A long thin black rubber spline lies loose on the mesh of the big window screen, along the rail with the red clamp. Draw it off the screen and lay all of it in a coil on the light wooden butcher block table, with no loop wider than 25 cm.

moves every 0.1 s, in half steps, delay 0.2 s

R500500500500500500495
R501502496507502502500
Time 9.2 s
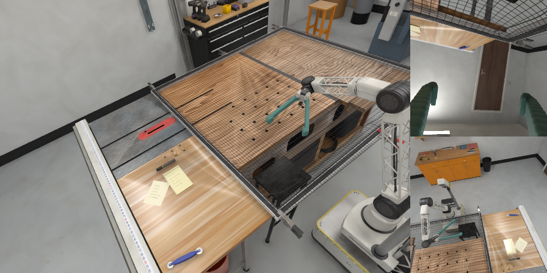C546 R579755497444507417583503444190e701703481

R501508491521502506488
R503512484535504510500
R504516480543504511481
R507516475550504513500
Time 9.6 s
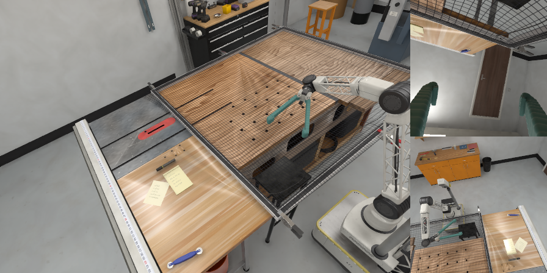C546 R579756496443513419582511444185e702702478

R503520476554504512489
R505520475554502512500
R505518475556500510488
R505518475556498510500
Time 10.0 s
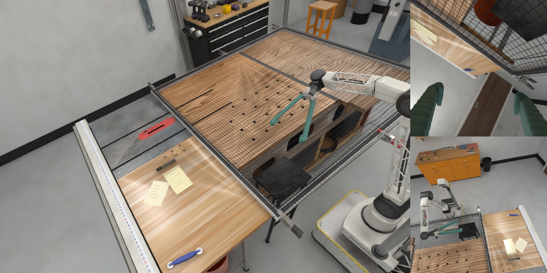C546 R580760490438534429578540452162e711696462

R504518473556496510487
R505522475556496510500
R507520475555494508487
R506518473554492506500
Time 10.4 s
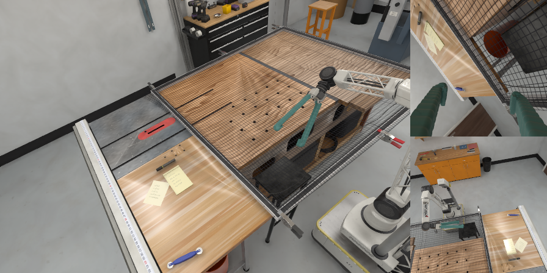C546 R581764485436554445574562475145e722692442

R504520473554490506486
R504520473554488504500
R504522472553486502485
R503520470553484502500
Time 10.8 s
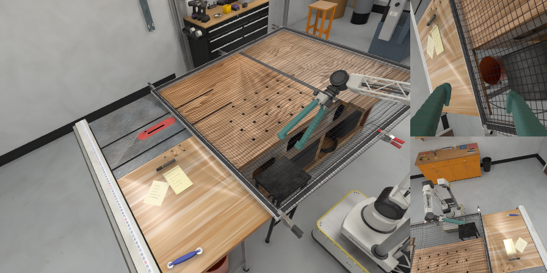C546 R582769479436568465571570508127e736691424

R504518472551482501500
R504520472546480500489
R501520470544478499500
R500520468542476499482
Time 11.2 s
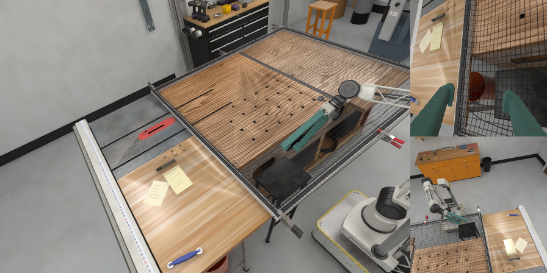C546 R583774473438577485566561543114e750692413

R498524467541474497500
R499524463539470496480
R497526459538464494500
R497526457536460493477
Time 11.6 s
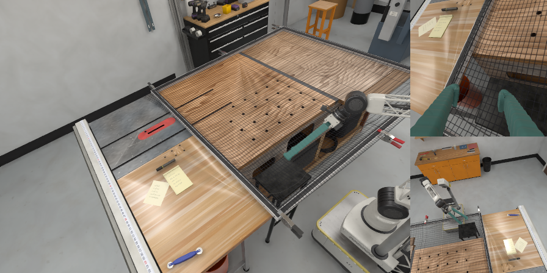C546 R582779466440580500556542572091e762694412

R494528456529456493500
R492530454525454492487
R489530453520450491500
R489530451517448493500
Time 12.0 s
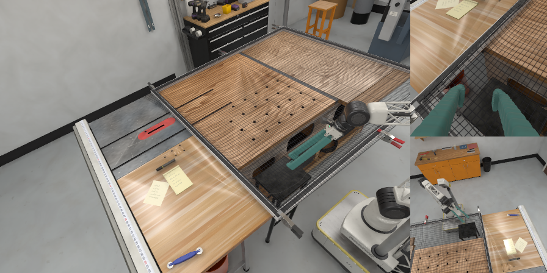C546 R581784457444583504532517593063e765694416

R487530452511446496500
R487528452508446499500
R485526452504446501500
R484526455501446502500
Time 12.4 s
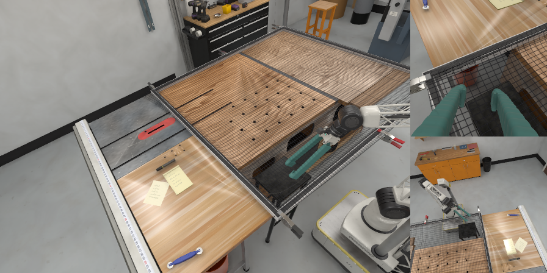C546 R579791446447585494494504600060e759693419

R482524457499448504500
R484522463500454506500
R488516470498464507500
R491510480498474507500
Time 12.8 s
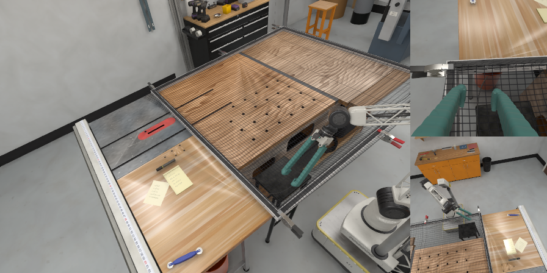C546 R575796436451584476457501590060e749692421

R494506489
hold
R500500500500500500500
hold
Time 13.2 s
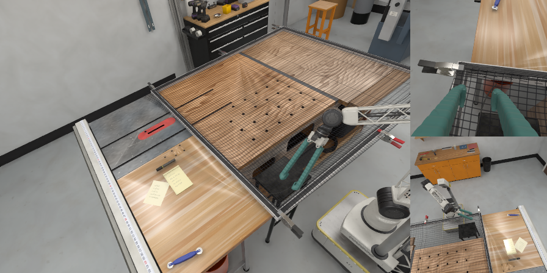C546 R574799432453582468443500582060e743691422

R496502501500500500460
R481514506500500500460
R466526511500500500460
R456534514
R454534513500500500460
R452536513501500502462
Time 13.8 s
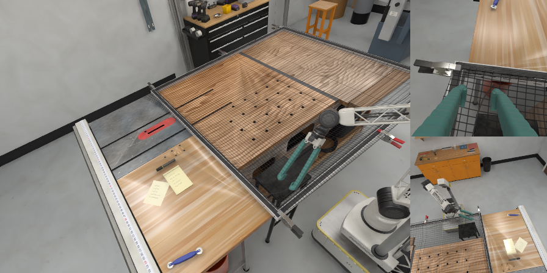C546 R570802434453582468443500582053e738691424

R454536513
R460534513
R468532510
R479528507
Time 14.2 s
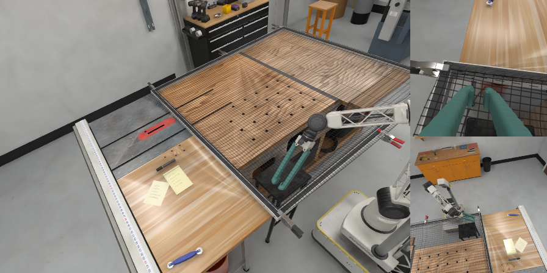C546 R560809436453582467443500582018e726691428

R489522504
R494522502
R496524501500500500500
R498524501
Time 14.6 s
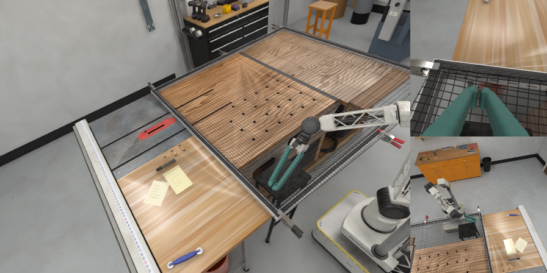C546 R554815438453582467443500582004e720692431

R502520499
R514510491
R523502486
R529496485
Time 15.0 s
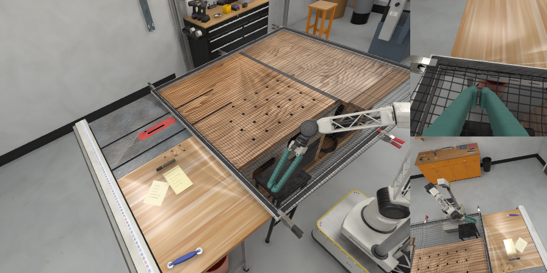C546 R554821438453582467443500582004e718692431

R529498485
R529496485
R527496487
R527496487
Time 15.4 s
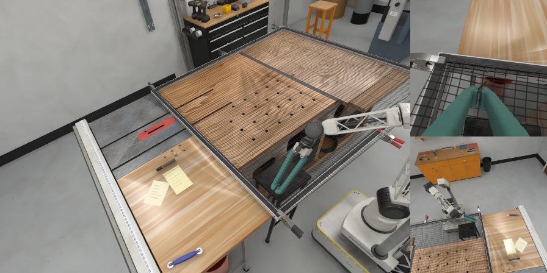C546 R560821435453582467443500582004e724691429

R527494485
R529492485
R527494487
R527492487
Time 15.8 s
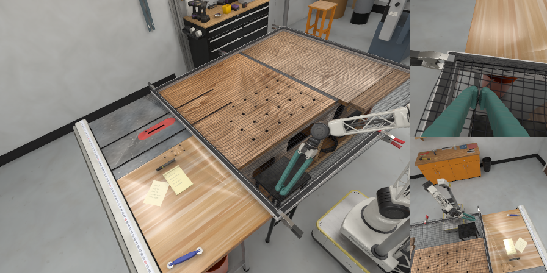C546 R566820432452582467443500582004e731691427

R527490485
R527490485
R525490486
R527488485
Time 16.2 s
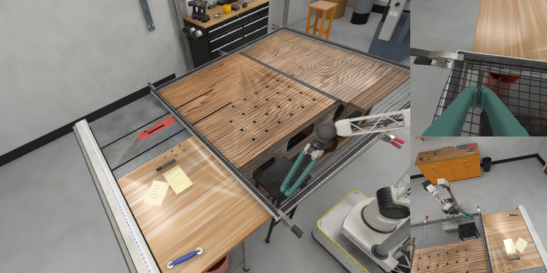C546 R572818429452582468443500582004e738691424

R527490485
R527494485
R527496485
R529498485
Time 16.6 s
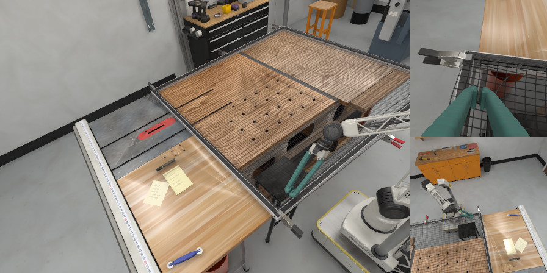C546 R577816426453582468443500582004e744691422

R529500485
R527500487
R525494488
R518480490
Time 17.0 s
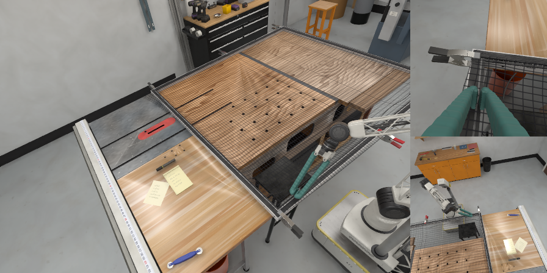C546 R583815423452582468443500582004e751692420

R512468492502496499540
R509474495509488503540
R509488495514482506540
R512498492518476509540
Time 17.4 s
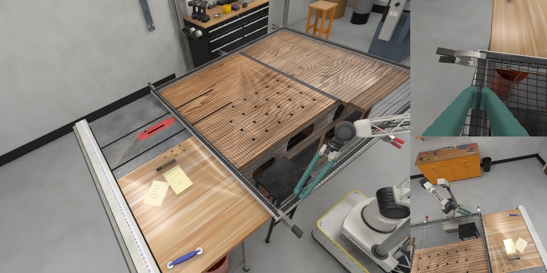C546 R588812420453582468442499582004e757693419

R513500489520472510538
R516500491522472510500
R516502491522472510500
R517502488522472510500
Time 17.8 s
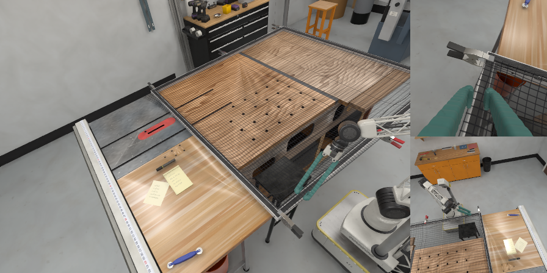C546 R590810419453583471430485570030e761693419

R519500488522472510500
R519500488523472512500
R517502488523472512500
R517502488522472510500
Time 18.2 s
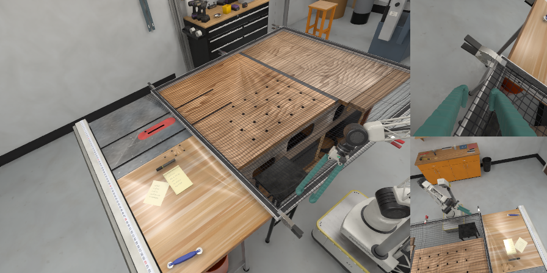C546 R594810416452584475419469550050e768695419

R517500488522472510500
R519500488522472510500
R519502488522472510500
R520502490520472510500
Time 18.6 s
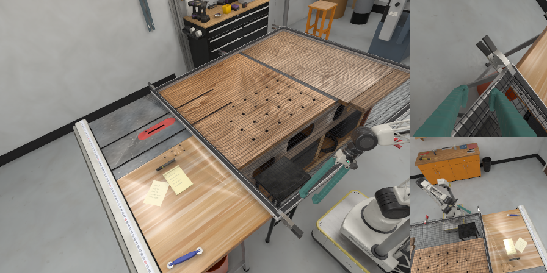C546 R598811414450584479414455525050e776696420

R517500488520472510500
R515500489519474508500
R515500489517476507500
R510502493514480506500
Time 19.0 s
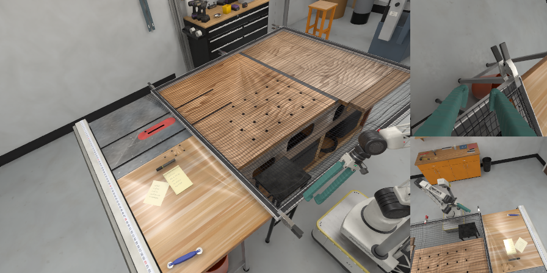C546 R602811411447583482416446499050e784698422

R509502495510486505500
hold
R502498499
hold
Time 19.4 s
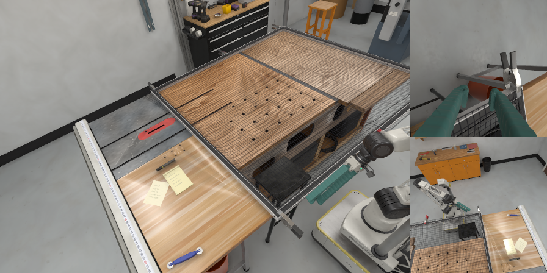C546 R604811410445582484420443481050e788700424

hold
R488498508495506497495
R473494515488514495486
R461494521483520493500
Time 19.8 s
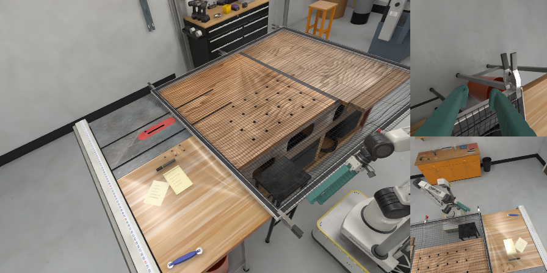C546 R604811410445582483421443480050e789700424

R453490525481526492477
R448490529478528490500
R448490529477528493475
R448490529477528493500
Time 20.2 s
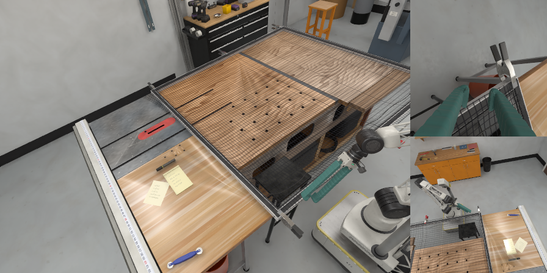C546 R597810414447583481416446498043e778697421

R448488529479528492484
R446490530479530492500
R450492528479530492494
R452496526479528492500
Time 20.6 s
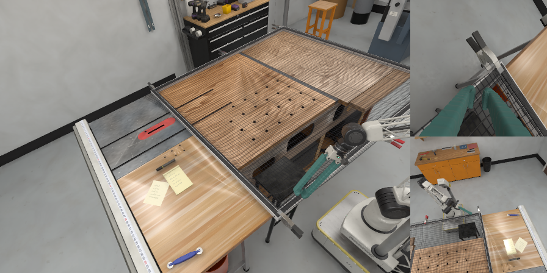C546 R585807420449583477415454525013e763694420

R455500525481526492500
R457504524481524493500
R459508523483522493500
R461514523482522491500
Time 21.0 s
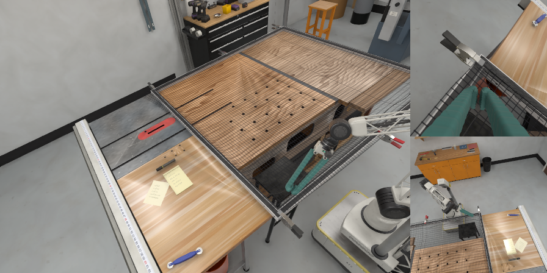C546 R575806426450583474419467549005e749692422

R461514523482524491500
R461514523482524491500
R462514520482522491500
R466514519484522490500
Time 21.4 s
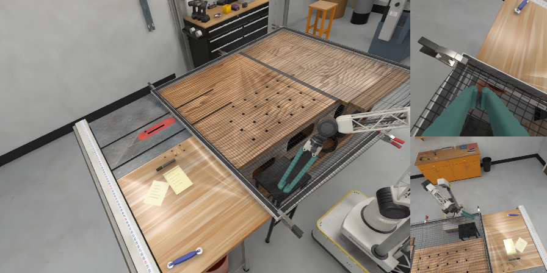C546 R566809431452583471427480566005e737691425

R473514515485522492500
R480512510487518494500
R486512509490514495500
R488516508
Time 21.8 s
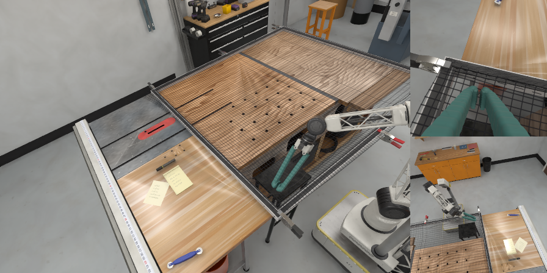C546 R559812434453583468438495578005e726691428

R490518507
R491524505
R493526504
R497526503
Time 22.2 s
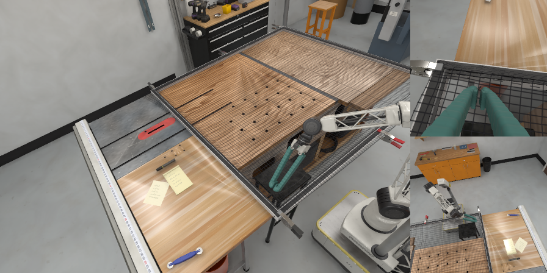C546 R556815436453582468443500582005e721692430

R498524501
R500514500
hold
hold
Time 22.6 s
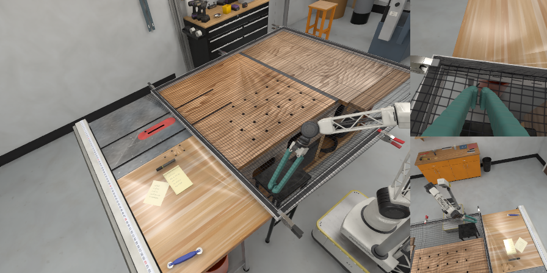C546 R555821437453582467443500582005e719692431

R500500500
hold
R504504499
R509508495498500501500
R517506493
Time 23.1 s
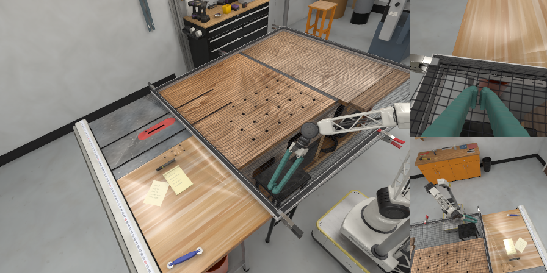C546 R554822437453582468443500582005e719692431

R522502489
R525500486
R525500486
R525498488
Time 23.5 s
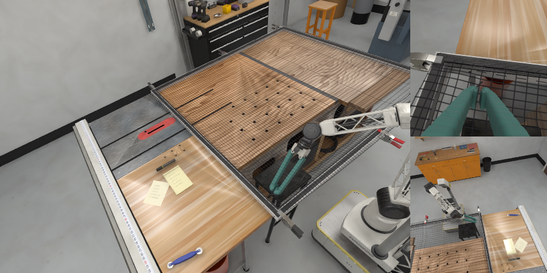C546 R558823435453582467443500582005e721692430

R524496488
R524496488
R522496489
R516496491
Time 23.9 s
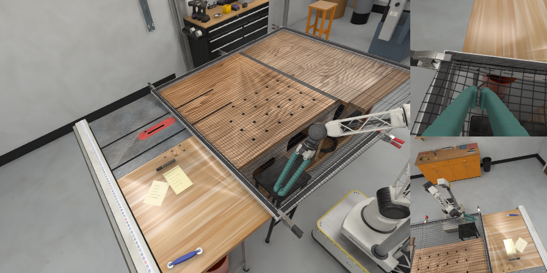C546 R563822433452582467443500582005e727691428

hold
hold
hold
hold
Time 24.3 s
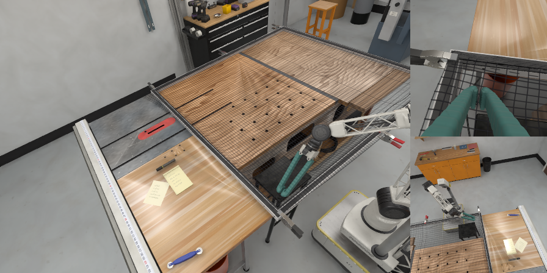C546 R566822431453582467443500582005e731691427

hold
hold
R513496496
R524490490
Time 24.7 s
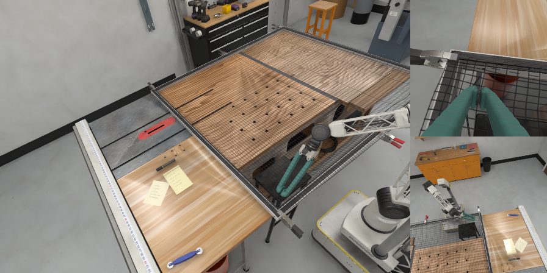C546 R566822431453582467443500582005e730691427

R529486486
R529488486
R529486486
R529488486
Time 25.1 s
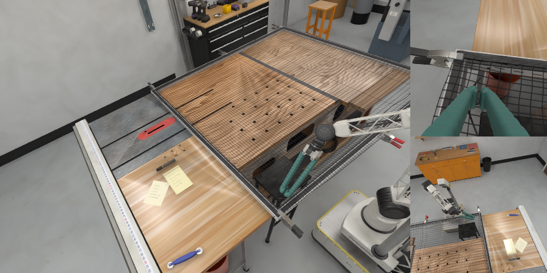C546 R571820429453582467443500582005e735691425

R534486483499500498500
R536486480
R534492483
R536500480
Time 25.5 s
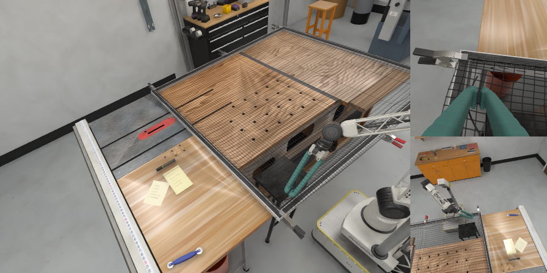C546 R577817427452582468444499583003e743691423

R532504483
R533506485
R534506489
R534506495
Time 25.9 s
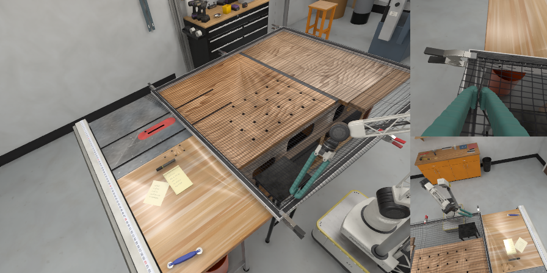C546 R584816423452582468444500583005e751692420

R533506504
R528506510
R516506510
hold
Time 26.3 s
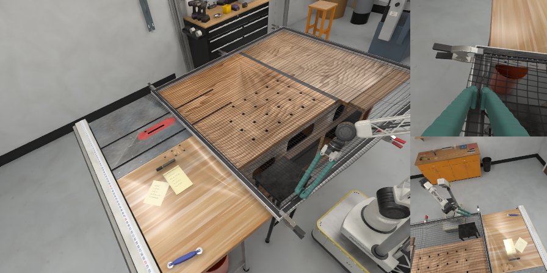C546 R590816423452581468444500583005e757693418

hold
hold
R503506501501500497497
R503506497501500497521
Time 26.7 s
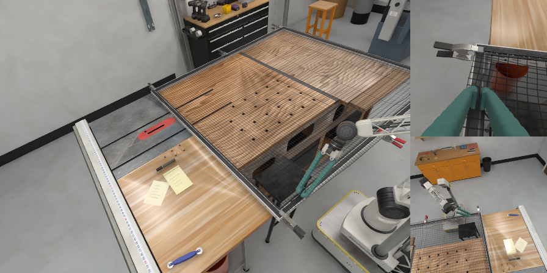C546 R592816424452582467444500583005e758693417

R510506486
R520506477501498497500
R523506472
R520506471
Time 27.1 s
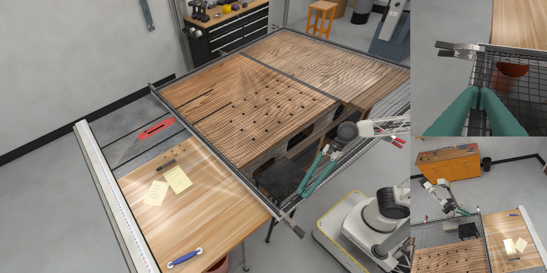C546 R593816422453582468444500583001e759693417

R520506471
R522506478
R525506494
R523506505
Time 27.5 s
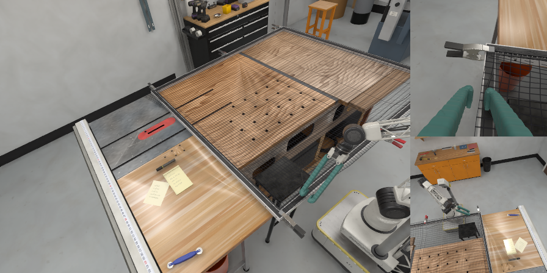C546 R598816417453583469443499582026e766694417

R513506506
R505506503
hold
hold
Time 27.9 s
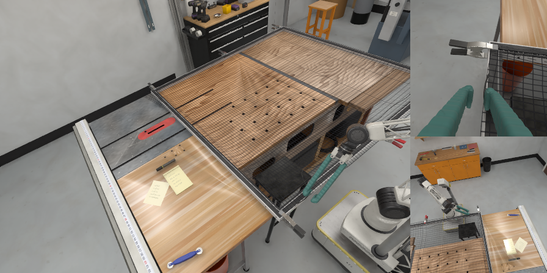C546 R601816417453582468443499582026e770695415

R505508494497500499500
R507508489496502499500
R507508489
hold
hold
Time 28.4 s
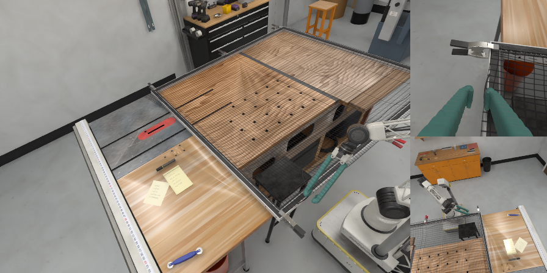C546 R602816416453582468443500582026e771695415

hold
hold
R499508498
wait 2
R511508503
R519510507497498499500
R516510505
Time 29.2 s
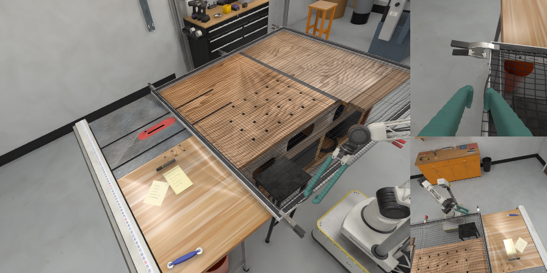C546 R602816416453582468444500583026e771695415

hold
hold
hold
hold
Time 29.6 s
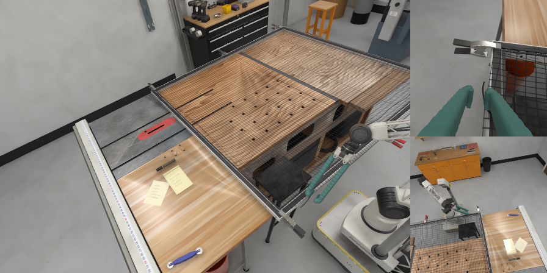C546 R605816417452581467443500582026e773696413

hold
hold
hold
R509508510499502496500
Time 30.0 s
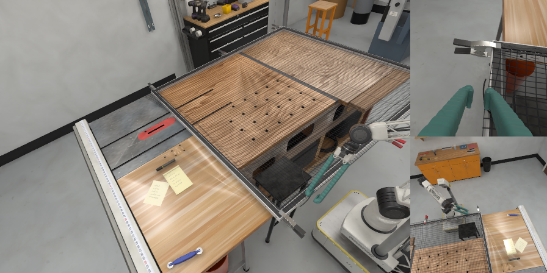C546 R604816417452582467442500582026e773696413

R516508518498502494500
R520508523
R520510523
R523510520
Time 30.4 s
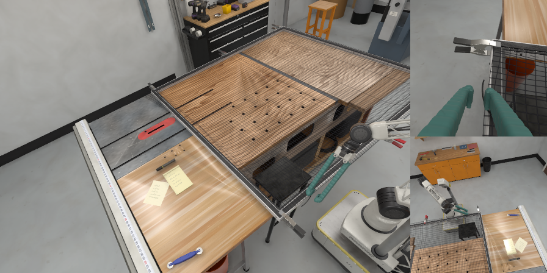C546 R606816418453582467443500582026e773696412

R523510520
R523510520501504496500
R522510516
R516510512
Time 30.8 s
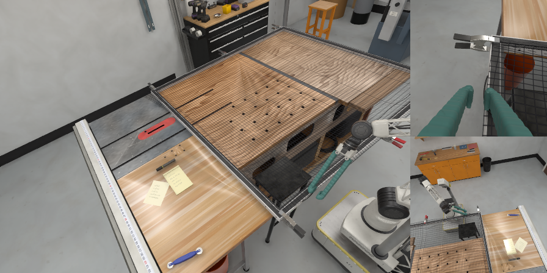C546 R610816422453582466443501582026e774696409

hold
hold
hold
R501494502
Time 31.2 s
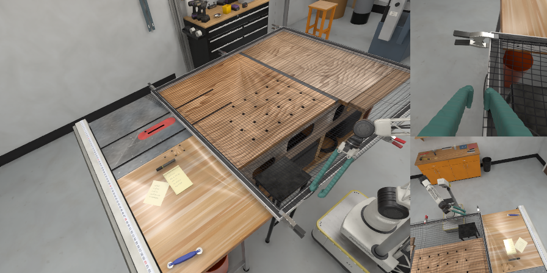C546 R613816424453582467444501583026e775697407

R501480502499500498500
R498474501
R498476501
R498484501
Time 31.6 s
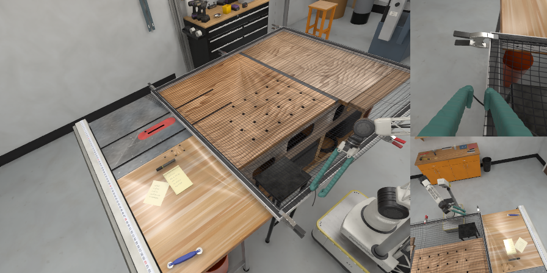C546 R613814424454582467444501583026e776697407

hold
hold
hold
hold
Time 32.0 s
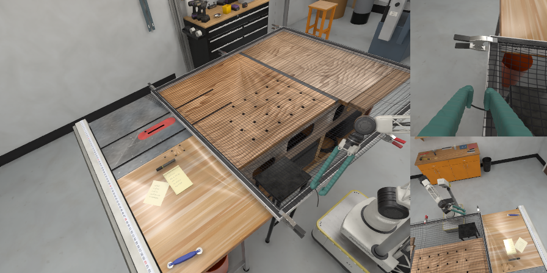C546 R613810424454583467444501583026e776697407

hold
hold
hold
hold
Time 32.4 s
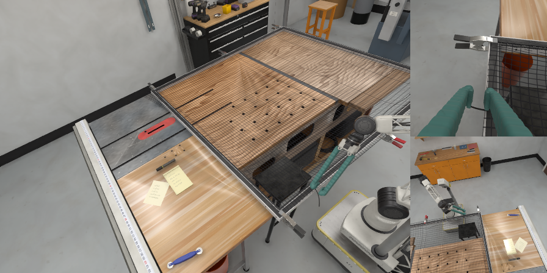C546 R613810424454582467444501583026e776697407

R500500500
hold
hold
hold
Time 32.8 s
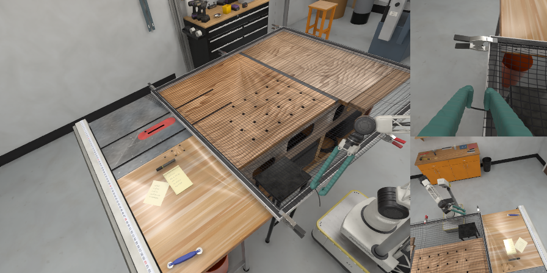C546 R613810424454582467444501583026e776697407

hold
hold
hold
R503502497505492503500
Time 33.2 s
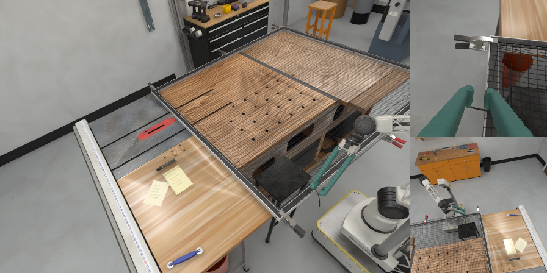C546 R613810424454582467444501583026e776697407

R507502496513484506504
R510502497516480510500
R513502496518476509506
R513504494522472510500
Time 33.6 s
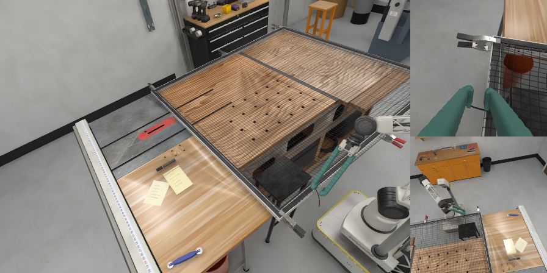C546 R613811424454583468439496579026e777698407

R515504493523472512500
R515502495521472512500
R513502496522470510505
R513502494522470510500
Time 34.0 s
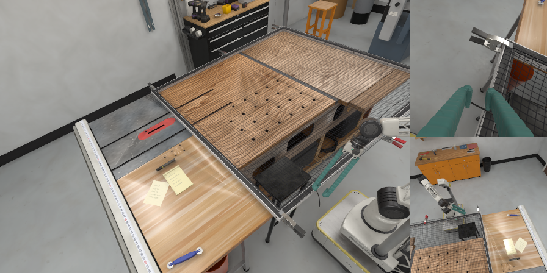C546 R616811423453584472426480564032e783699406

R515504493522472510500
R515504495521472512500
R513504496521472512505
R513504494522472510500
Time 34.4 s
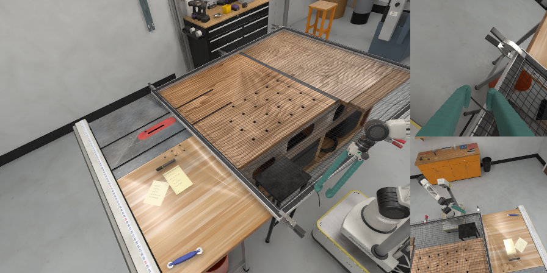C546 R619812422452584475416465541037e790701407

R511504494522470510500
R509506495520470510500
R511506494520472510500
R509508495522474510500
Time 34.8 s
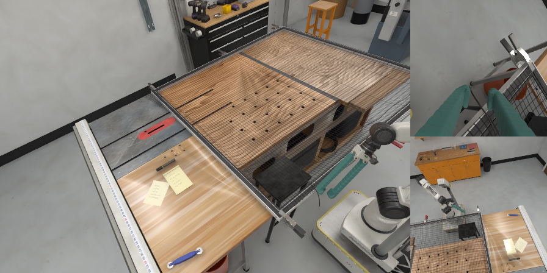C546 R622813420450584478414452516042e796703407

R507512496522478510500
R503520495521480508500
R503524495523480507497
R498526494523480507500
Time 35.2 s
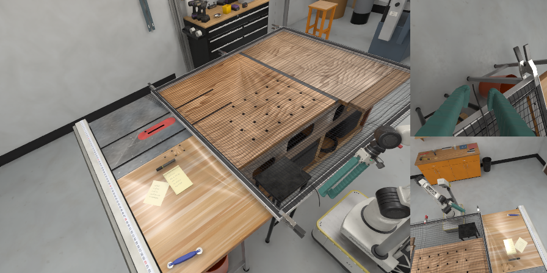C546 R624815419447583482417445491042e803706409

R496528495523482507495
R492528496521482506500
R492524496519484507500
R491526497514488504500
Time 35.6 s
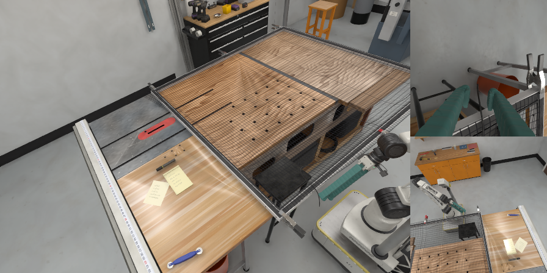C546 R623821419445583489423445469042e807707420

R488526495507492502500
R482532495
R480532498
R479532498
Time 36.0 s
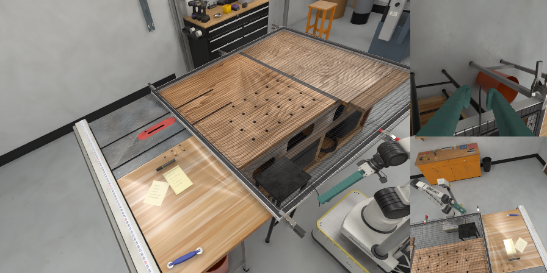C546 R621827418443582493428446456037e805706427

R480528498
R487518498
hold
hold
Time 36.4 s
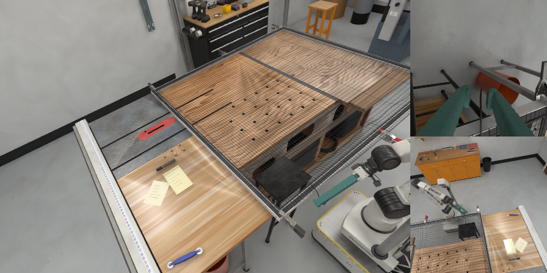C546 R617833417443582493428446456037e797703427

R500498500500500500463
hold
R500500500
hold
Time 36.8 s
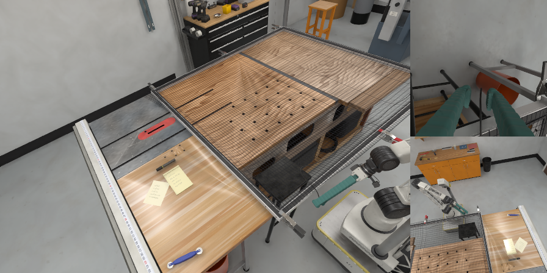C546 R616834417443582493428446456037e797702427

hold
hold
hold
hold
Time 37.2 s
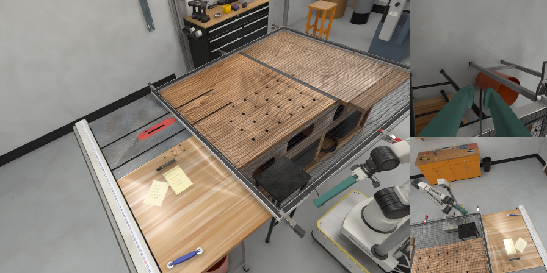C546 R616834417443582493428446456018e797702427

hold
hold
hold
hold
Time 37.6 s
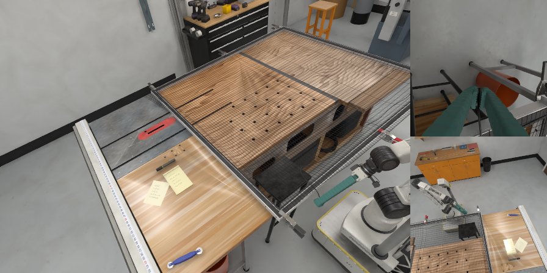C546 R616834417443582493428446456002e797702427

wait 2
R500496500
R500488500e503488503
R500474500e501472504
R500462500e501462502
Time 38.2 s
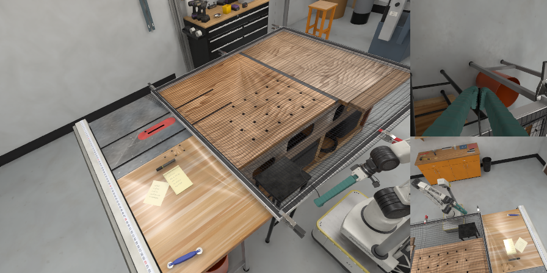C546 R616834417443582493428446456002e797703427

R500452500500500500500e504462501
R500452500e504462501
R500456500e503460501
R500460500e500458500
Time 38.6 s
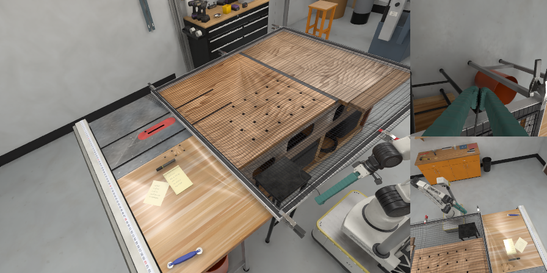C546 R616826417443582493428446456002e797696427

R500458500e500458500
R500458500e500458500
R500460500e500458500
R500462500e498458501
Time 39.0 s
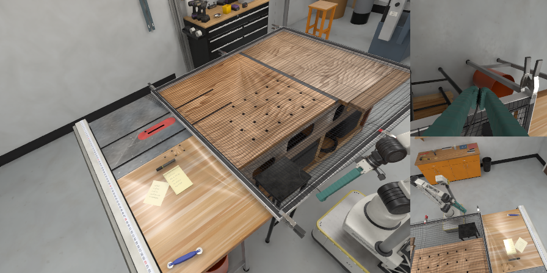C546 R616816417443582493428446456002e798687427

R500462500e500458500
R500458500e500458500
R500458500e500458500
R500462500e498458501
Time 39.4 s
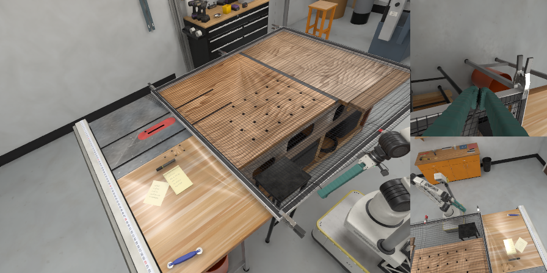C546 R616808417443582493428446456002e797678427

R500474500e494460500
R500488500e496476501
hold
hold
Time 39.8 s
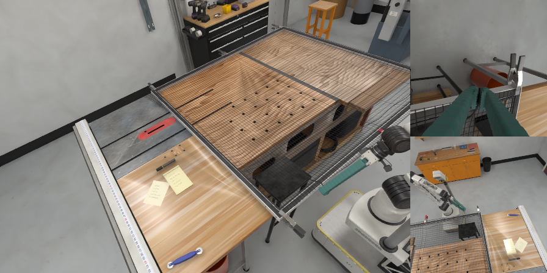C546 R616800417443582493428446456002e797669427

hold
hold
R497496503
R480482510498504501500
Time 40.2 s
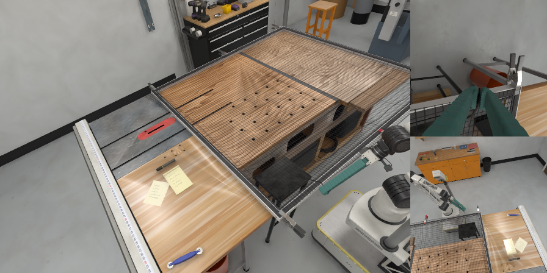C546 R616799417443582493428446456002e797668427

R460468519497508499500
R440452528495512497500
R429442535495516497500
R422436539494516500500
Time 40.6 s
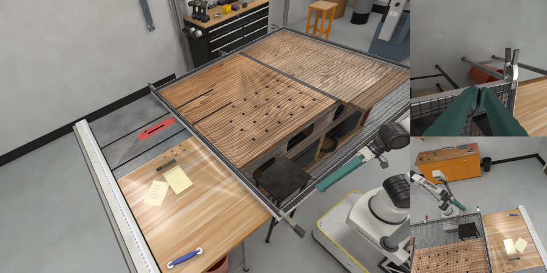C546 R610795420444582493426446459002e793667425

R420436540494518502500
R420436538494518502500
R420434538494518502500
R419434536494516502500
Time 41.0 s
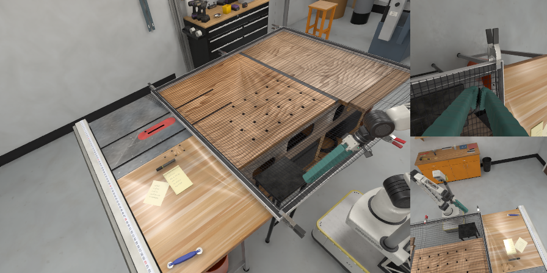C546 R593781428445583495421446472002e778662422

R421432536494516502500
R422432533492516502500
R421428529492516502500
R422428525492516502500
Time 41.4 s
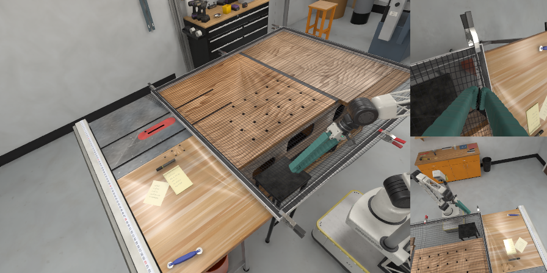C546 R576766435446584497417446485002e761659422

R421426523492518502500
R423424520492516502500
R423422516490516501500
R425422514490516501500
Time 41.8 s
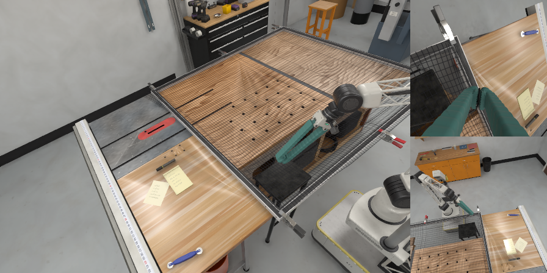C546 R559750440446584499416446498002e745657424

R425422509490516503500
R426418505489514504500
R427416502489514504500
R429416500489514504500
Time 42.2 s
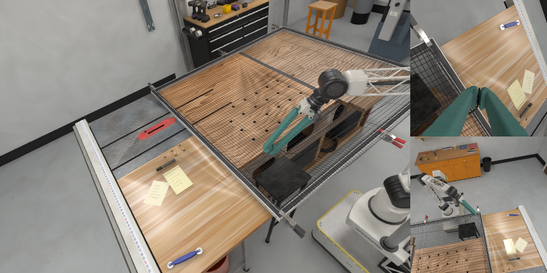C546 R542733443447585499416448512002e727657427

R429416495489516504500
R432414492487516506500
R431414488487514506500
R434410485487514506500
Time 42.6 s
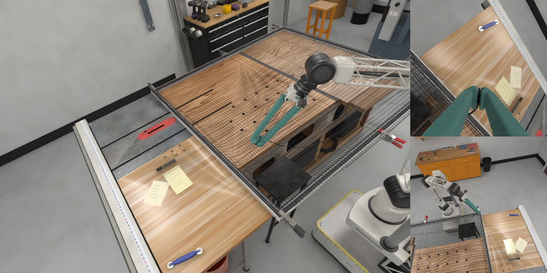C546 R527715442447585497418450527002e708658429

R433412481486514509500
R438410478487514511500
R440410475487514512500
R438410471487512512500
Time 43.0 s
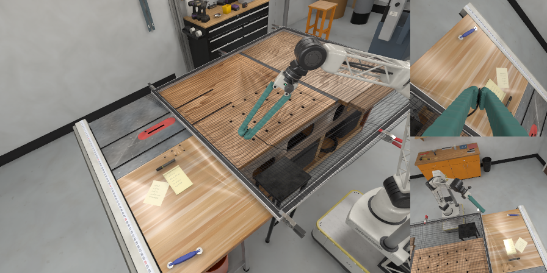C546 R513695439444583496423450540002e690662431

R442408468486512515500
R443408466485514518500
R445408465485514519500
R442408464486512521500
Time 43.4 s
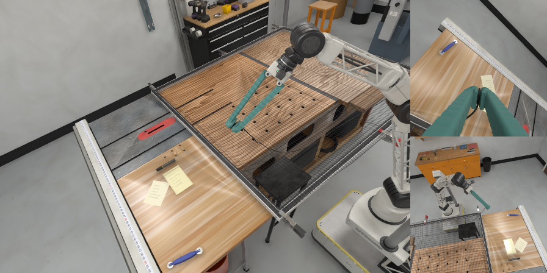C546 R500676433438578494432449553002e673668431

R444406461486512523500
R445406461485512524500
R444406463483510526500
R442404464484510528500
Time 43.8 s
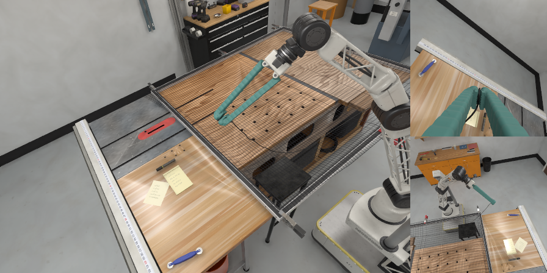C546 R489656425427568494445447565002e660673429

R444402463482510529500
R444402461483510531500
R442402462481508531500
R444398461481506533500
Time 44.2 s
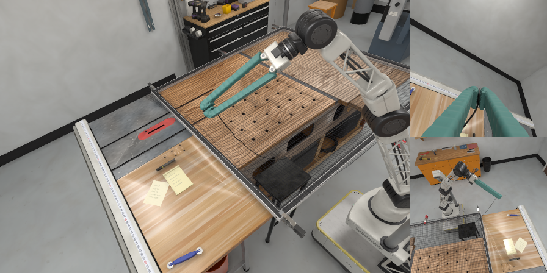C546 R477637417416554493460448575002e651678426

R440400464481506533500
R446398463480506536500
R444400461480504536500
R446398463479502538500
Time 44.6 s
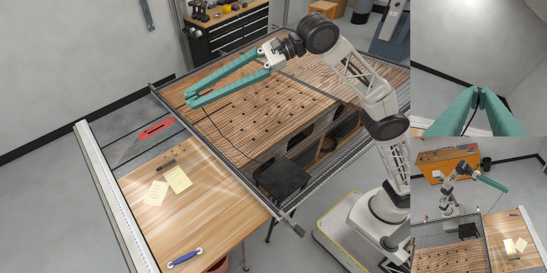C546 R466617409406534492475452584002e647679422

R444404463478502536500
R449406464481502538500
R451408465481500538500
R454414468482498535500
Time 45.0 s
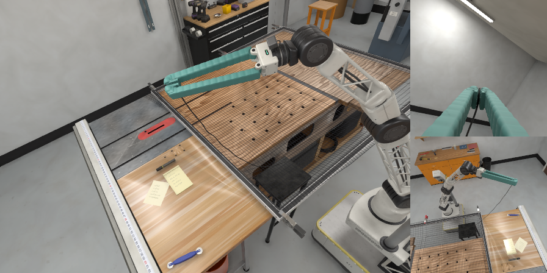C546 R454598402401511491488462592002e648679419

R457424472483498533500
R465440475486498528500
R477452482490498522500
R489474491495498512500
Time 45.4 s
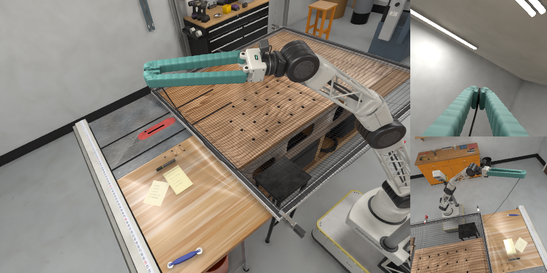C546 R445582395401488491495473596002e642683415

hold
hold
hold
hold
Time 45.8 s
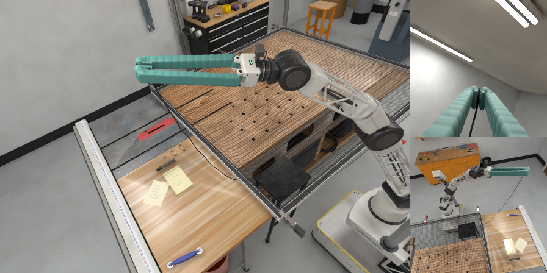C546 R442577393402480491496476597002e640684414

hold
R503496501
R503496501
hold
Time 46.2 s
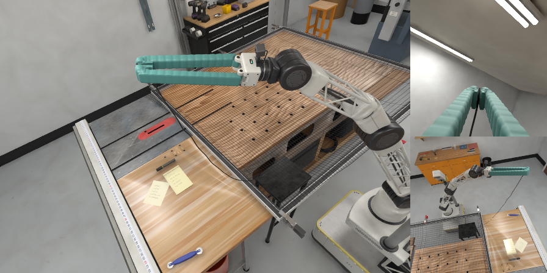C546 R442577393402480491496476597002e640684414

hold
hold
hold
hold
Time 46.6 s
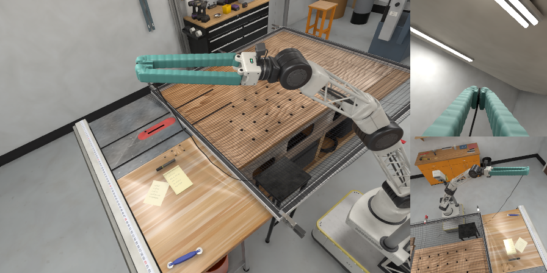C546 R442577393402481491496476597002e640684414

hold
hold
hold
hold
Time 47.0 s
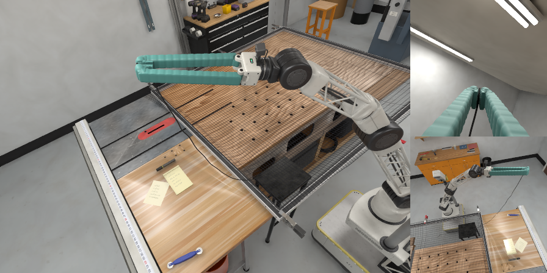C546 R442577393402481491496476597002e640684414

hold
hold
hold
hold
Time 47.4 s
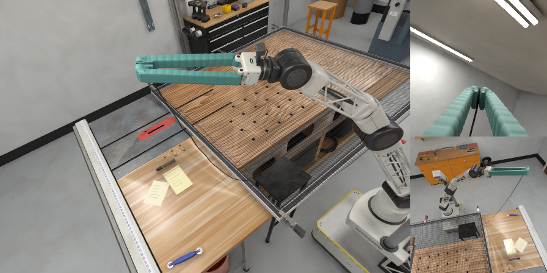C546 R442577393402481491496476597002e640684414

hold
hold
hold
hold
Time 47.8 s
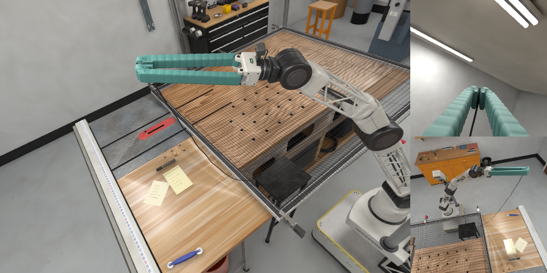C546 R442577393402481491496476597002e640684414

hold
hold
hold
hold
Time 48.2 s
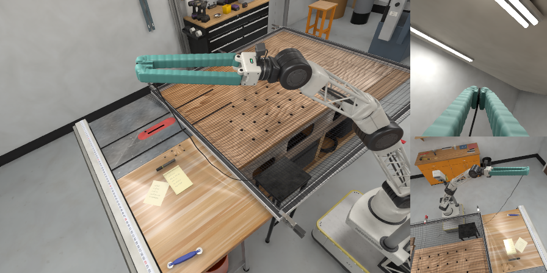C546 R442577393402481491496476597002e640684414

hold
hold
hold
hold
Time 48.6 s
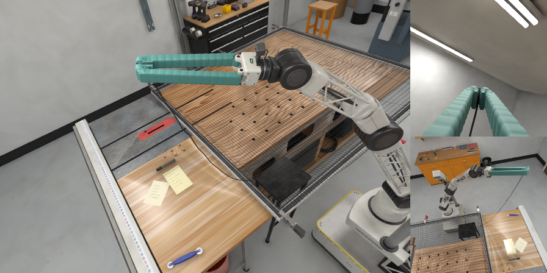C546 R442577393402481491496476597002e640684414

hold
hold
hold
R494526495500500494500
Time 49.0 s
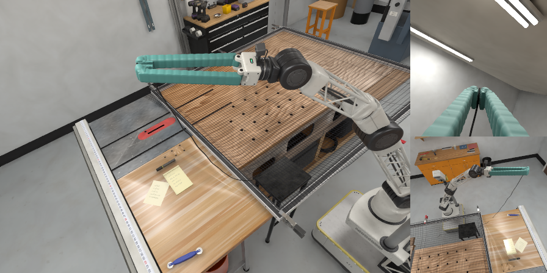C546 R442577393402481491496476597002e640684414

R486556490500500487500
R481582485500500481500
R477598482501498477500
R475608481502498474500
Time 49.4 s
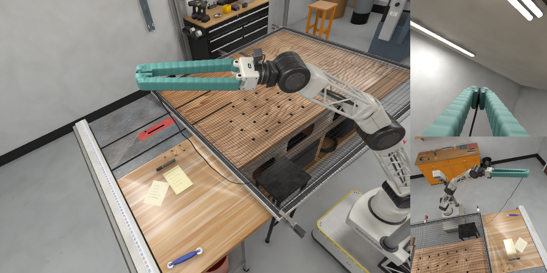C546 R440585392401486491494476597002e641684414

R472610479500498475500
R475608481500498475500
R475608481502498474500
R475608481501498477500
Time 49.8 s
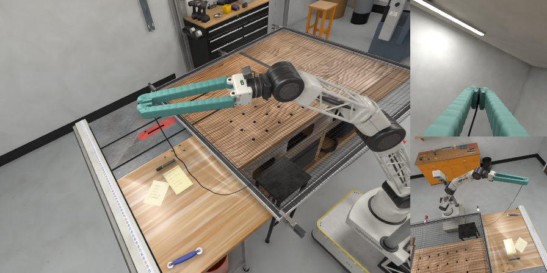C546 R435607388401502490489477597002e641684413

R475608481501500477500
R476608483502500479500
R473610481502498479500
R477606480500498481500
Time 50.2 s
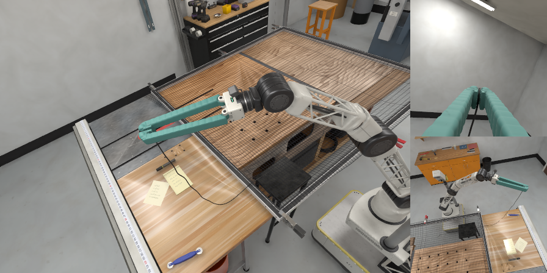C546 R429631383402519489485478596002e634688411

R474608479500498481500
R475606481503500482500
R475610481503500482500
R474608479505498484500
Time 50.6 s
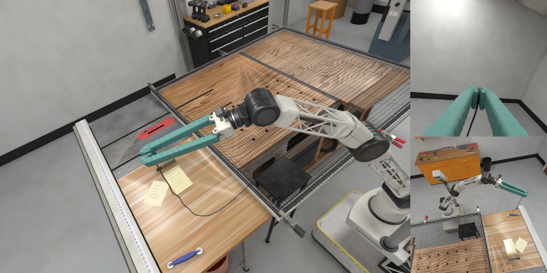C546 R423654379406531488481479596002e628693408

R477604482506496486500
R474608483508496485500
R474606483506496487500
R470606486507498489500
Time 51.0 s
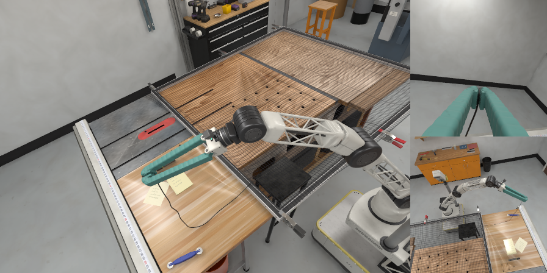C546 R417678374410542488477477595002e622698406

R466604492508498491500
R460602498508496493500
R452600507506496494500
R445592520506496494500
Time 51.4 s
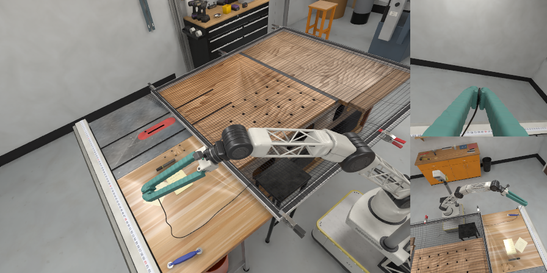C546 R410701371413549489474474593002e617703404

R443586531506498494500
R446582549507498496500
R457578562507496496500
R475572573507496496500
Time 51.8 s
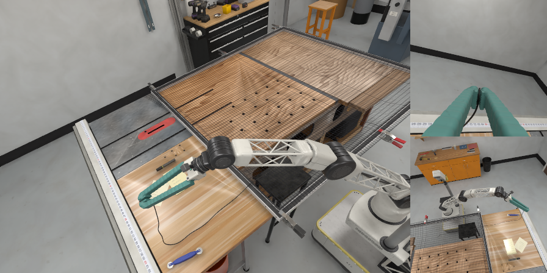C546 R398722376416554490470470591002e604716405

R485578578506496494500
R503576577508498491500
R519576578509498489500
R531578572508496487500
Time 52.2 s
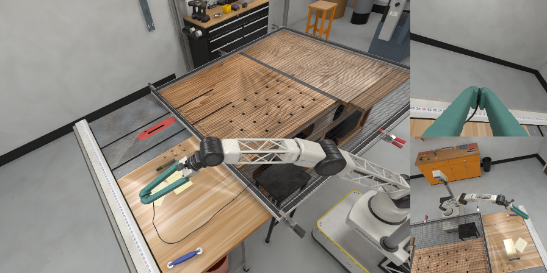C546 R392739392418557490466467588002e599720412

R545578568508496487500
R557576555508496487500
R566578544508498485500
R574578529508498485500
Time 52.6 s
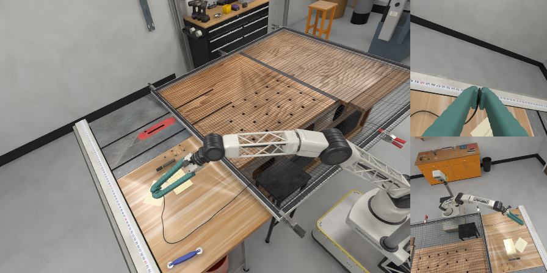C546 R399756407423563491461464585002e606711420

R576580516508496485500
R577578497508496485500
R571580478506496486500
R557578455506496487500
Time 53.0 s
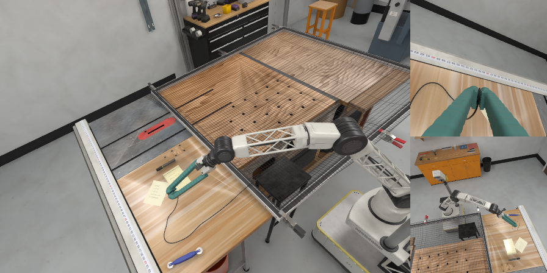C546 R415773413428569493456462582002e619700423

R541578439506494487500
R515578428505494490500
R493574431504494492500
R472572440504496492500
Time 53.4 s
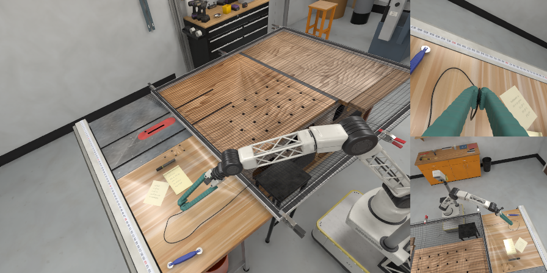C546 R426791402433574494451462578002e624695419

R461566450503496495500
R459564456501496497500
R461558464500498500500
R462556468
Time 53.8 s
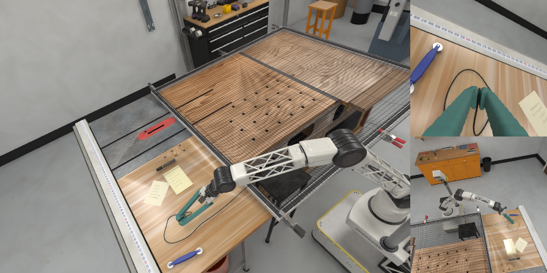C546 R420806390438578495446462576002e614705411

R465552469500500500500
R473546475
R479538481500500500500
R489520491
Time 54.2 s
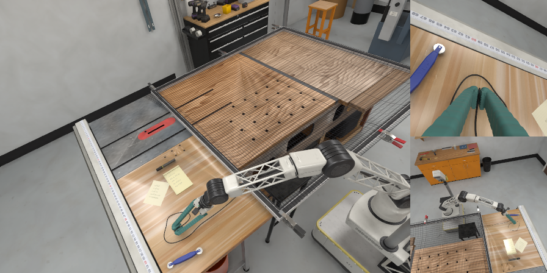C546 R412818382439579495446463575002e604715407

hold
R503498501498498501500
hold
hold
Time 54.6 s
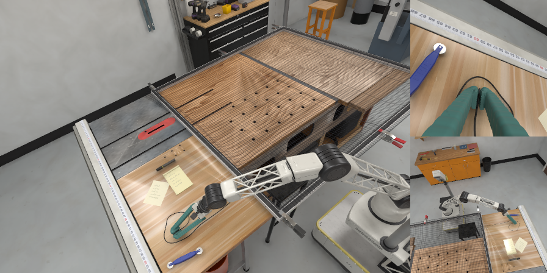C546 R410822381438579494446463575002e600719405

R500498500500500500522
hold
hold
hold
hold
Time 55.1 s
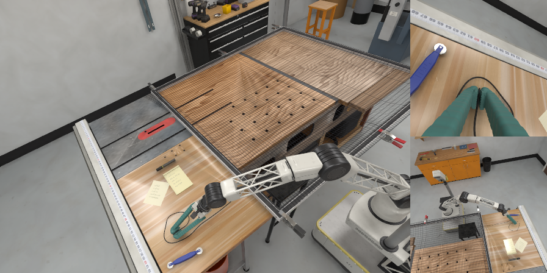C546 R410823381439579494445463575002e600719406

hold
hold
hold
R503494501
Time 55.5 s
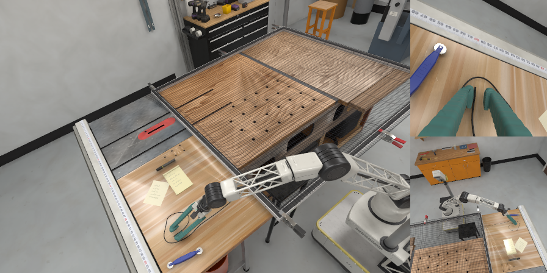C546 R410823381439579494445463575024e600719406

R503472501499500498500
R508448504499500498505
R521428512499500498500
R538420521499502496508
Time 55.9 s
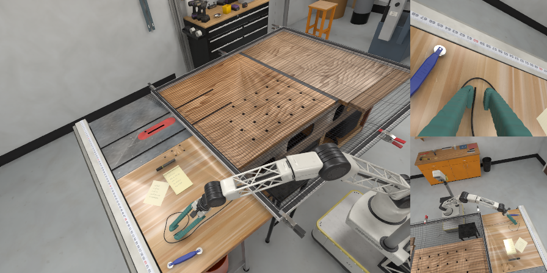C546 R410819381439579493445464575024e601719406

R563432532
R580458542496502495503
R593474548496502495500
R594486550496502495503
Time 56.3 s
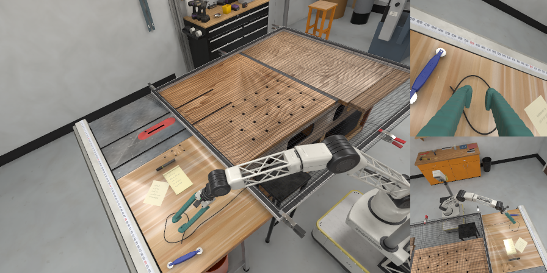C546 R420805386440580493445465576033e608710409

R596492551498502492500
R594494552497502490503
R594494550497502490500
R594494550495502491504
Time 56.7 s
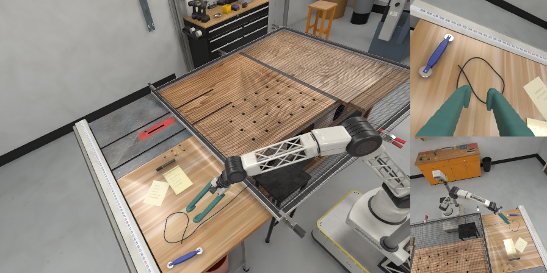C546 R440802398442581492446469578039e626694416

R595492549
R594494550497502490503
R595494549495502491500
R594494550495502491500
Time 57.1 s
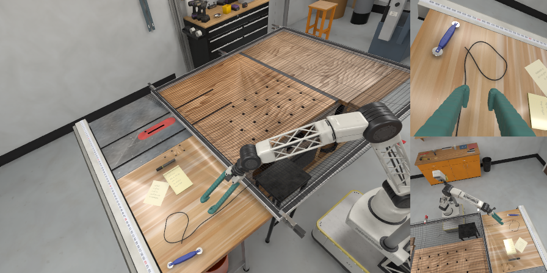C546 R461800409444582490446473580046e643682422

R595492549495500491500
R594494550494500489500
R594498550493502490500
R594500550493502490503
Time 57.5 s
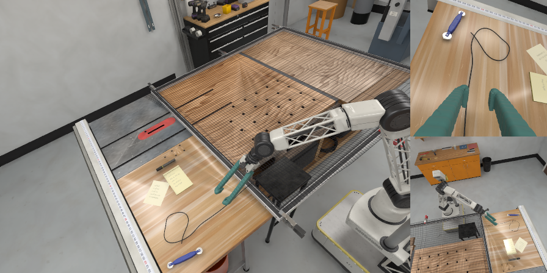C546 R481799420447584486446479581048e658674428

R592508552493500490503
R590514553493500490503
R582520552494500489503
R573522544495500491503
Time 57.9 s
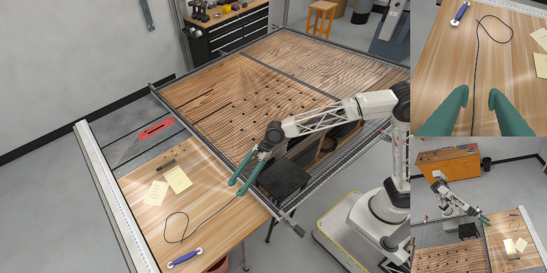C546 R501800431451585482445486583048e672668433

R555522535496500493500
R540518525498500492500
R521510514
hold
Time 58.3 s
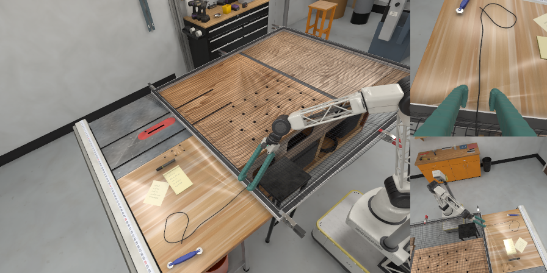C546 R515804440454586477445492583051e680665438

hold
hold
R500500500
hold
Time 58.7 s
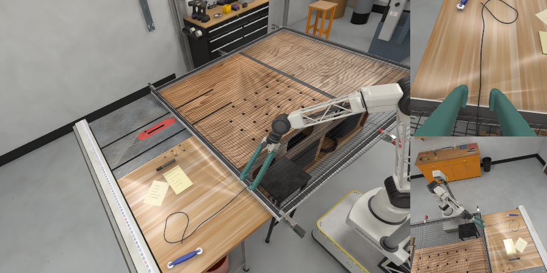C546 R517805442456587478445493583051e680665438

hold
R489520497500500500488
R477540495498500501477
R473550494
R477544495501502502500
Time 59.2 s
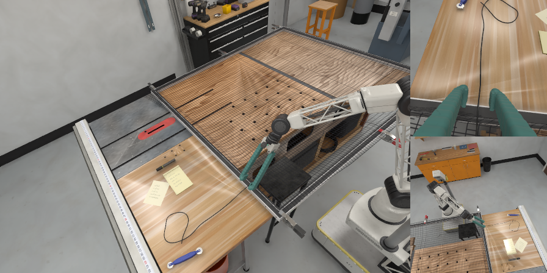C546 R516807441456587478445493583051e679666438

R481540493
R488534495
R493530498
R497526497
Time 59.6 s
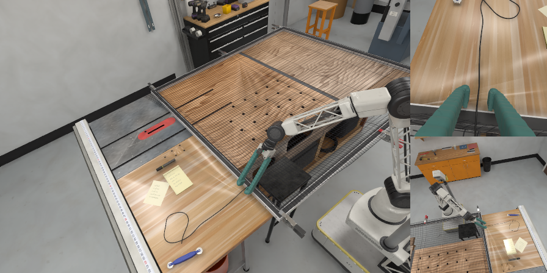C546 R511817440456587478445493583039e671669439

R497516497
hold
hold
R503500501500500500472
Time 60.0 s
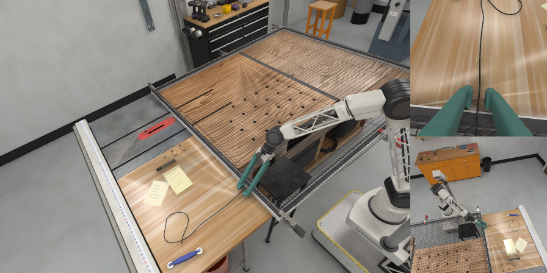C546 R510822439455587478446493584028e668670439

hold
R500500500
hold
hold
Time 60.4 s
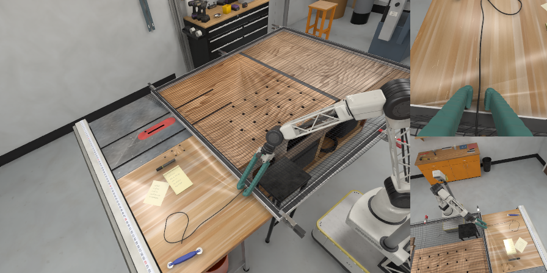C546 R510822439455587478446493584028e668670439

hold
hold
hold
hold
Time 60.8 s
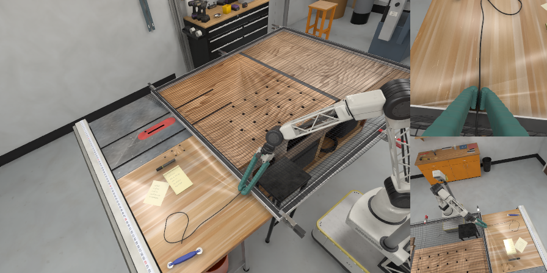C546 R510822439455587478446493584003e668670439

hold
R486482490501500502500
R468462479501502504500
R454446466503504503500
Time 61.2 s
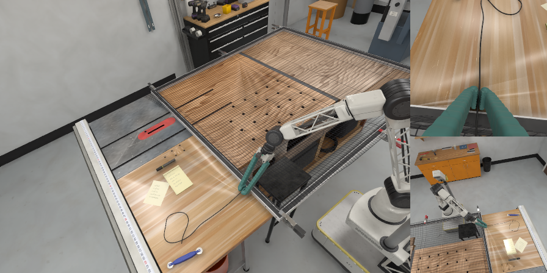C546 R509822439455587478446493584002e668670439

R443436459504506505500
R438430457504506507500
R437428455502504508500
R437428453502504508500
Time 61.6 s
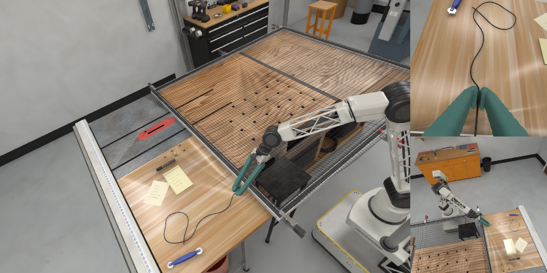C546 R499810431453586482449489585002e667670435

R435426455502504508500
R437426455501504508500
R437428455501504510500
R437428455501506510500
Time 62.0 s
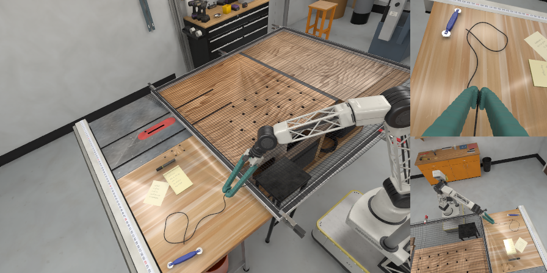C546 R485794422450585487452485586002e663671430

R437428453
R435428455500504506500
R435428455499504509500
R437426455499504509500
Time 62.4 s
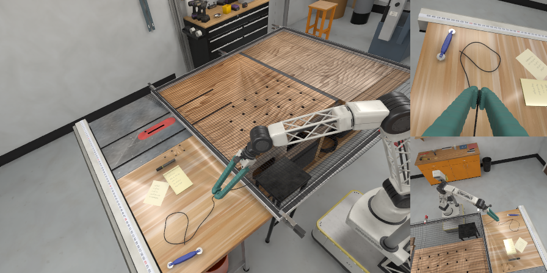C546 R471779411446584490456482588002e658674425

R437428455499502509500
R435428455498502507500
R435428455496504508500
R437428455496504508500
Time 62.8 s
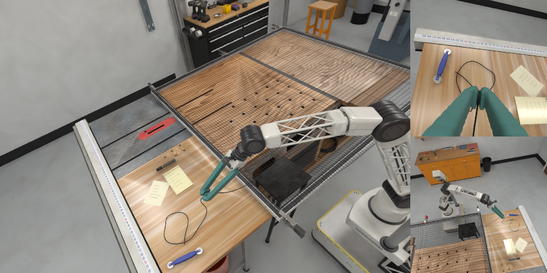C546 R458763402443582491459481589002e648679420

R437428455499502509500
R435428454499502509500
R435430455497504509500
R439434461
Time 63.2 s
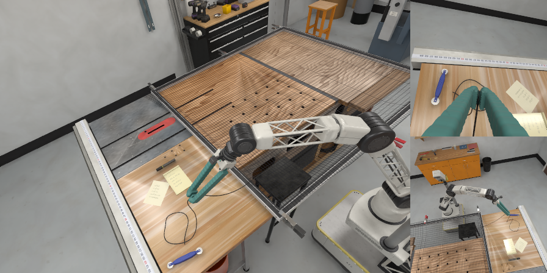C546 R444747391440580492462481590002e635688415

R446438463496502508500
R453454471
R467466481
R481482492499500504500
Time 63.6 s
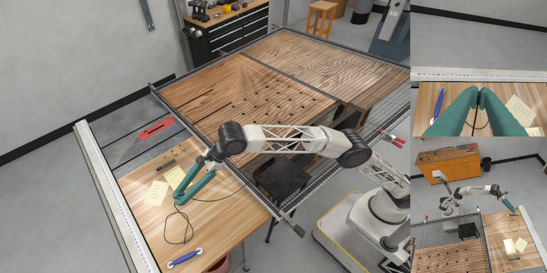C546 R433733383438578492465481592002e617702409

hold
R503494501
hold
hold
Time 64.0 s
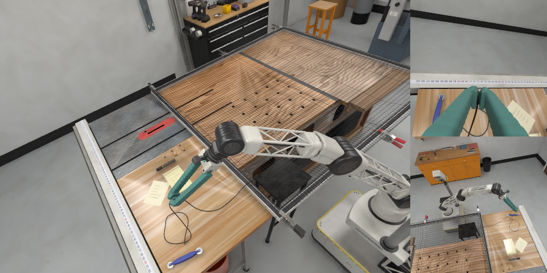C546 R429730381436576492465481592002e609710406

hold
hold
hold
hold
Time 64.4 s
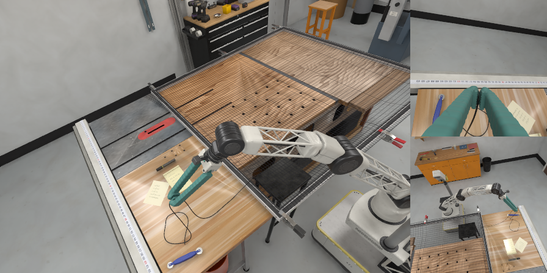C546 R429730381436576492465481592002e609709407

hold
hold
hold
hold
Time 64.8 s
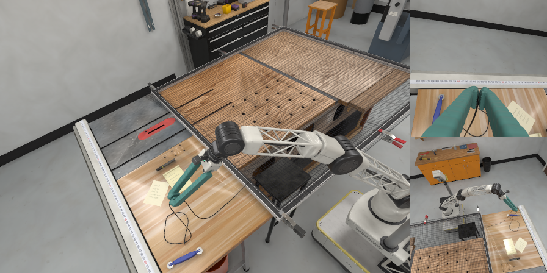C546 R429730381436576492465481592002e609709407

hold
hold
hold
hold
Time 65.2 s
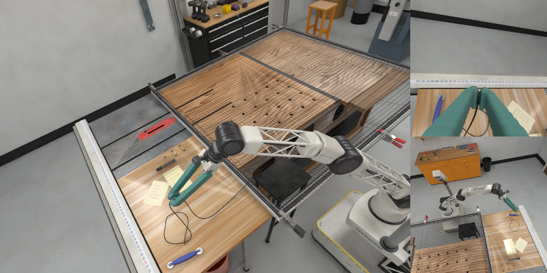C546 R429730381436576492465481592002e609709407

hold
R506518519496506499500
R512536538491512497500
R519546559488516495500
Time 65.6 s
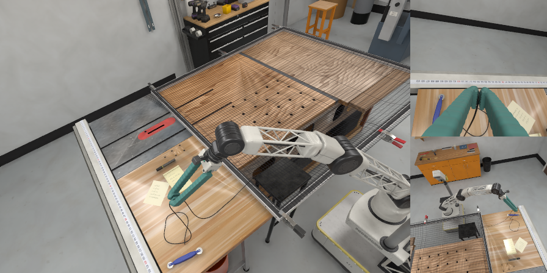C546 R429731381436576492466481592002e609709407

R519560574486518494500
R515566579486520494500
R512564582486522494500
R502572579486524494500
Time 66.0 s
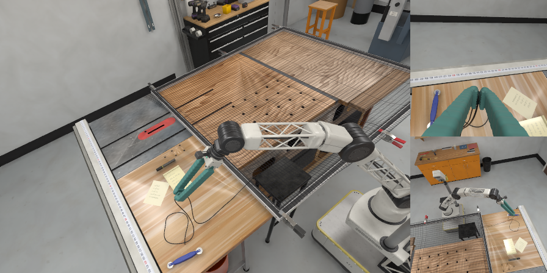C546 R432742394437577492477491597002e620699413

R488574575484526495500
R468576558484526495500
R450580539484526495500
R435580514484526495500
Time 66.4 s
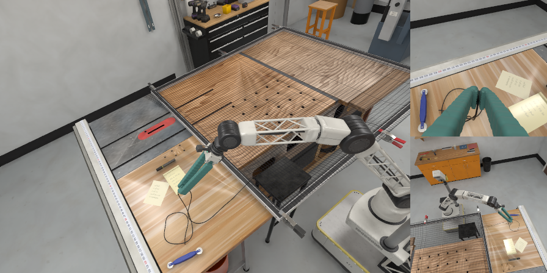C546 R431758411439579493495505600002e623696421

R429574500484524497500
R426574484483524499500
R428572471484524501500
R434570458484524501500
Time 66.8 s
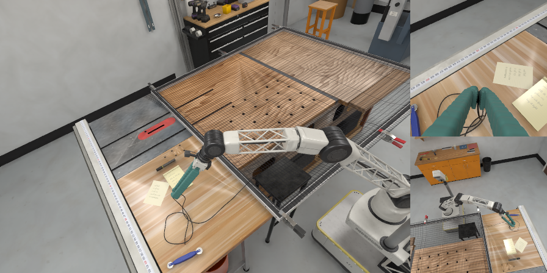C546 R417775413442581494514517598002e607711423

R440570450484524501500
R448568443485522500500
R458566440485520500500
R465564438485520500500
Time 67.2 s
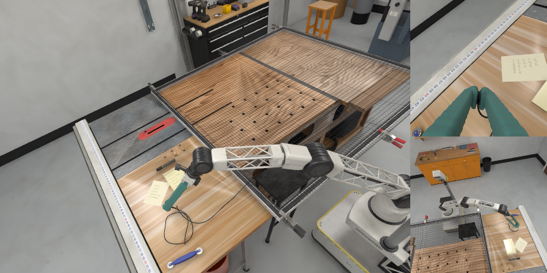C546 R403791404442581495532528591002e591729418

R471560442485520500500
R473558450485520500500
R472562459485518500500
R476558466487514500500
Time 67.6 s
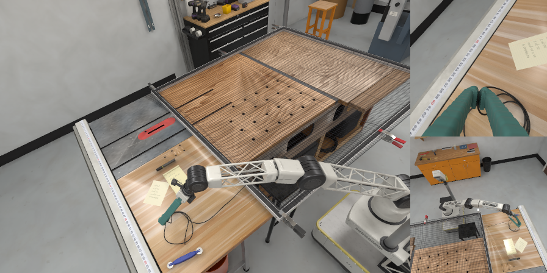C546 R396805391442582496545536581002e583743410

R485558471491510499500
R496548474494504502500
R506536479
R509514489500500500500
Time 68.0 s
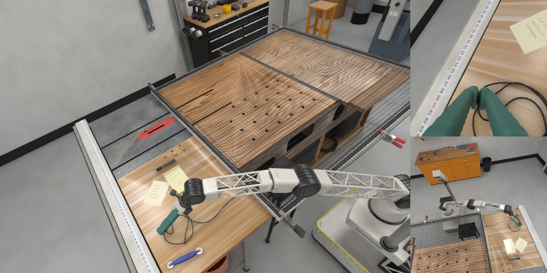C546 R391818383443582495554542573002e578753405

R506502498
hold
hold
hold
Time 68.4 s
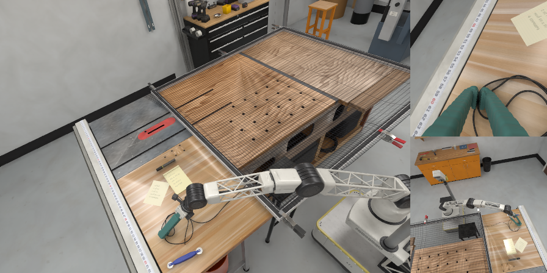C546 R392823381443582495554542573002e580749404

hold
hold
hold
R500498500500500500522
hold
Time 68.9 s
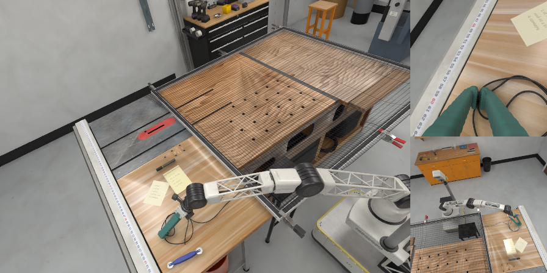C546 R392822381442582495553542573002e580749404

hold
hold
hold
hold
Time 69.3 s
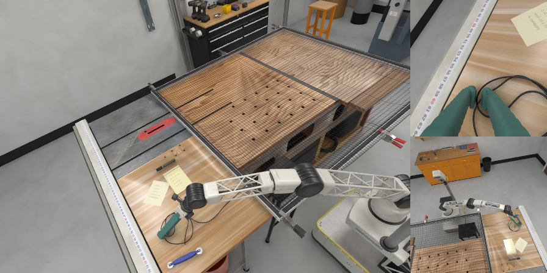C546 R392822381442582495553542573016e580749404

R503486501
R504460501
R514436506500500500504
R530424514502496499500
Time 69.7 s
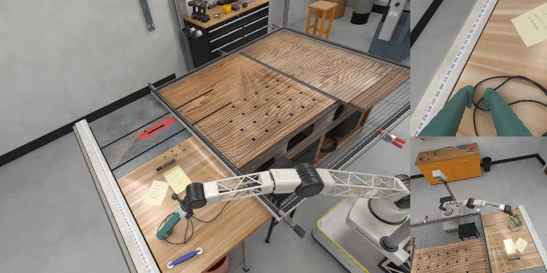C546 R392820381442582495553542573024e580749404

R545426523504492499507
R557448528506488498500
R563472526510484499500
R570482530512482498503
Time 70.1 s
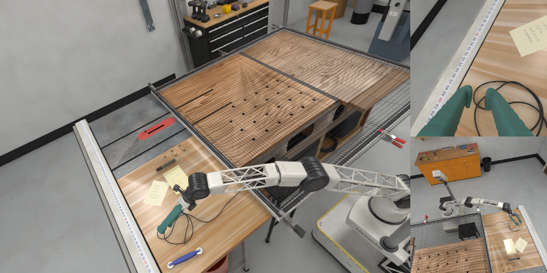C546 R399805385443582494550541576031e585741406

R579486536512480498500
R584492540514478498503
R591494542516476497500
R598494544516474497503
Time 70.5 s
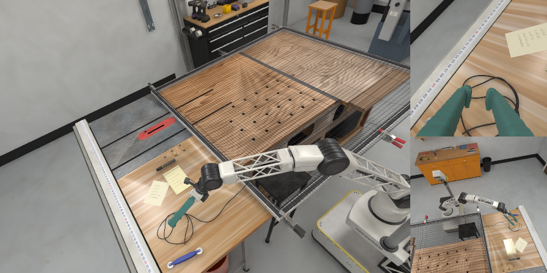C546 R415802392442581493538534586035e601717411

R599494546515474495500
R599494546515474495503
R598496544515474495500
R598494544515474495503
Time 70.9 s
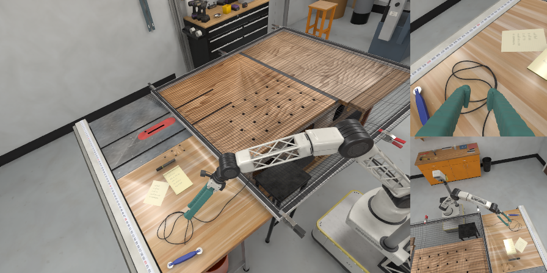C546 R436801402443582492520524595041e621698418

R598496544515474493500
R598496544515474493503
R599494546513474496500
R598496544513474496500
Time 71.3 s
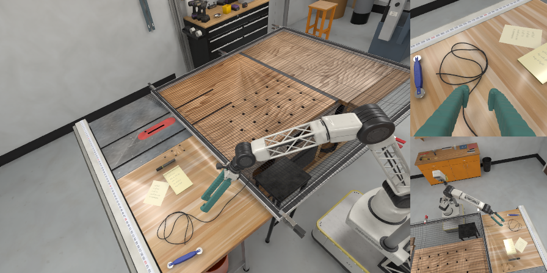C546 R457800412445583490501513599048e638685424

R598496544513474494500
R596494545513472494500
R597498547511472494500
R597502547509472495500
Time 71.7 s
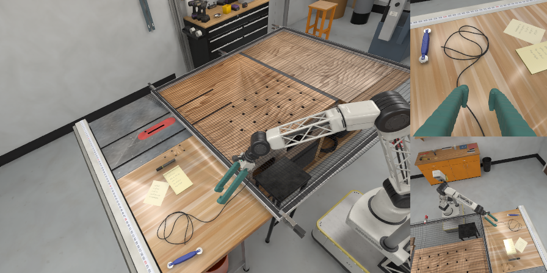C546 R478799422447584487481504598049e655675429

R595510549510472497500
R592516551510472497500
R585522549509474495500
R573526544507476496500
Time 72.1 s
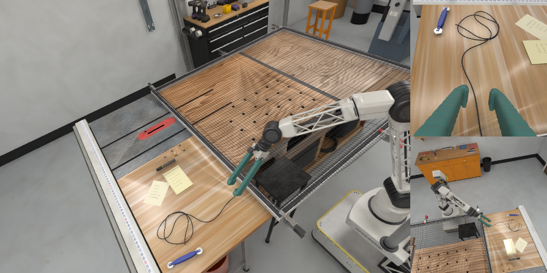C546 R499801433450585482461497592049e670669434

R555522535505480496500
R538516526505486496500
R518510511
hold
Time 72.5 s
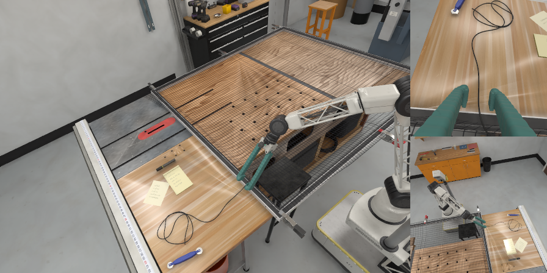C546 R513805442454586477446494584049e677666438

hold
hold
R500500500500500500500
R498504501500500500488
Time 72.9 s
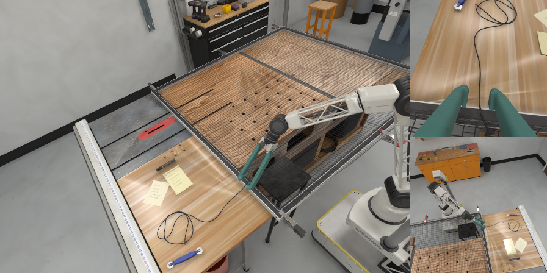C546 R514806442455587478445493583049e678666439

R492520501
R482538497500500500479
R480546496
R484542497
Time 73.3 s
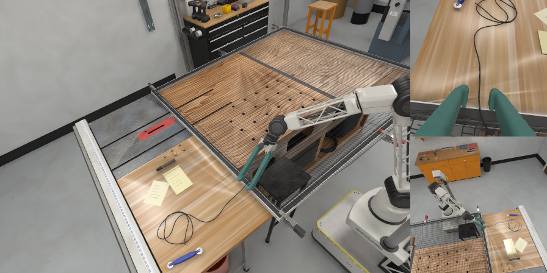C546 R513809442455587478445493583049e676667439

R489536497
R492532496
R496528495
R497524497
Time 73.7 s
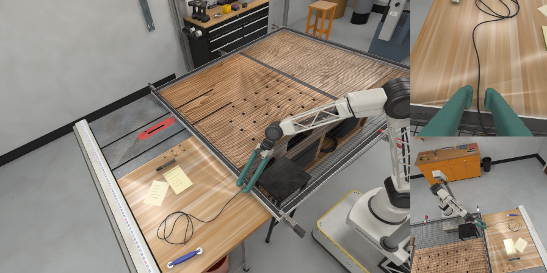C546 R509818442456587477445493583028e669669440

R497514499
hold
hold
R500500500500500500472
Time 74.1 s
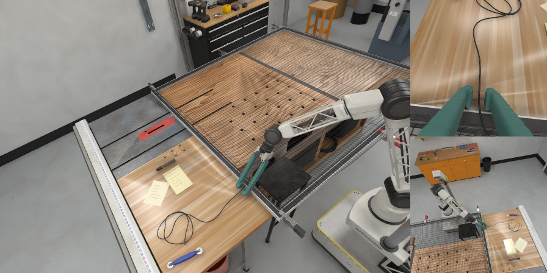C546 R509822441455587477445493583028e667670440

hold
hold
hold
hold
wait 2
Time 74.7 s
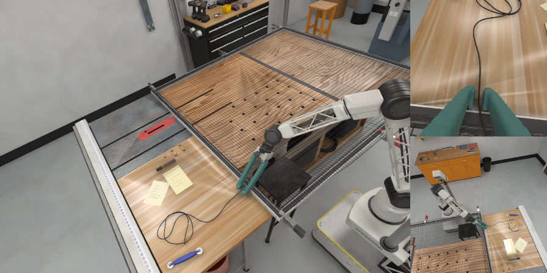C546 R509822441455587477445493583013e667671440

hold
hold
hold
hold
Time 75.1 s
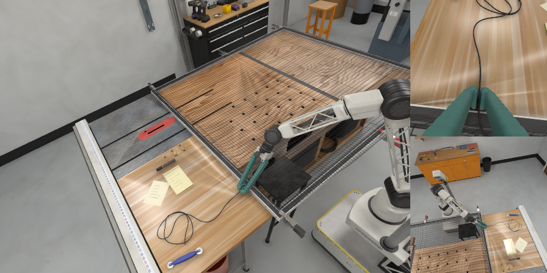C546 R509822441455587477445493583002e667671440

hold
R486478490503500501500
R471454480503502503500
R457434470506504505500
R447426464507504508500
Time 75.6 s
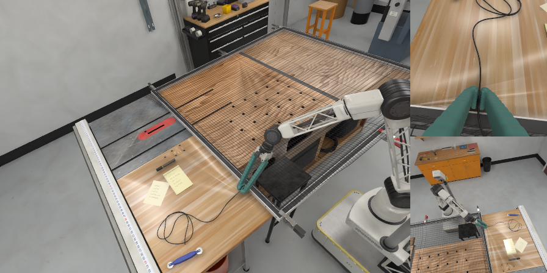C546 R508821440455586478445493583002e667670440

R443418459505504509500
R440416458505504509500
R440414458503502510500
R440416458504502511500
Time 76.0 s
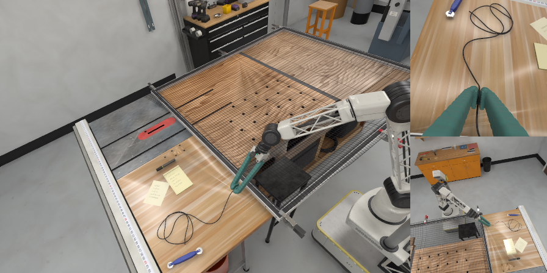C546 R497805433452586484448487584002e668670434

R441416460504502511500
R441416460503504510500
R440416458501502510500
R440414458501502510500
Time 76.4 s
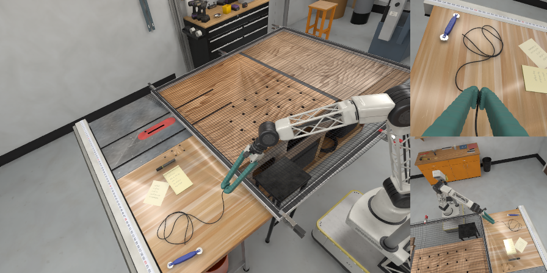C546 R484787424447584488451481585002e666670429

R441414460499502511500
R441414460500502513500
R440418458500502513500
R440414458500502513500
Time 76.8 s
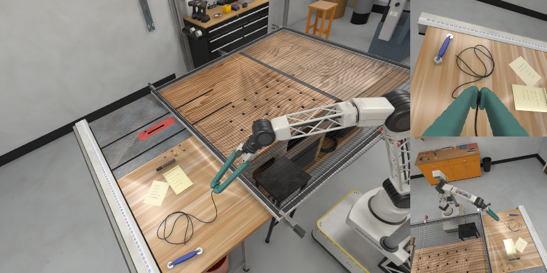C546 R471768415443581491454477586002e660673425

R439416459497502511500
R439416459498500513500
R439416461499500515500
R441414460497500516500
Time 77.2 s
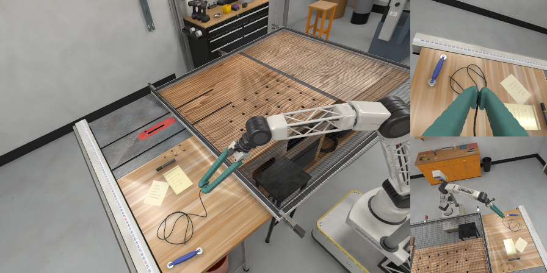C546 R458750405437578492457474586002e653677421

R440414458497500516500
R440416458497502516500
R439414459497502518500
R439416459496500520500
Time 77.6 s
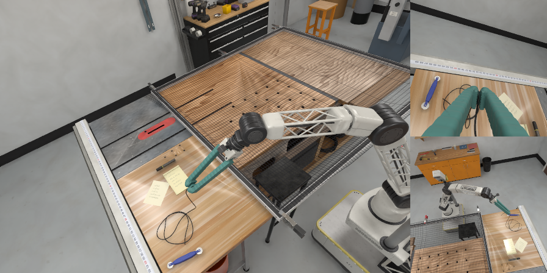C546 R446731396431572491459472587002e643682417

R439414461494500521500
R439412461495500523500
R437414459497500522500
R437414459497500522500
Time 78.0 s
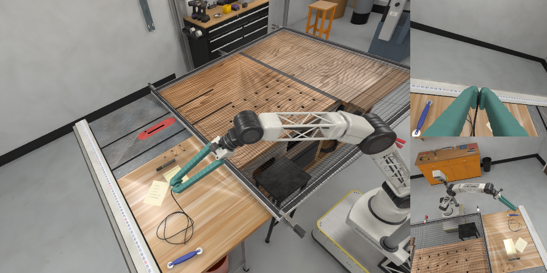C546 R433713387424564490464470588002e633689413

R440420463495500523500
R445426465495500523500
R457438472496500520500
R468458479498500513500
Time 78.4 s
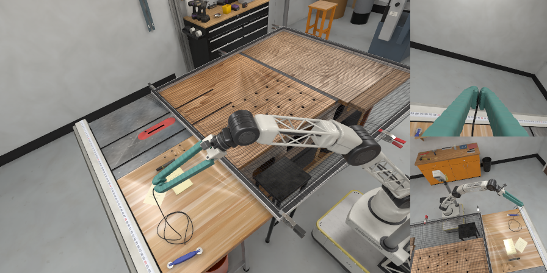C546 R420695378416554489468468589002e621699408

R482474491499500509500
hold
hold
hold
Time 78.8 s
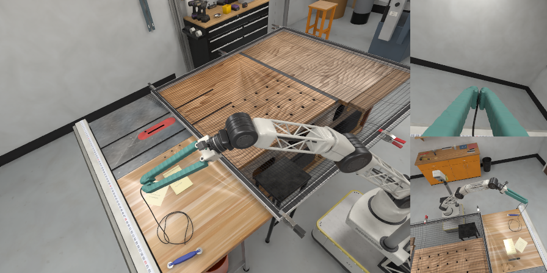C546 R413686373412546488471467590002e615704405

hold
hold
hold
hold
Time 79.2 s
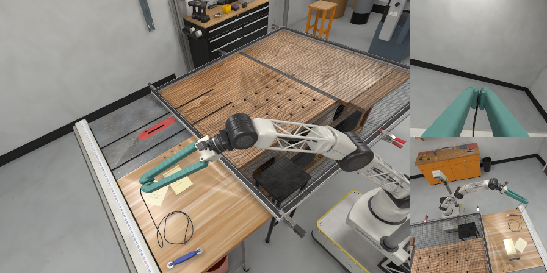C546 R413686374411545488471467590002e616703405

hold
hold
hold
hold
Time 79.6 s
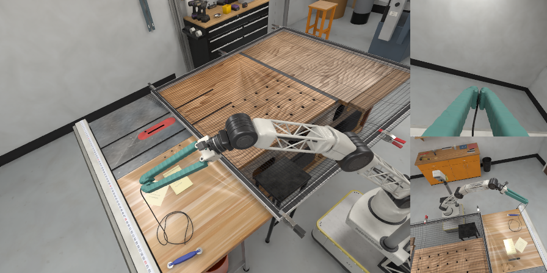C546 R413686374411545488471467590002e616703405

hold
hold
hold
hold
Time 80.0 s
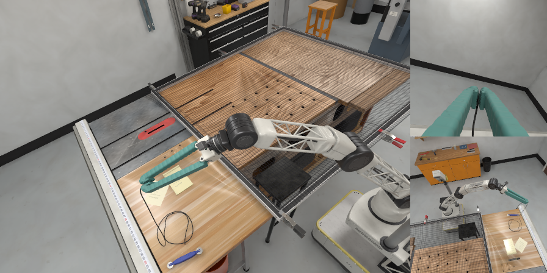C546 R413686374411545488471467590002e616703405

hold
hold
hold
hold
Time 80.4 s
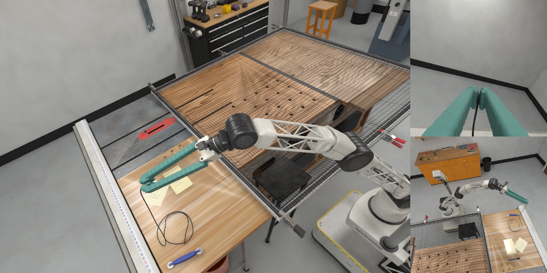C546 R413686374411545488471467590002e616703405

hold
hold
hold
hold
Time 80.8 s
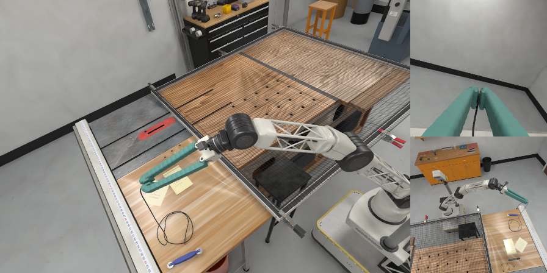C546 R413686374411545488471467590002e616703405

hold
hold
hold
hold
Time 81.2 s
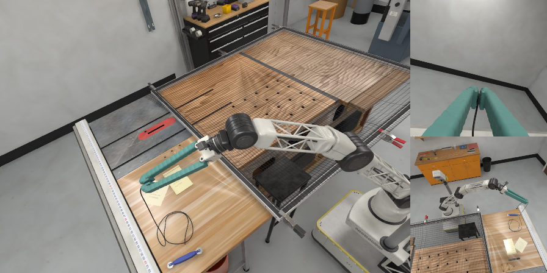C546 R413686374411545488471467590002e616703405

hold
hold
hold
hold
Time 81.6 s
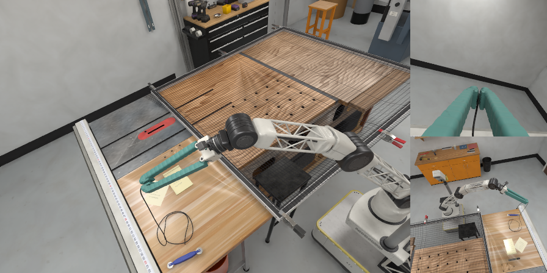C546 R413686374411545488471467590002e616703405

R519516508503498495500
R540536521503498491500
R563546532504500486500
R574556541507500481500
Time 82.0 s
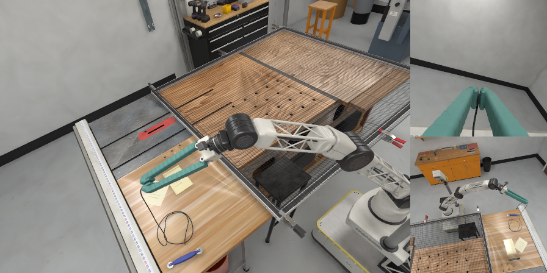C546 R414688374412546488470466589002e618701406

R574566548508498479500
R574566554506498479500
R568566560506500479500
R557570566506500479500
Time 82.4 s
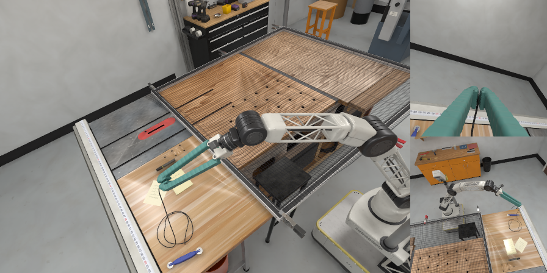C546 R428699383416554490467465588002e636687411

R539572569507498481500
R520574576507498483500
R494578573508498485500
R472580570506498487500
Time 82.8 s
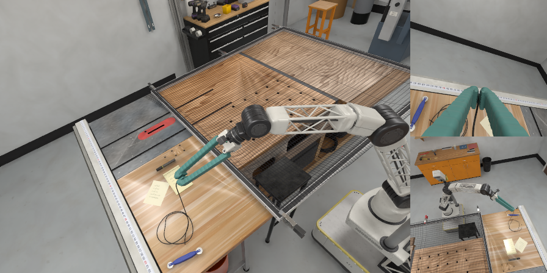C546 R440714397423564491462466586002e645681418

R454578561505498490500
R444576554506500492500
R435578540506500494500
R428580529505498496500
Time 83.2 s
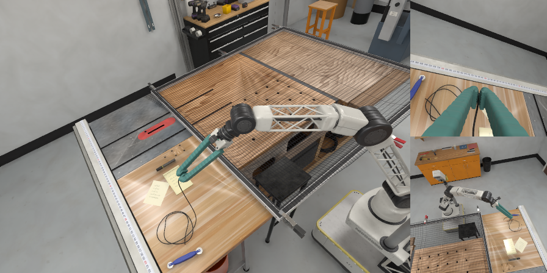C546 R435731412430571492456467584002e634688423

R423576516506498498500
R423576501504498499500
R424578486504498499500
R427578475504496499500
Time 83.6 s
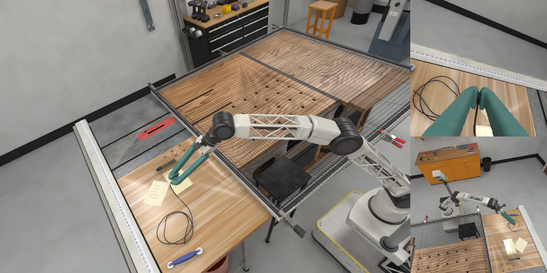C546 R420748418434575494453466581002e613704425

R433576461
R442576449503496501500
R453572439503496501500
R464576432502496499500
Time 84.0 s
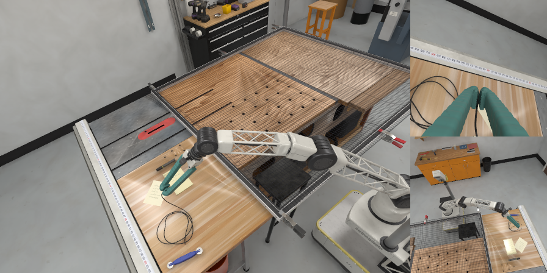C546 R405766413437577494450465580002e594726422

R477578428502496499500
R491574427502496499500
R509574428502496499500
R520574431501496497500
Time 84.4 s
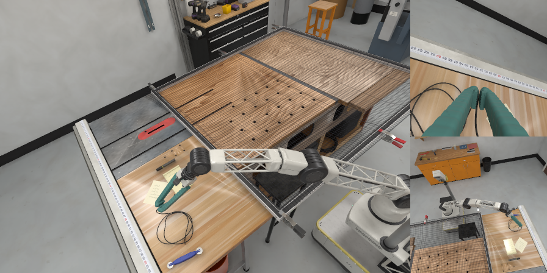C546 R396783398437578494448464577002e586737414

R532568435501496497500
R537566446
R535562451501498497500
R531562459503496495500
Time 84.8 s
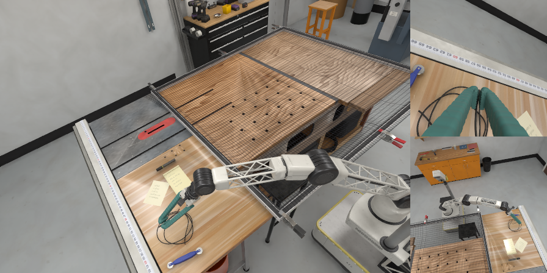C546 R400800383437578494446462575002e593728407

R528566470
R528562483
R526550496
R523538507499500496500
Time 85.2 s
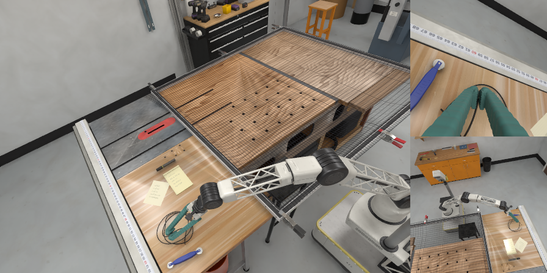C546 R407814374439579494444462574002e598722402

R515522508
hold
hold
hold
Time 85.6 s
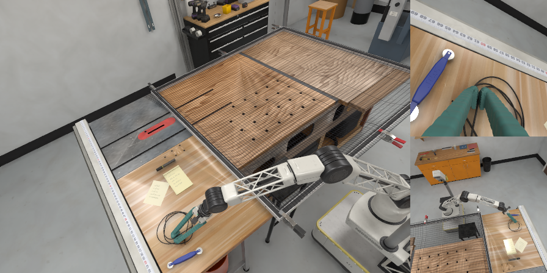C546 R411822374439579493444463574002e601719403

R501498502500500500522
hold
hold
R502498499
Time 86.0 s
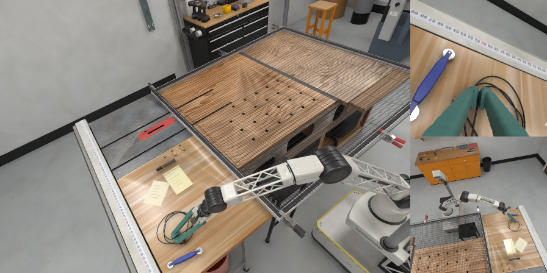C546 R411823374440580493443463574002e600720403

hold
hold
R500500500
hold
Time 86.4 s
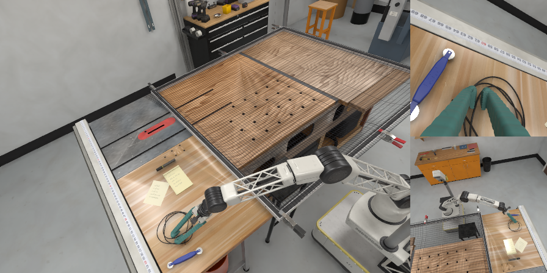C546 R411822374440580493443463574014e600720403

R500486500500500500507
R500460500
R503430501500500500513
R507410502
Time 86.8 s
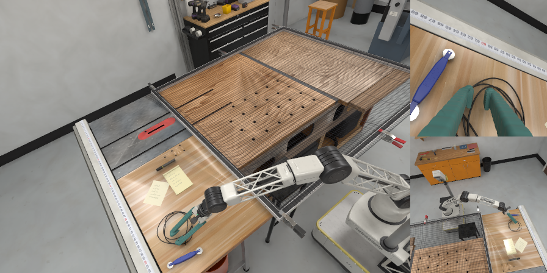C546 R411822374440580493443463574029e600720403

R518402503497502499517
R533402504493508498500
R549406508489514497518
R564412509487516498500
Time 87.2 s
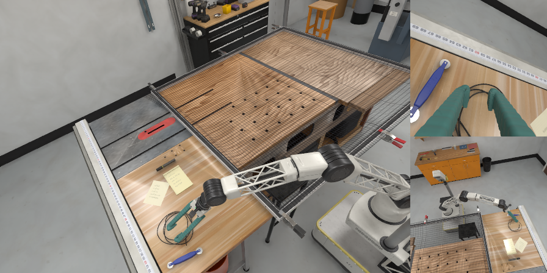C546 R413804375440580493444464574046e603717403

R573420510487516498513
R576422509486516496500
R573428510487516494500
R566432510488516495500
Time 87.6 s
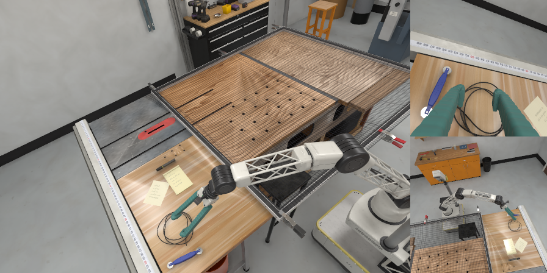C546 R426785377440580493452472583069e616703406

R557442507491514497500
R544456505492510496500
R527476504
R509488503499502496500
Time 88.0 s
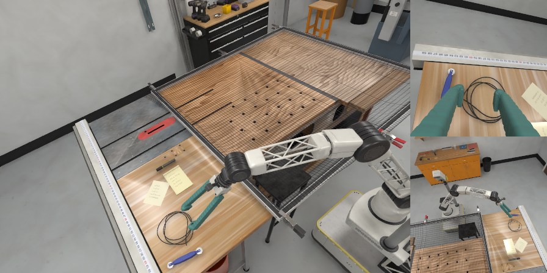C546 R440771379440580492462480590070e630692408

hold
hold
hold
hold
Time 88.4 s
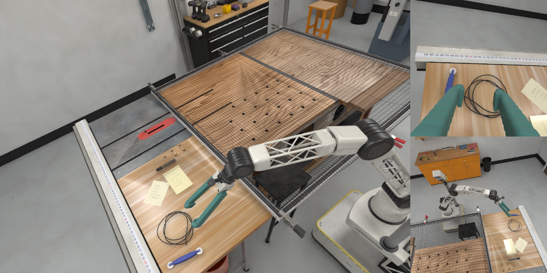C546 R443768379442581492464483592070e631691409

hold
hold
hold
hold
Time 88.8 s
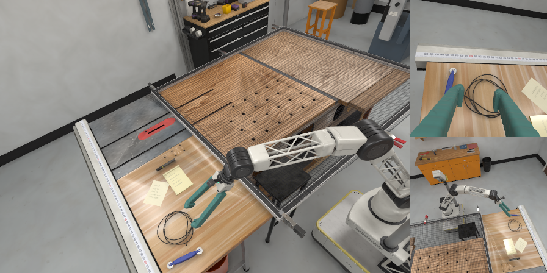C546 R443768379442581492464483592070e631691408

hold
hold
hold
hold
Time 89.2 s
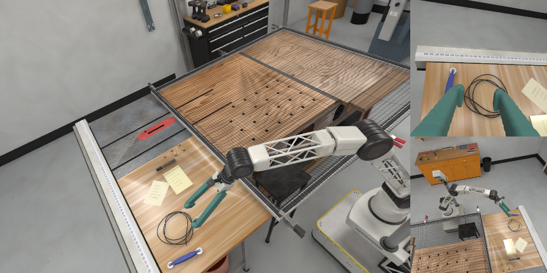C546 R443768379442581492464483592070e631691408

hold
hold
hold
hold
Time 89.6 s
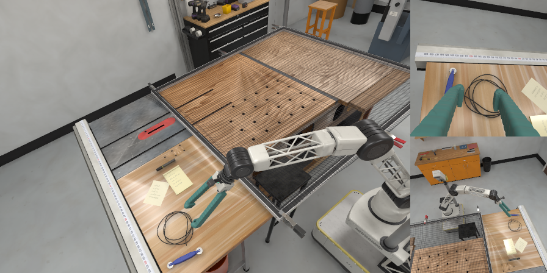C546 R443768379442581492464483592070e631691408

done
